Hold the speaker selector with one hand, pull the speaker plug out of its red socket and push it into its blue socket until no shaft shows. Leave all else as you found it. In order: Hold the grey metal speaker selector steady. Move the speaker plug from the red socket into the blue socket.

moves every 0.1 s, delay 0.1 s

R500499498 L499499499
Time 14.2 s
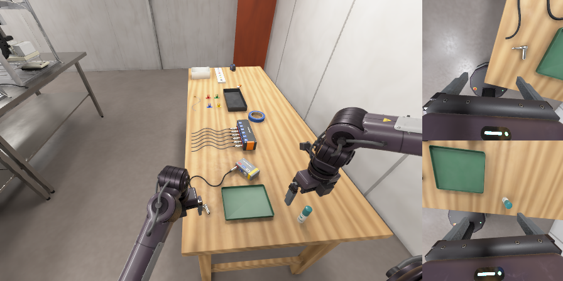C542 R574635329500600500596500527110e619537277 L475657322500600500596500527110e449628239

L499499501501500500500
L500497507504501501500
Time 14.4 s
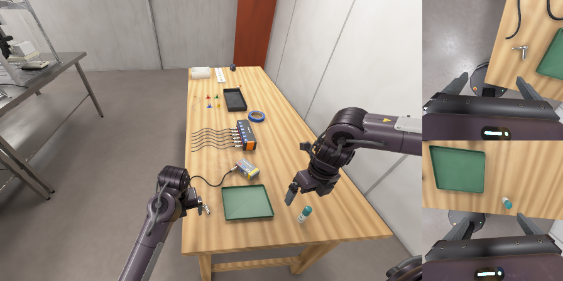C542 R574635329500600500596500527110e619537277 L475657322500600500596500527110e449628239

L500493518508504503500
L502487531513506505500
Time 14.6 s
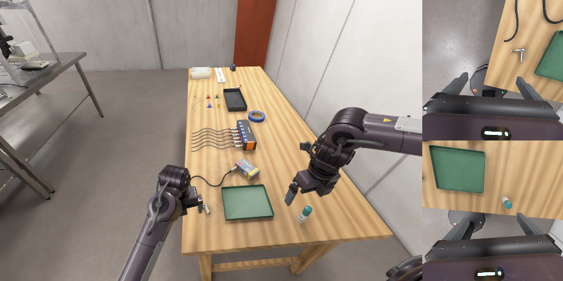C542 R575635329500600500596500527110e619537277 L475656324499600503596500527110e449628240

R499499499 L505481544518509506500
L509475552522512506500
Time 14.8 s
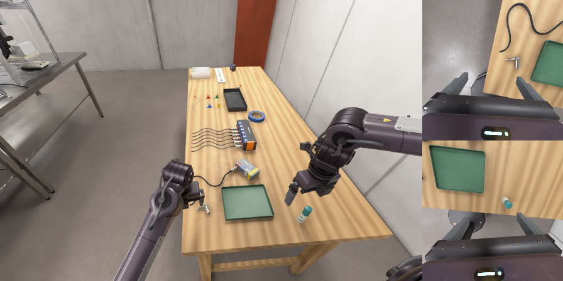C542 R575635329500600500596500527110e619537277 L476653333495599515598502521110e447627243

L514468557524515506500
L521461559526517505500e489482533
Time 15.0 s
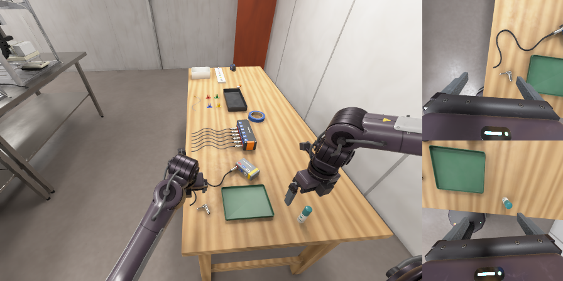C542 R574635329500600500596500527110e619537277 L478647345492594532599504511110e444625249

L529457556526520504500e487477535
L534457548524524502500e484473535
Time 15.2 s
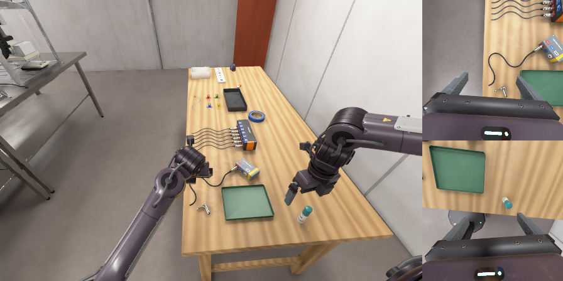C542 R574635329500600500596500527110e619537277 L483638358494586551600508499110e441621256

L536459539521526502500e483469535
L535464528516526501500e483466534
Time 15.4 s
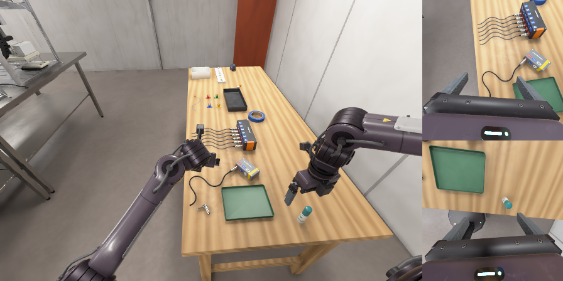C542 R574635329500600500596500527110e619537277 L491630369502576565598512482110e438615263

L531471518510526501500e485463531
L524479508505525502500e486462527
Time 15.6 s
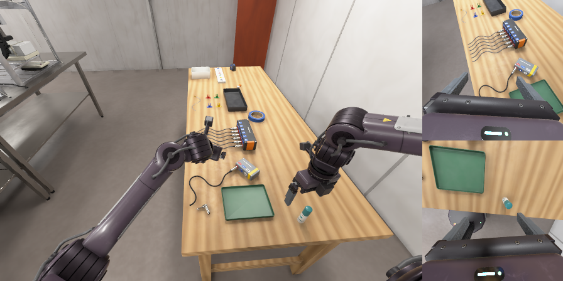C542 R574635328500600500596500527110e619537277 L498622374514569571592516465110e434608270

L515485500500522502500e487462524
L506490495496518503500e489463520
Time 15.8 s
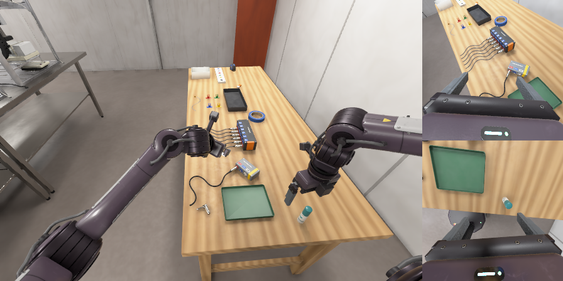C542 R574635328500600500596500527110e619537277 L503619376525568569584519450110e430600276

L498493492493515503500e491464517
L493495490492511503500e493469513
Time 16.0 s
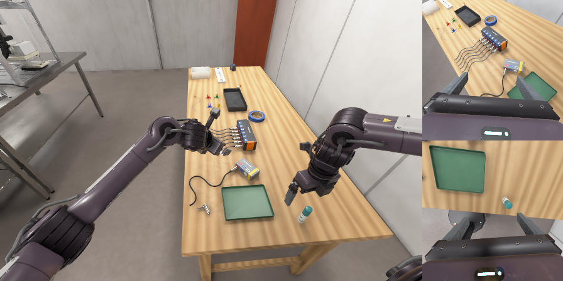C542 R574635328500600500596500527110e619537277 L504617375532571563577519439110e428592280

L490496491493507503500e495475509
L491496492494505502500e496481506
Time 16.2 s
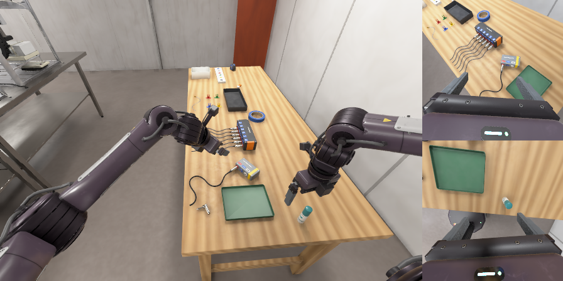C542 R574635328500600500596500527110e619537277 L503617373534574557573517434110e426585283

L493497494495503501500e499488504
L496499496e502493503
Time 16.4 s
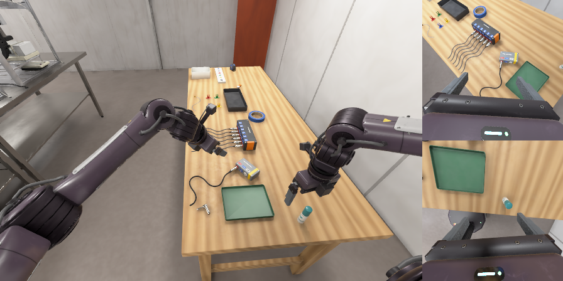C542 R574635328500600500596500527110e619537277 L501616372535578552570515430110e424581284

hold
hold
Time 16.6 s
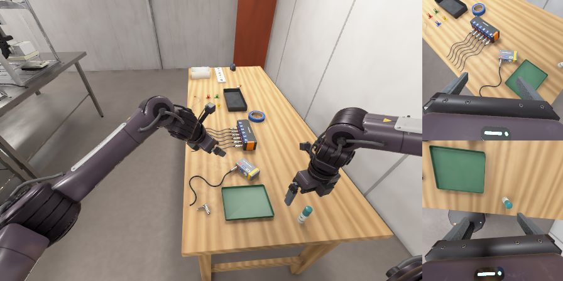C542 R574635328500600500596500527110e619537277 L500616371535579550569514429110e424580285

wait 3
L499498497
hold
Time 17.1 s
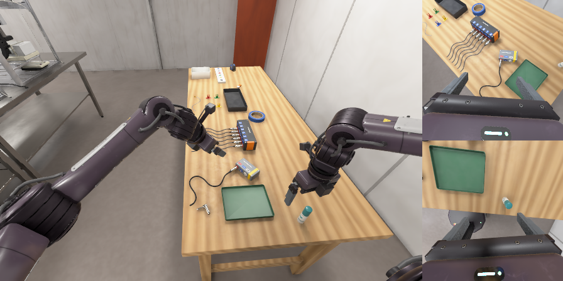C542 R574636328500600500596500527110e619537277 L500616371535579550569514429110e424580285

hold
L498499498
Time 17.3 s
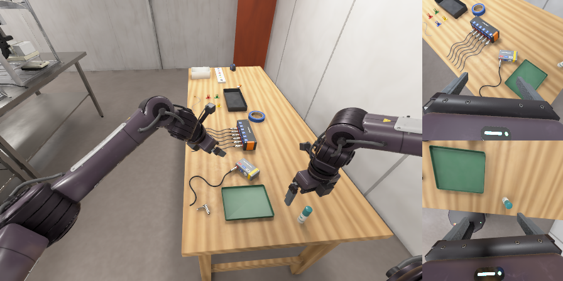C542 R574636328500600500596500527110e619537277 L500616371535579550569514429110e424580285

hold
hold
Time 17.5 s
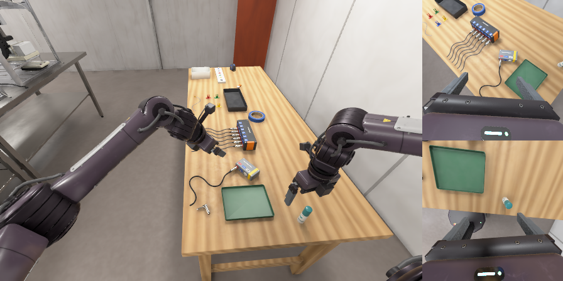C542 R574636328500600500596500527110e619537277 L500616371535579550569514429110e424580285

R501499499
R503499502501501501500
R506500506502502502500
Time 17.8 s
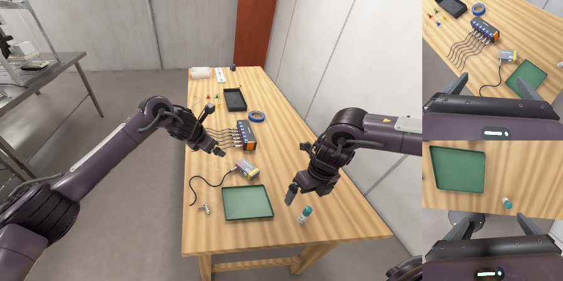C542 R575636329500600500596500527110e619537277 L500616371535579550569514429110e424580285

R509502510503503502500
R511504513504503503500e506514494
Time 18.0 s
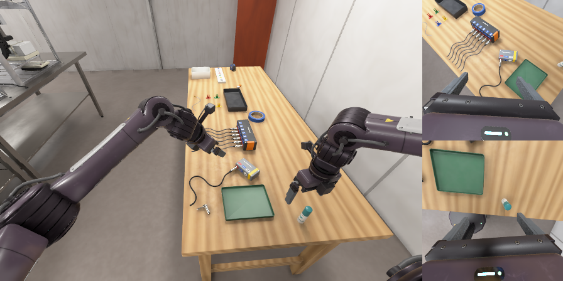C542 R576636330498600501597501526110e620538276 L500616371535579550569514429110e424580285

R512505516505503504500e507521493
R513507518505503505500e507524493
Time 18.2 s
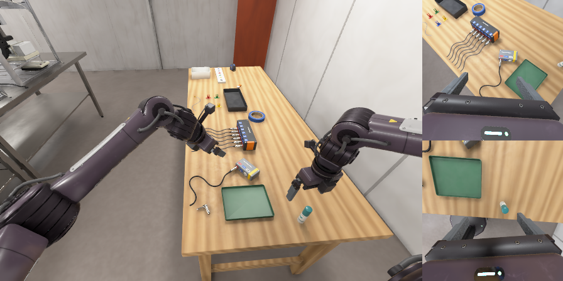C542 R578637334496600504597503523110e621541274 L500616371535579550569514429110e424580285

R513511519505503505500e506529495
R511515519505502505500e504535497
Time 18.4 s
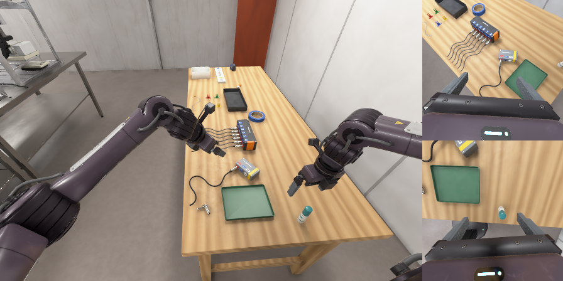C542 R580638337493600507597505522110e623546272 L500616371535579550569514429110e424580285

R507519519504501505500e502538500
R502522520504499505500e498541506
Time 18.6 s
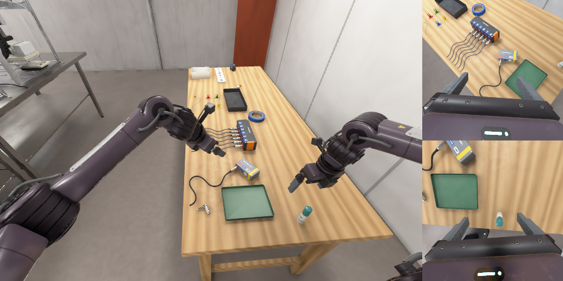C542 R583642343488599511598509520110e623552272 L500615371535579551569514429110e424580285

R497525520504498504500e494541510
R489526523504496503500e490539514
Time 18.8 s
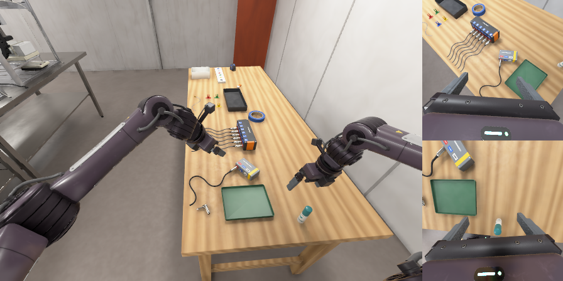C542 R584647348484598513597513521110e623560272 L500616371535579551569514429110e424580285

R483525524503494503500e486536519
R478523524503492502500e482533523
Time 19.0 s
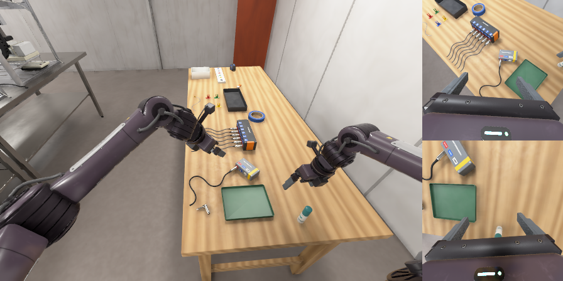C542 R582653353481597515596515524110e621568275 L500616371535579550569514429110e423580285

R474520525503491500500e479528525
R471517525504490499500e477522528
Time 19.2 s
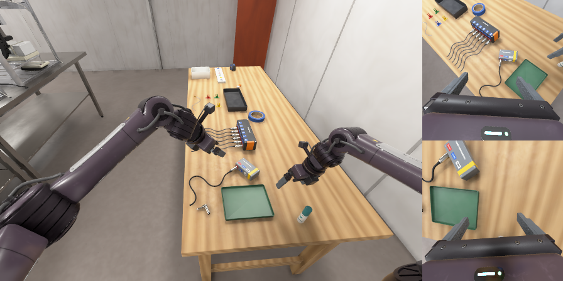C542 R577659359478596516594516530110e618575280 L500616371535579550569514429110e423580284

R470513525504489498500e475518529
R471508524504488496500e474512529
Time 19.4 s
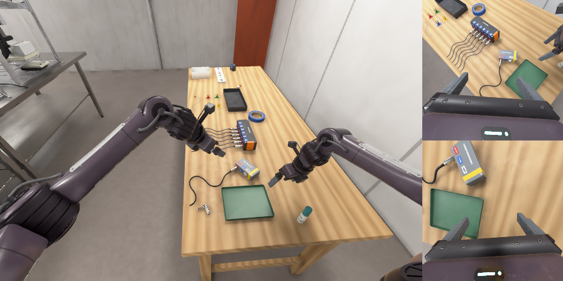C542 R571663364477596516591515537110e613580285 L500616371535579550569514429110e423580284

R473504523504489496500e475507528
R476501522504489496500e476503525
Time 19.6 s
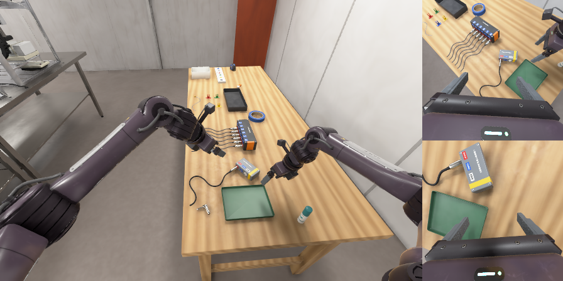C542 R565665370478596517588512546110e608582291 L500616371535579550569514429110e424580284

R480498519504490495500e478501522
R483496516503492495500e480499519
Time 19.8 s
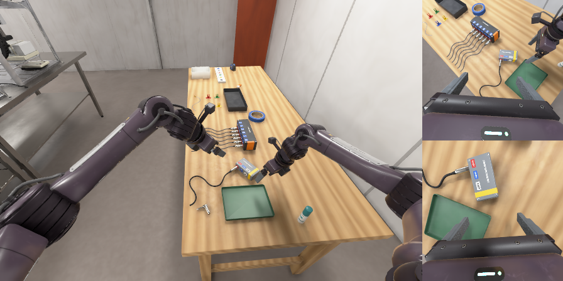C542 R560666375480596518584508554110e603583296 L500616371535579550569514429110e424580284

R487496513503494496500e483499516
R491495509502496497500
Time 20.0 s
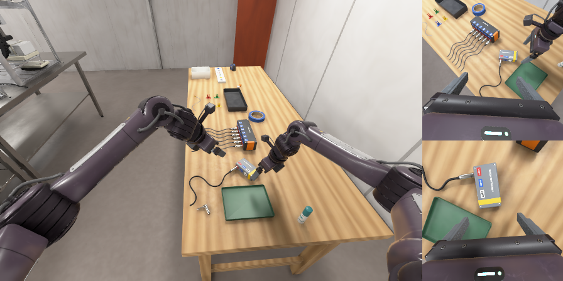C542 R556665379482597519580504559110e599582300 L500616371535579550569514429110e424580284

R494497504
R497498501501499500500
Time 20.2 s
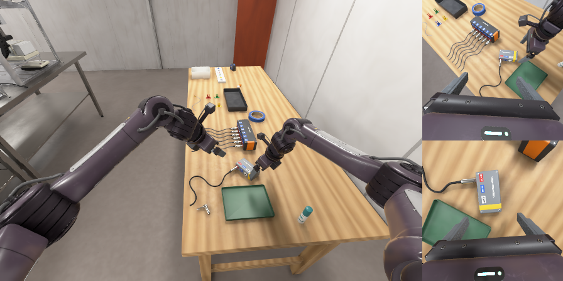C542 R554665381484597519578501562110e597582302 L500616371535579550569514429110e424580284

hold
hold
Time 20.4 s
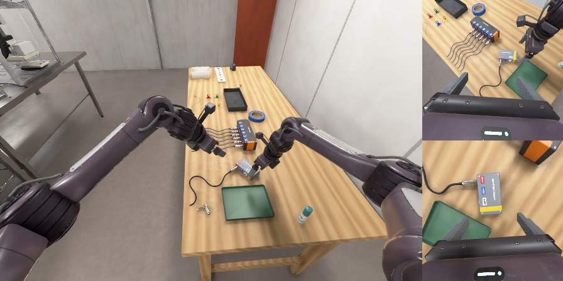C542 R553664382484597520578500563110e596582302 L500616371535579550569514429110e424580284

hold
hold
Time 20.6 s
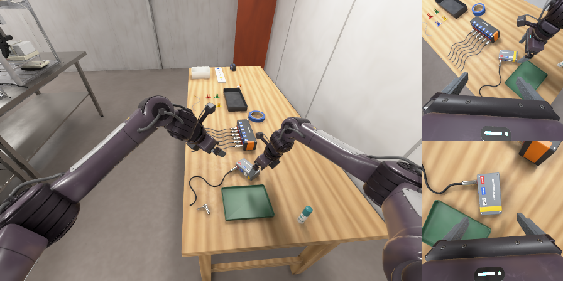C542 R553664382483597520578500563110e597582302 L500616371535579550569514429110e424580284

hold
R499498497
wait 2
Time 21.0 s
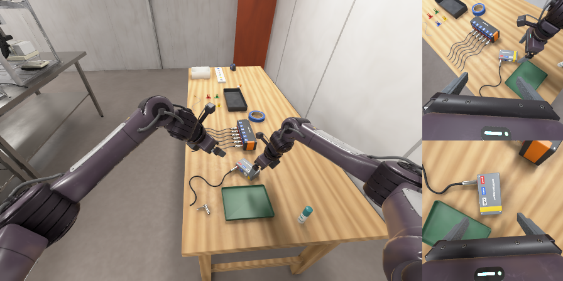C542 R553664382483597520578500563110e597582302 L500616371535579550569514429110e424580284

hold
R496513501500500500472
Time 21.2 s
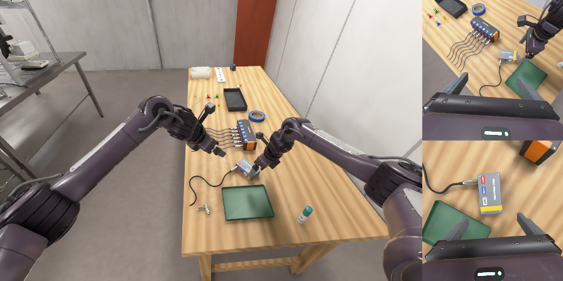C542 R553664382483597520578500563110e597582302 L500616371535579550569514429110e424580284

R492527503
R491530504
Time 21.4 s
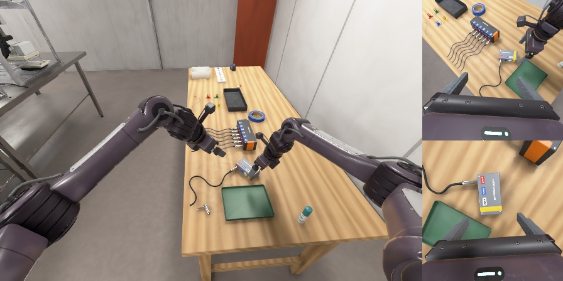C542 R553665382483596520578500563110e596583303 L500616371535579550569514429110e424580284

R494524504
R496518502501501499500
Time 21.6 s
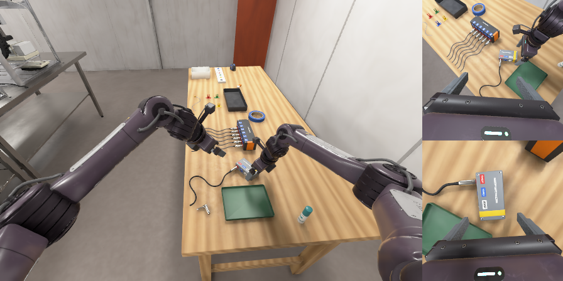C542 R551672383483597520578501563110e592586304 L500616371535579550569514429110e424580284

R497513501
R498506500
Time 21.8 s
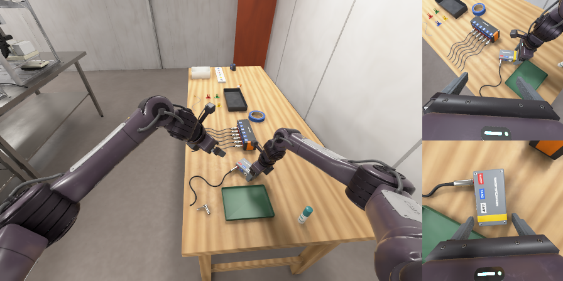C542 R550678384484597520578500563082e590587304 L500616371535579550569514429110e424580284

R500500499500500500500
hold
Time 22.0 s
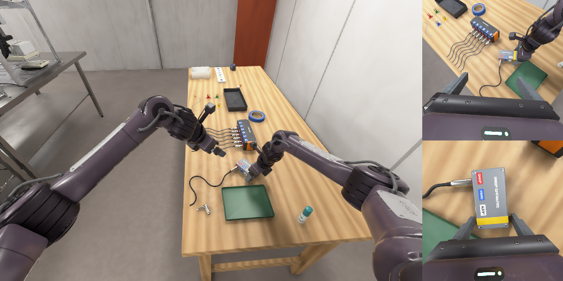C542 R550680385484597520578500562082e588588305 L500616371535579550569514429110e424580284

R499498499500500500460
R499499498500500500460
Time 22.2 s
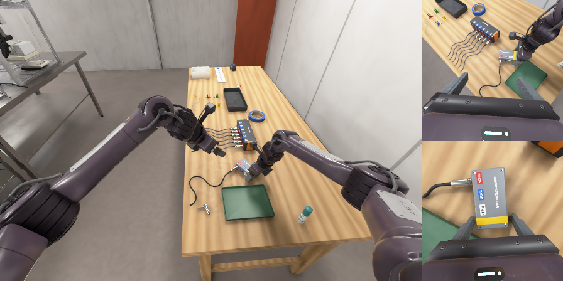C542 R550680385484597520578500562082e588588305 L500616371535579550569514429110e424580284

R499499498500500500460
hold
R499498499501500500460
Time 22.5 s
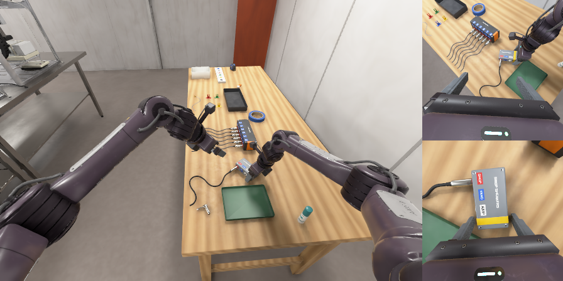C542 R550680384484597520578500562082e588588305 L500616371535579550569514429110e424580284

R499498499501500500460
R499498498500500500490
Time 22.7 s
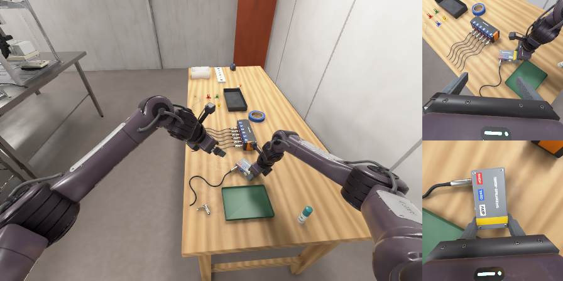C542 R550680385484597520578500562060e588588305 L500616371535579550569514429110e424580284

R499498498500500500490
R499498499500500500490
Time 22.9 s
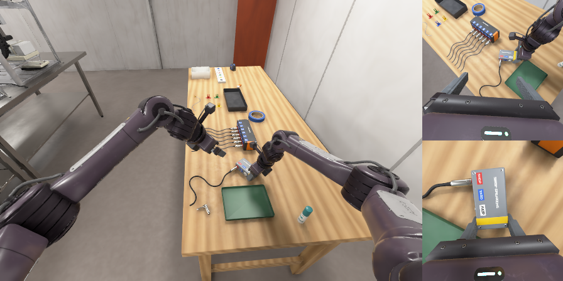C542 R550680385484597520578500562060e588588305 L500616371535579550569514429110e424580284

hold
hold
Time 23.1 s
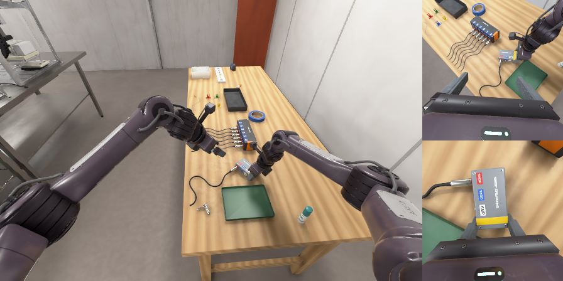C542 R550680384484597520578500563060e588588305 L500616371535579550569514429110e424580284

hold
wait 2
R500491498 L500500499500500500465
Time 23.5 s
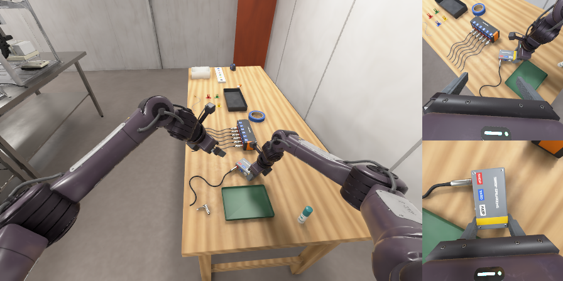C542 R550680385484597520578500563060e588588305 L500616371535579550569514429110e424580284

R499483498501500500500 L501501500
R497472498503499500500 L501502500
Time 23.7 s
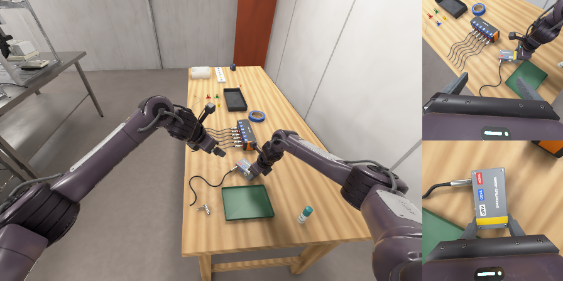C542 R550680384484597520578500562060e588588305 L500616371535579550569514429110e424580284

R494463497505499500500 L501502500
R490457496508498500500 L502503500
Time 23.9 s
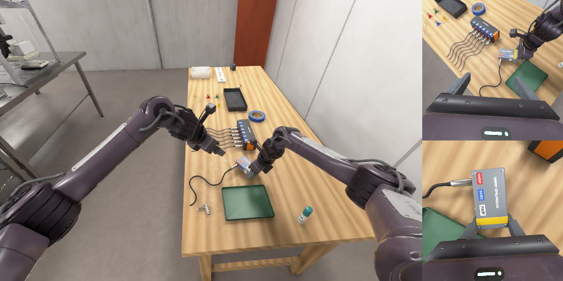C542 R549674384484596521578499563060e591586304 L500617371535579550569514429092e425580284

R487455495511498499500e519486492 L502503500
R485456495513497499500 L501503501
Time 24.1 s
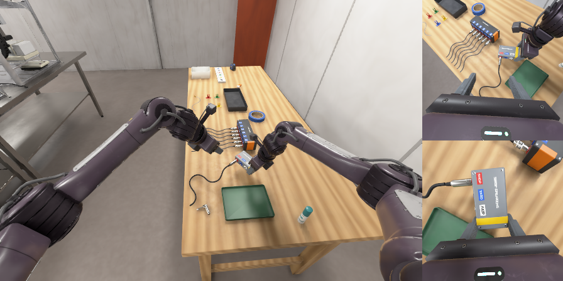C542 R547665384484595527577495564060e596584302 L501617372535579550569514429075e425580284

R483457494514497499500 L500503501
R481461493514497499500 L501503501
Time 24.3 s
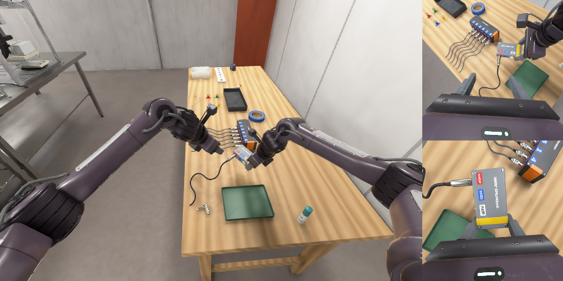C542 R544655383485592535576488564060e600580300 L501618372535579550569514429075e426580285

R480465492515497499500 L501503501
R480469492516496499500 L501503501
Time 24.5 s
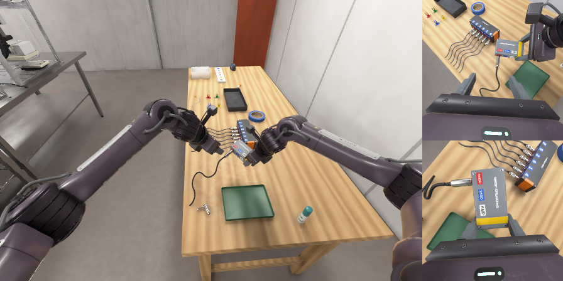C542 R540647382485588545574480564060e604578297 L502619373535579550569514429075e426580285

R480473491515496499500 L501503501
R484479492512497499500 L501502500
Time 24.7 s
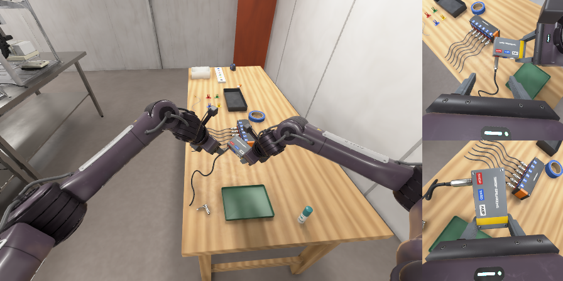C542 R536640380484582555572472563060e606577295 L502620374535579550569514429075e427580285

R488486494509498500500 L501501500
R493492496505499500500
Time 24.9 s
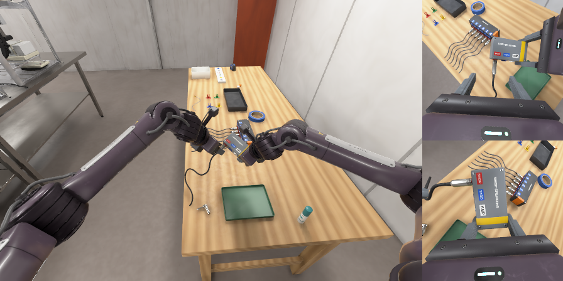C542 R533635379484577562570465562060e608577294 L503621374535579550569514429075e427580285

hold
hold
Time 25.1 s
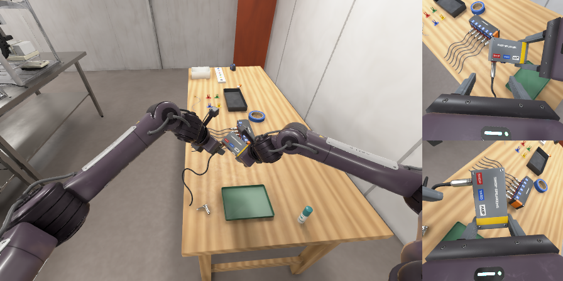C542 R531634378483574565570463561060e608577293 L503621375535579550569514429075e428580285

hold
R499498498501500501500
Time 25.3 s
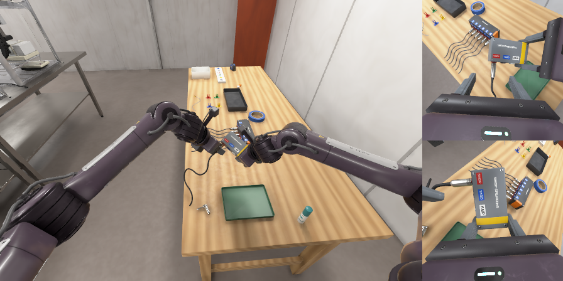C542 R531634378483574565570462561060e608577293 L503621375535579550569514429075e428580285

hold
L501504501500500500461
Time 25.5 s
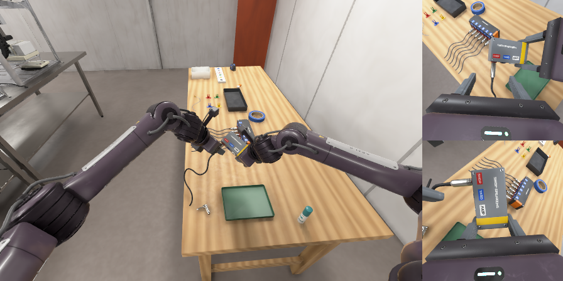C542 R531634378483574565570463561060e609577293 L503621375535579550569514429075e428580285

L506514506
L509520510
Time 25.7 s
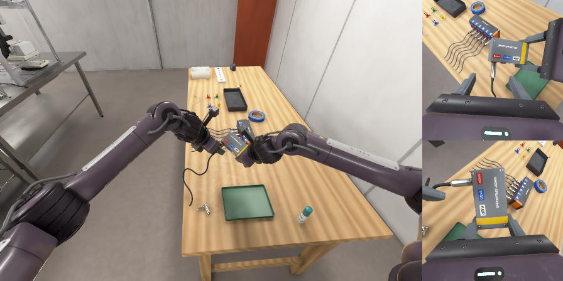C542 R531634378483574565570463561060e609577293 L503622375535579550569514429075e428580285

L509520510
L506515508
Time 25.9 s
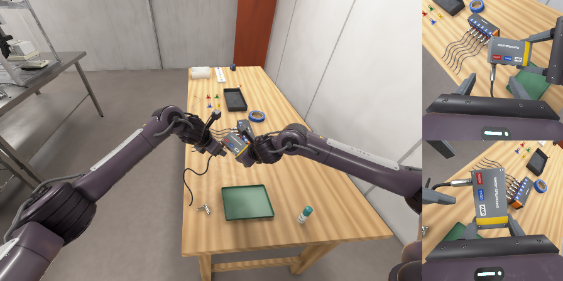C542 R531634378483574565570463561060e609577293 L505627378535579550569514429070e432581286

L504510504
L502505502
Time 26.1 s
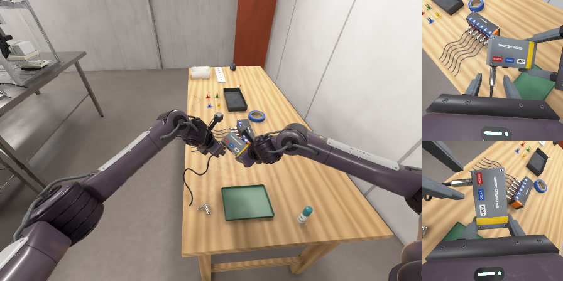C542 R531634378483574565570463561060e609576293 L507630380535579550569514429041e434581286

L500502500
hold
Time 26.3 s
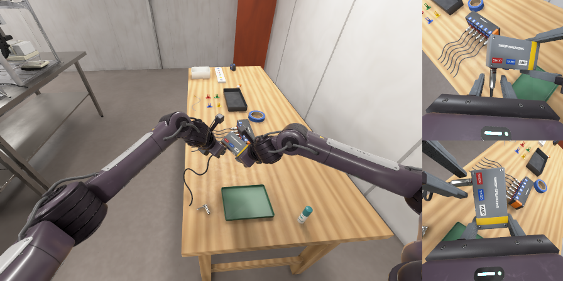C542 R531634378483574565570463561060e609577293 L508632381535579550569514429036e436581286

hold
L500499498500500500464
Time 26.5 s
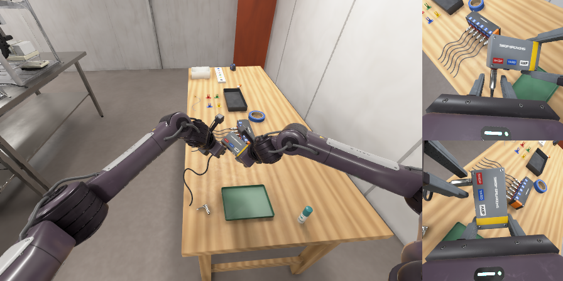C542 R531634378483574565570463561060e609577293 L508632381535579550569514429036e436581286

hold
hold
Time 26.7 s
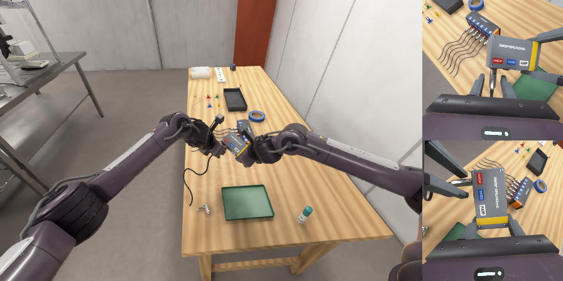C542 R531634378483574565570463561060e609577293 L508632381535579550569514429036e436581286

hold
hold
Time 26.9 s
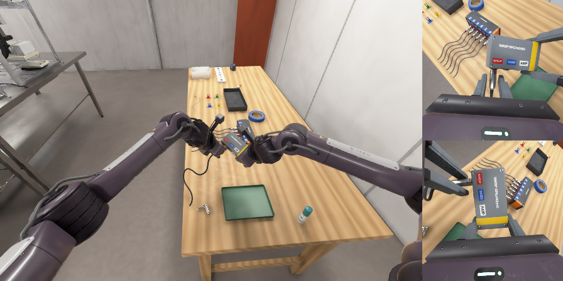C542 R531634378483574565570463561060e609577293 L508632381535579550569514429018e436581286

hold
hold
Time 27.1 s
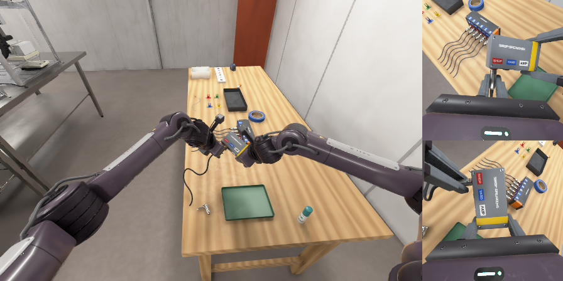C542 R531634378483574565570463561060e609577293 L508632381535579550569514429013e436581286

hold
R501497500501502501500 L497499497
R503496502501504501500 L496500496
R504496503501505501500 L496502496499500501500
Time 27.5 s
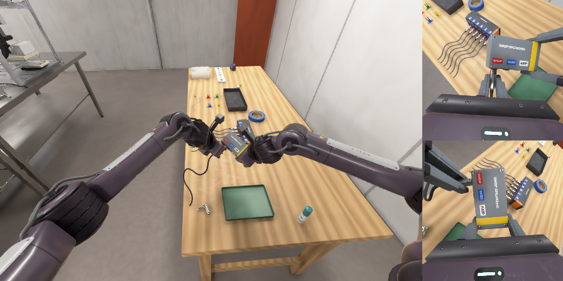C542 R531634378483574565570463561060e609577293 L508632381535579550569514429013e436581286

R505495505 L495503496
R505495505502505502500 L494503495
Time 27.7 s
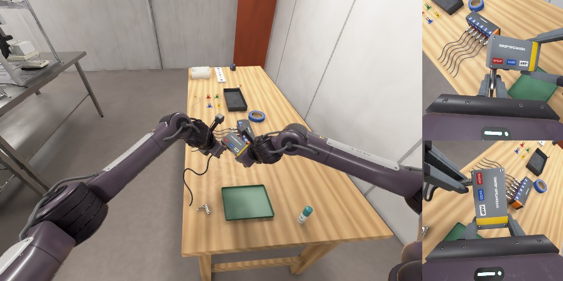C542 R531634378483574565571463560060e609577293 L508632381535579550569514429013e436581286

R505495504 L494503494
L494503494
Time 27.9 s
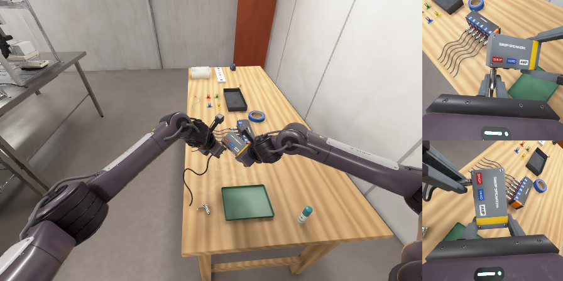C542 R531634378483574565571463560060e609577293 L507632381535579550569514429013e436582286

L493503494
hold
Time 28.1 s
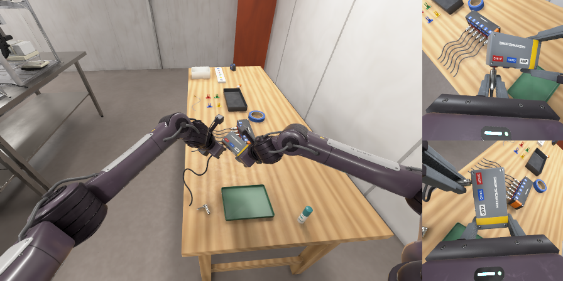C542 R531634378483574565571463560060e609576293 L507633381535579550569514429013e435582286

hold
hold
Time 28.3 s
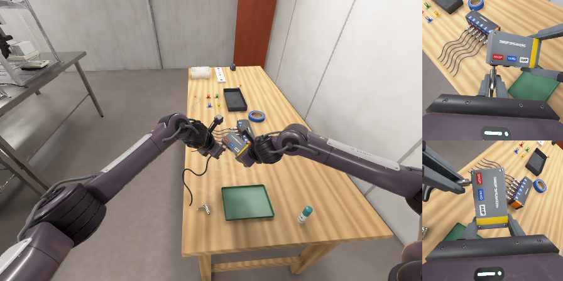C542 R531634378483574566571463560060e609577293 L507633380535579550569514429013e435582286

L495502495
L494503494
L493503494
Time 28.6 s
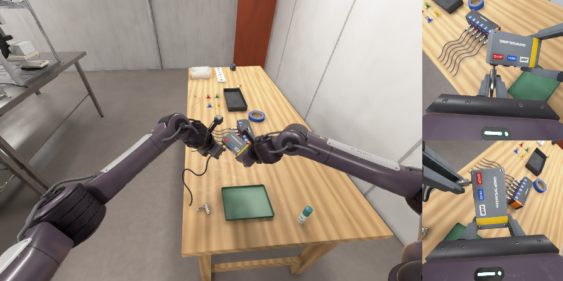C542 R531634378483574566571463560060e609577293 L507633380535579550569514429013e435582286

L492503494
L494502495
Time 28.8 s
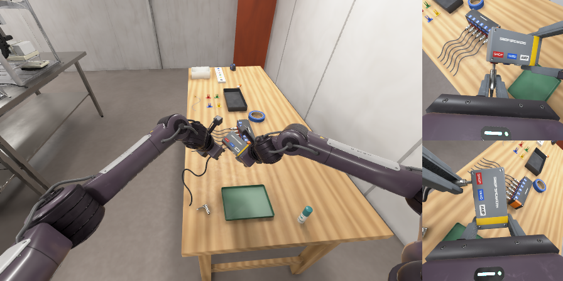C542 R532634379484573566572463559060e609577293 L506633380535579550569514429013e434583286

L496501495
R498499497500500500500 L496500495
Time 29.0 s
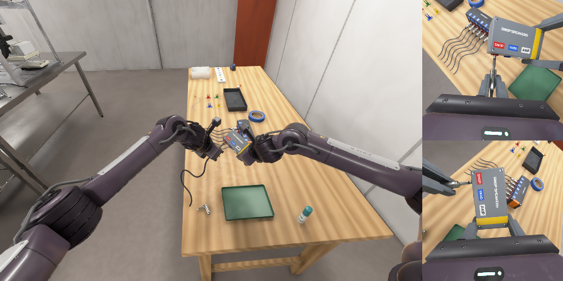C542 R533633380485573567574463557060e609577293 L505634379535580550569514429013e433583285

R498499497500499499500 L495501494
R497499497500498499500 L494501493
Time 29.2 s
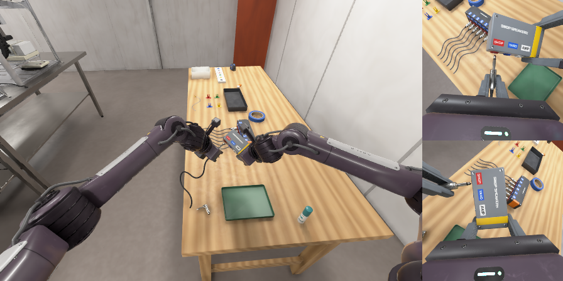C542 R532633379485573567574463557060e609577293 L504634378534580549569514429013e432584285

R497500496500497499500 L494501493501500499500
R497500496500497500500 L494501493
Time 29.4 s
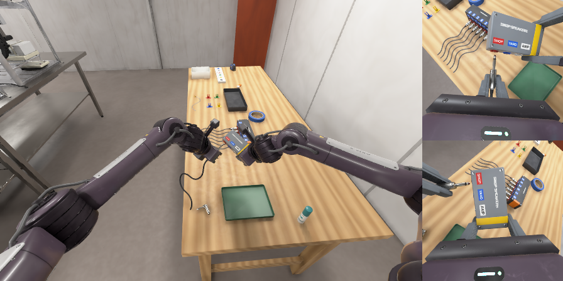C542 R532633379485573566573463557060e608577293 L503635377535580549569514429013e430585284

R497500496499498500500 L494501494
L496500496
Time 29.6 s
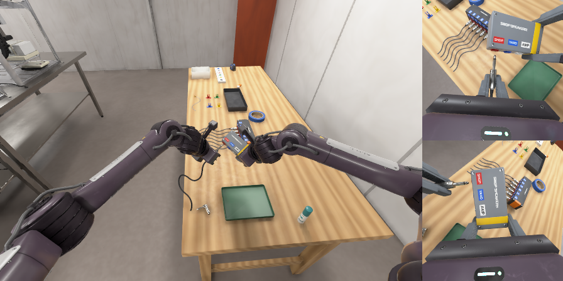C542 R531634379483574566571463560060e609577293 L502635376535579550569514429013e428586283

R499498498
R499498498501499500500
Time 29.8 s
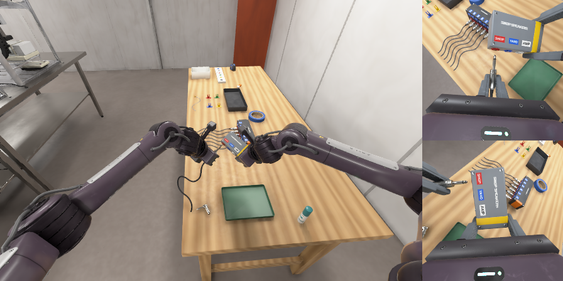C542 R531634378483574565570463561060e609577293 L501636375535579550569514429013e427586283

hold
hold
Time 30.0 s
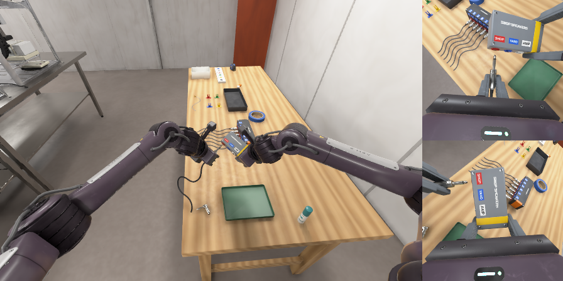C542 R531634378483574565570463561060e609577293 L501636375535579550569514429013e427586283

hold
L503501493
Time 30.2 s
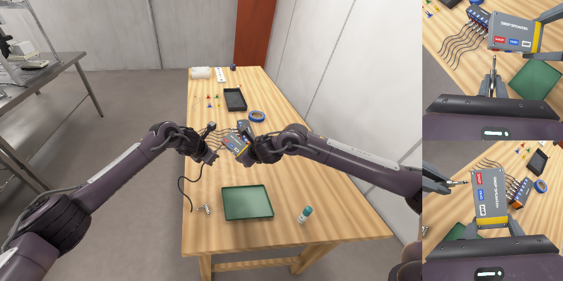C542 R531634378483574565570463561060e609577293 L501636375535579550569514429013e427586283

L508504489501499500500
L511505488
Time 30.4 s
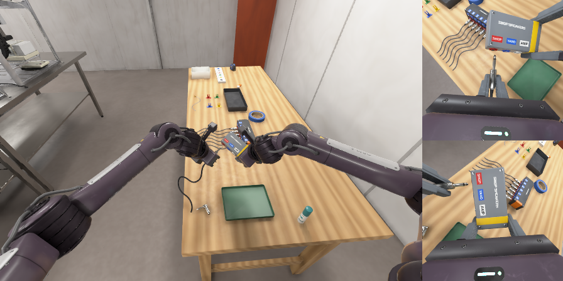C542 R531634378483574565570463561060e609577293 L502636374535579550569514429013e427587282

L512504490
L510501495
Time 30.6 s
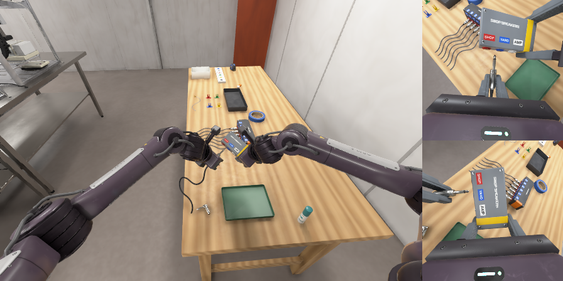C542 R531634378483574565570463561060e609577293 L504637372535579551570515430013e427589282

L507498500
R499499498500500500500 L505495503
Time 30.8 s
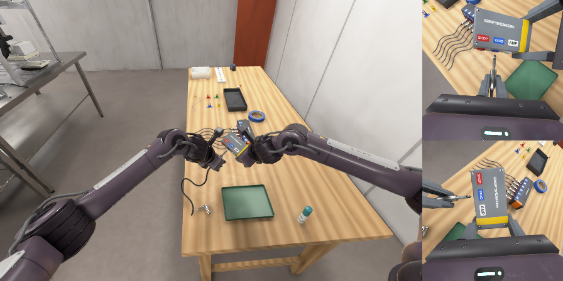C542 R531634378483574565570463561060e609577293 L507638372535579551570515430013e429589282

R498499498 L505495504500500499500
R497499497500499500500 L507494504
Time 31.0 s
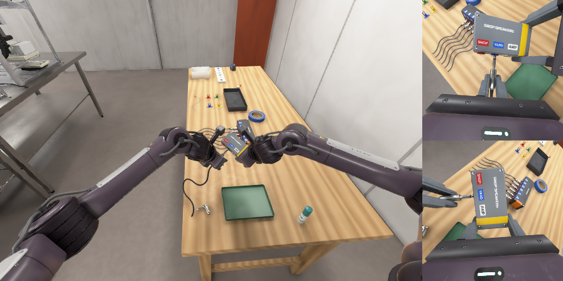C542 R531634378483574565570463561060e609577293 L508637373535579551570515430013e430588282

R496500495500498499500 L508493504501500499500
R496500495499497499500 L507492503
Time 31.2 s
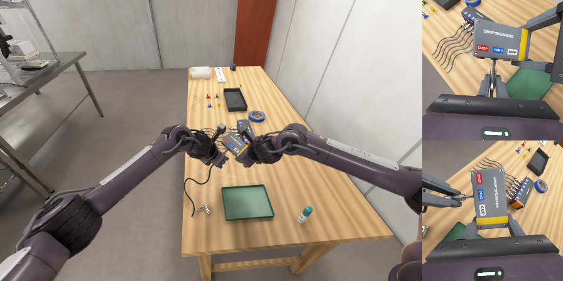C542 R531634378483574565570463561060e609577293 L510637374535579551570514430013e432588283

R494502494499496499500 L507492504
R495502494 L507492504
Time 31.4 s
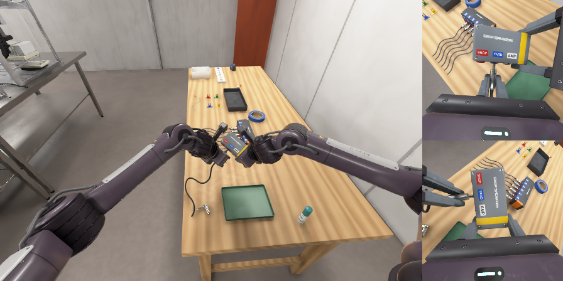C542 R531634378483574564569463562060e609577293 L511636375535579551570514430013e433587284

R494502493499496499500 L507493503502501498500
L508492503
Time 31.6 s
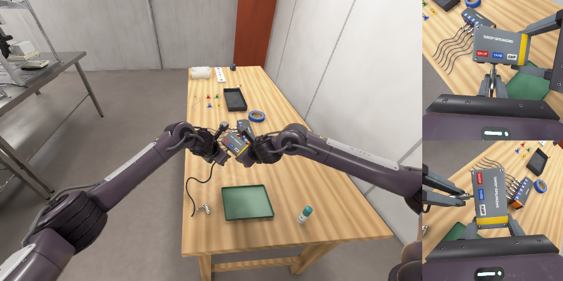C542 R531634378483574565570462561060e609577293 L511636375535579551570514430013e435586284

L509491504
L509491504
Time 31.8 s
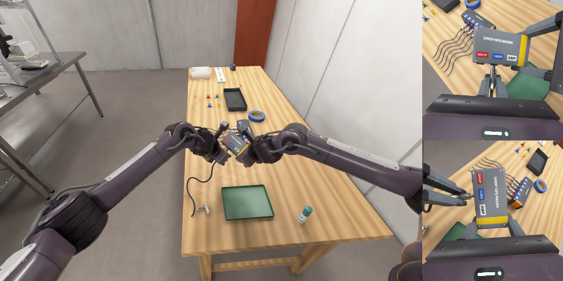C542 R531634378483574565569462561060e609577293 L512636376535579551570514430013e435586284

L507493503
hold
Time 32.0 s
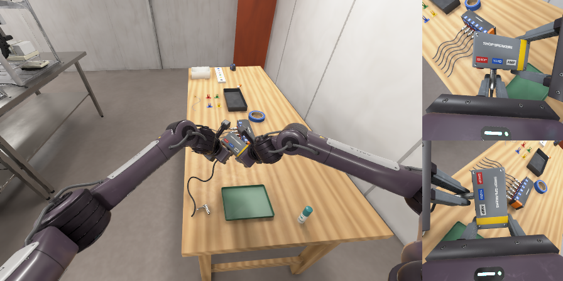C542 R531634378483574565569462562060e609577293 L513635377535579551570514430013e436585285

L505493501
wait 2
R495501495499498500500 L503496499501500499500
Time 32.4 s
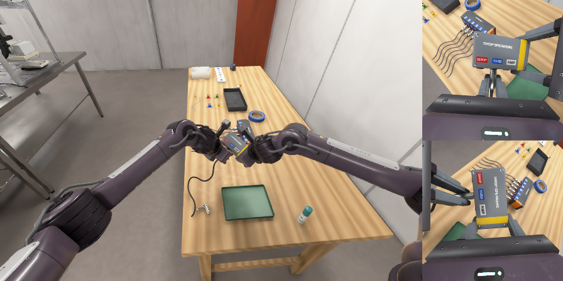C542 R531634378483574565569462561060e609577293 L513635377535579551570514430013e437585285

R497500497500499501500 L500498498500500500500
R499498499501500501500 L499499497
R501497501501502500500 L498500496500500500500
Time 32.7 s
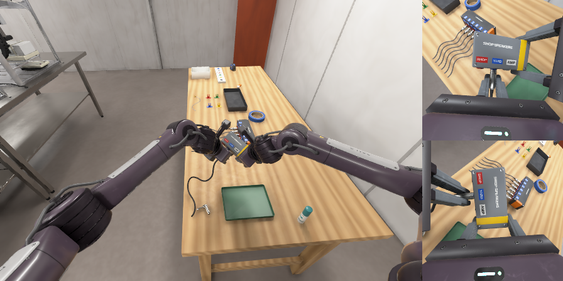C542 R531634378483574565570463561060e609577293 L513635377535579551570514430013e437585285

R501497501
hold
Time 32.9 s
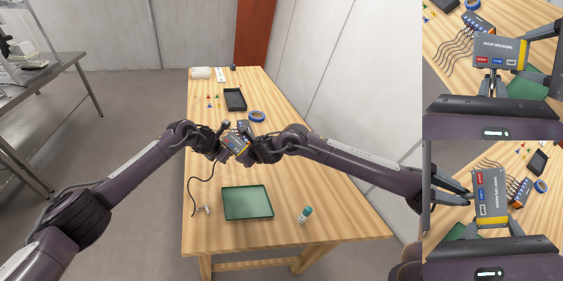C542 R531634378483574565570463561060e609577293 L513635377535579551570514430013e437585285

R501497502501502501500
hold
L498500496
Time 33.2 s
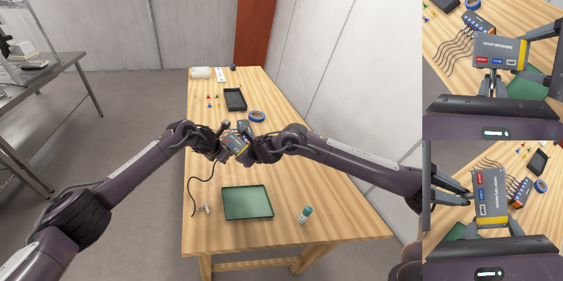C542 R531634378483574565570463561060e609577293 L513635377535579551570514430013e437585285

R501497501
R500497500 L499500497
R500498500500501500500 L499499497500500500527
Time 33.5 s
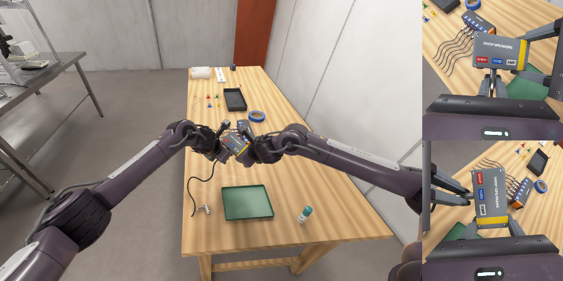C542 R531634378483574565570463561060e609577293 L513635377535579551570514430013e437585285

R499498500
hold
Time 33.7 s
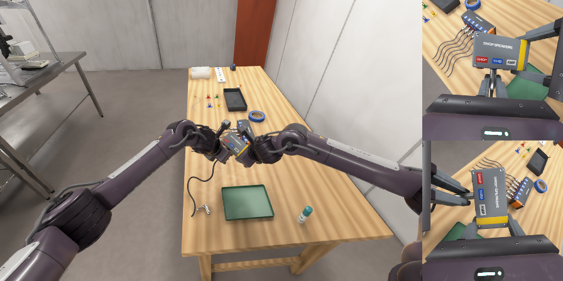C542 R531634378483574565570463561060e609577293 L513635377535579551570514430013e437585285

L500499497
hold
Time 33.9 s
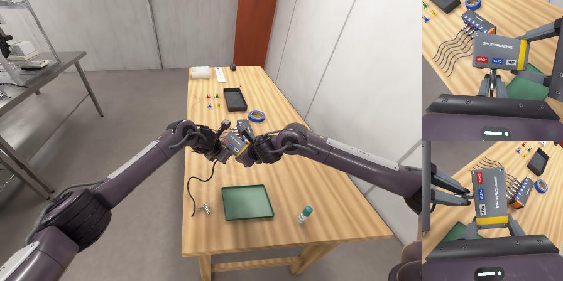C542 R531634378483574565569463562060e609577293 L513635377535579551570514430013e437585285

hold
L498498498
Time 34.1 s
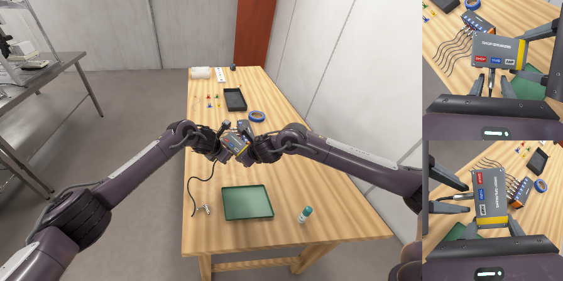C542 R531634378483574565570463561060e608577293 L513635376535579551570514430040e437585285

L495492494e496496501
L492485490e490495501
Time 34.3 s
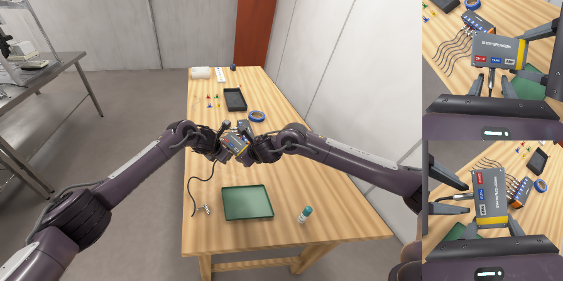C542 R531634378483574565570463561060e608577293 L513635376535579551570514430040e437585285

L489478484
L487472480
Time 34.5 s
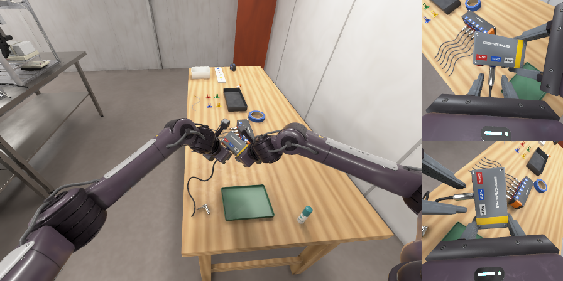C542 R531634378483574565570463561060e608577293 L511632375535579551570514430040e434584285

L486469479
L487471481
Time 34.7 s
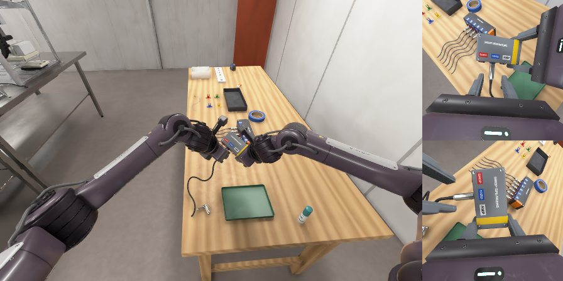C542 R531634378483574565570463561060e608577293 L510627372535579551570514430040e429584284

L491482488
L497493495
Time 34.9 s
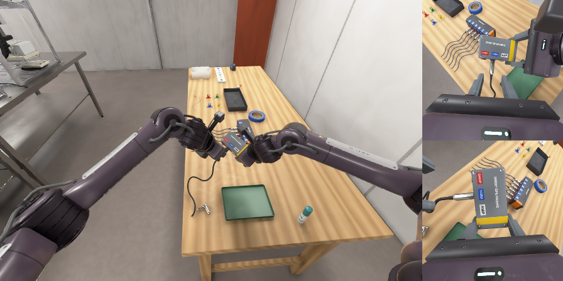C542 R531634378483574565570463561060e608577293 L506619367535579551570514430040e426583284

hold
hold
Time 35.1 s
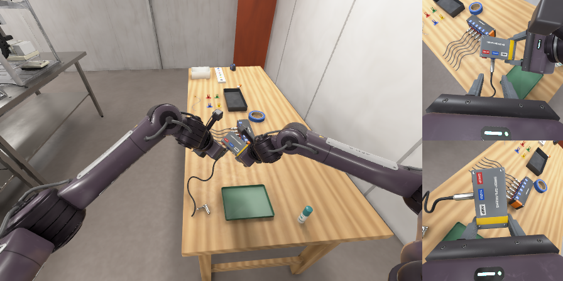C542 R531634378483574565570463561060e609577293 L505618366535579551570514430040e426583284

R500499508497503501500
R500501518493505502500e482504518
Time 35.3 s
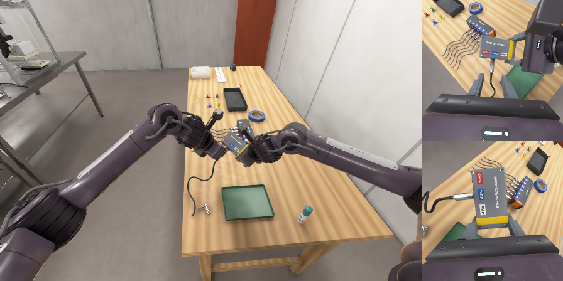C542 R531634378483574565570463561060e608577293 L506618366535579551570514430040e426583284

R502507524489506502500e476504523
R506515523487507502500
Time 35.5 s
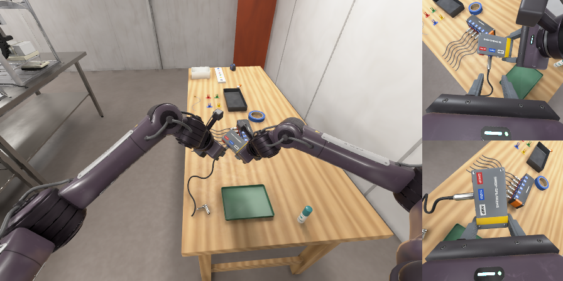C542 R531635383485578561573467560060e605578297 L505618366535579551570514430040e426583284

R511525514485506503500
R516533504484505503500
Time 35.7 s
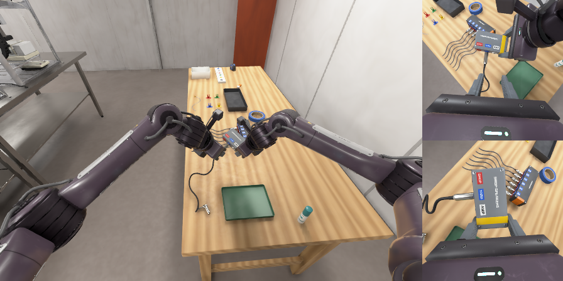C542 R533638388487584553576474559060e599579301 L505618366535579551570514430040e426583284

R520539496485503503500
R521541493485502502500
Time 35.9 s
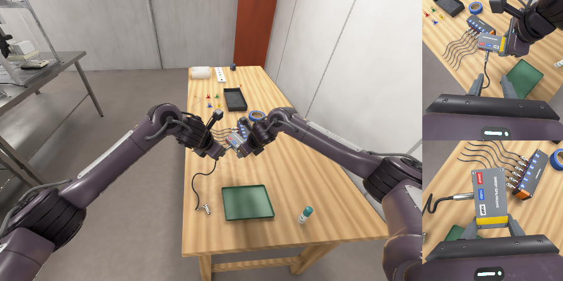C542 R536646389487589543579483559060e596580303 L506618366535579551570514430040e426583283

R520541491487501502500
R518538491491499502500
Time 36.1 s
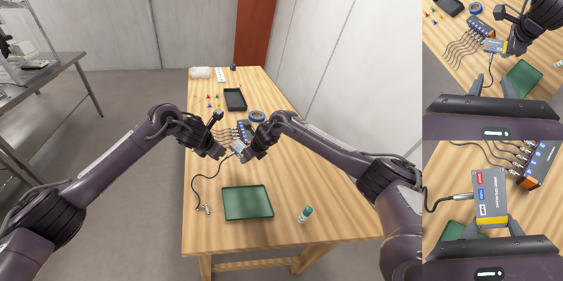C542 R541656389486594532580492560060e593582305 L506618366535579551570514430040e426583284

R517536490494498501500
R516533491497498500500
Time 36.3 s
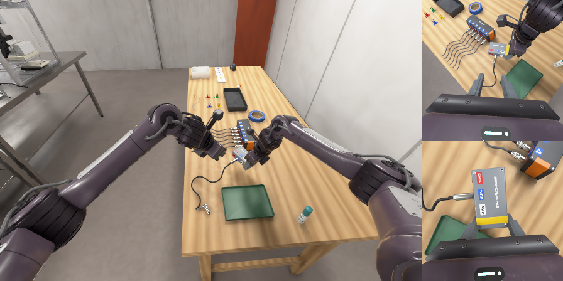C542 R545665387484596524580498561060e591584305 L506618366535579551570514430040e426583283

R510527493499498500500
R503521496
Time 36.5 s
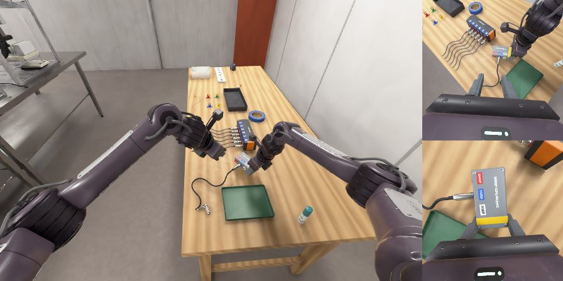C542 R548671385484596521579500562060e590587304 L505618366535579551570514430040e426583283

R500513498
R499506499
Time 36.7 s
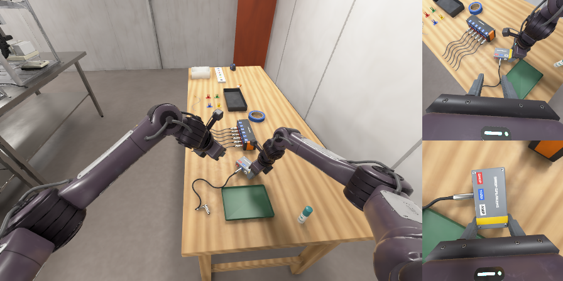C542 R549678385484597520578500563060e589588304 L505618366535579551570514430040e425583284

hold
hold
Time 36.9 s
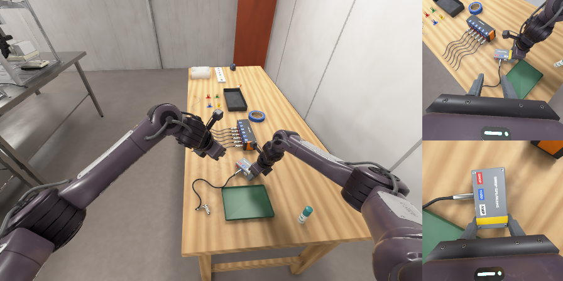C542 R550680385484597520578500563060e588589304 L505618366535579551570514430040e426583283

R500499498500500500525 L499499498
hold
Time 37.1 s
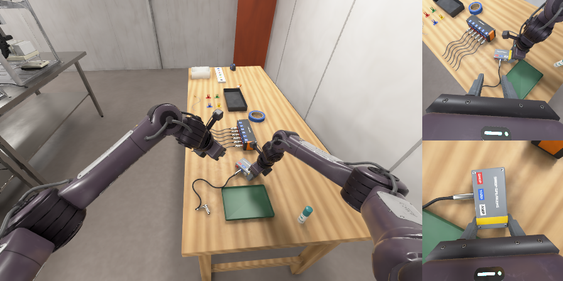C542 R550680385484597520578500563060e588589304 L505618366535579551570514430040e426583284

hold
hold
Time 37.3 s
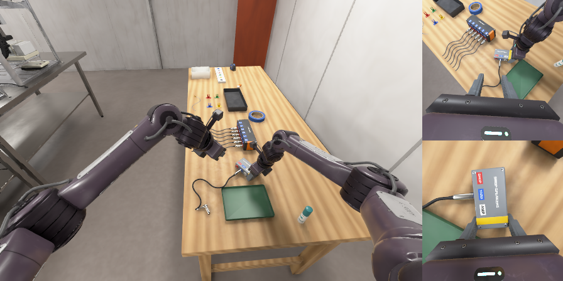C542 R550680385484597520578500563069e588589305 L505618366535579551570514430040e426583284

hold
hold
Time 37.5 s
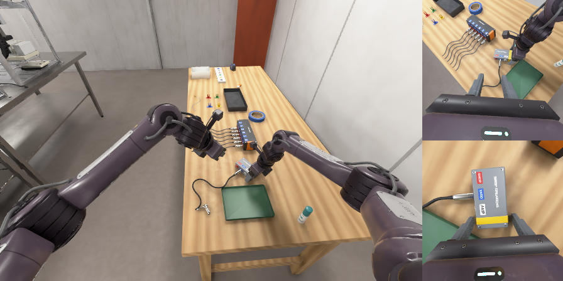C542 R550680385484597520578500563085e588589305 L505618366535579551570514430040e426583284

R499497498
R500490497
R502482495
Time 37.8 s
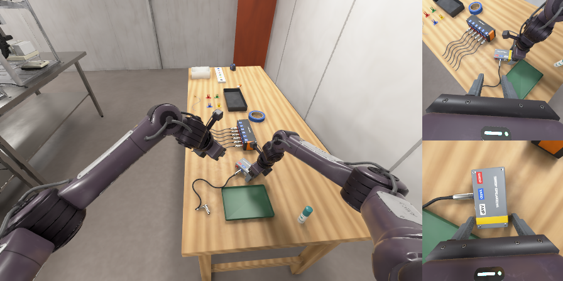C542 R550680385484597520578500563085e588589305 L505618366535579551570514430040e426583284

R504472493
R506465491
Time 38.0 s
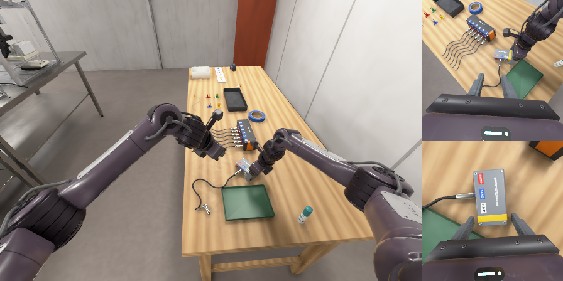C542 R550677384484597520578500563085e590588304 L505618366535579551570514430040e426583284

R506462490e514484498
R505465491
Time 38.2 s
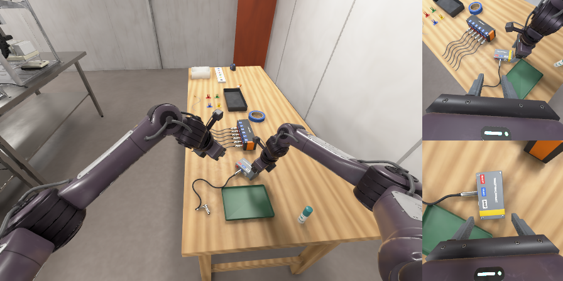C542 R551671383484597520578500563085e594585302 L505618366535579551570514430040e426583284

R503477494
hold
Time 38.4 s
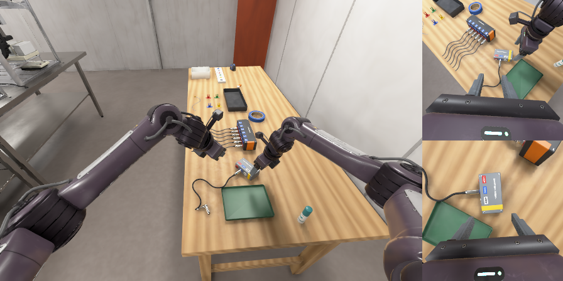C542 R553661381484597521578500563085e598582301 L505618366535579551570514430040e426583284

R499499499
hold
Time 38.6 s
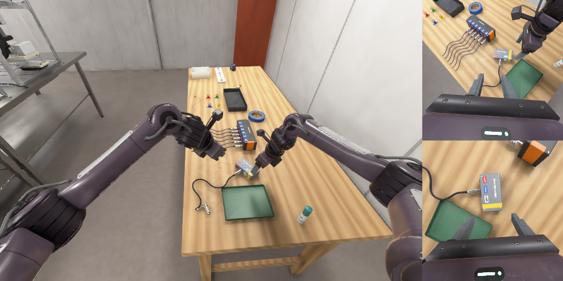C542 R553659380484597520578500563085e599581301 L505618366535579551570514430040e426583284

hold
hold
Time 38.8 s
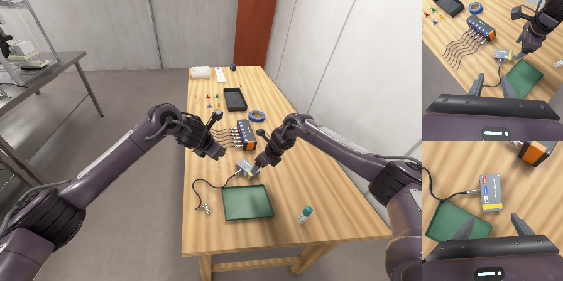C542 R553659380484597520578500563085e598581301 L505618366535579551570514430040e426583284

hold
hold
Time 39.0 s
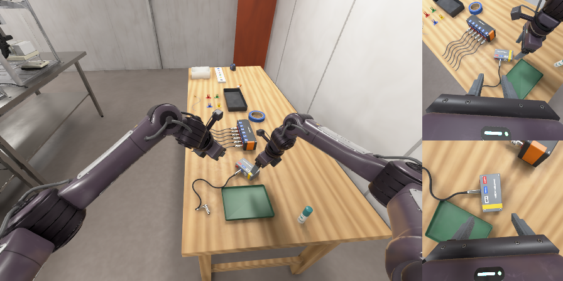C542 R553659380484597520578500563085e598581301 L505618366535579551570514430040e426583284

hold
hold
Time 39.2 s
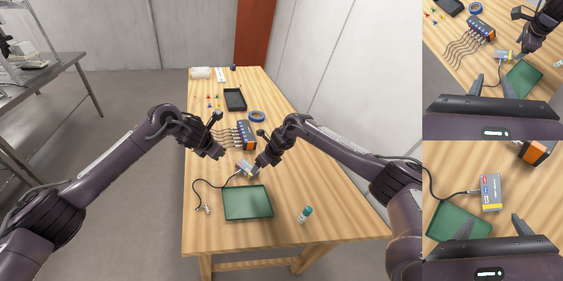C542 R553659380484597520578500563085e598581301 L505618366535579551570514430040e426583284

hold
hold
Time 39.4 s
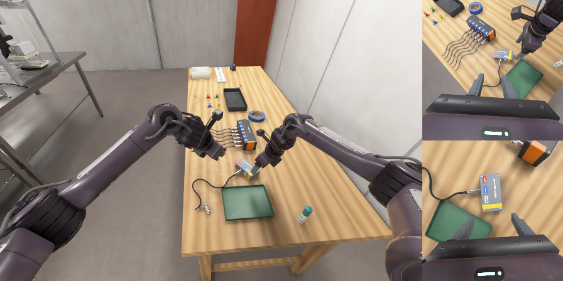C542 R553659380484597520578500563085e598581301 L505618366535579551570514430040e426583284

hold
hold
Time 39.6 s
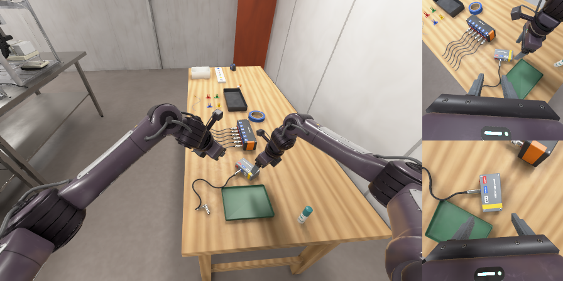C542 R553659380484597520578500563085e598581301 L505618366535579551570514430040e426583284

hold
hold
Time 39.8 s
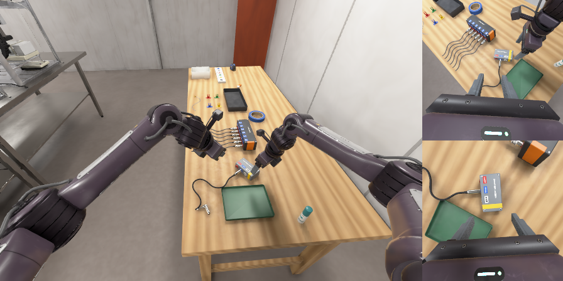C542 R553659380484597520578500563085e598581301 L505618366535579551570514430040e426583284

done
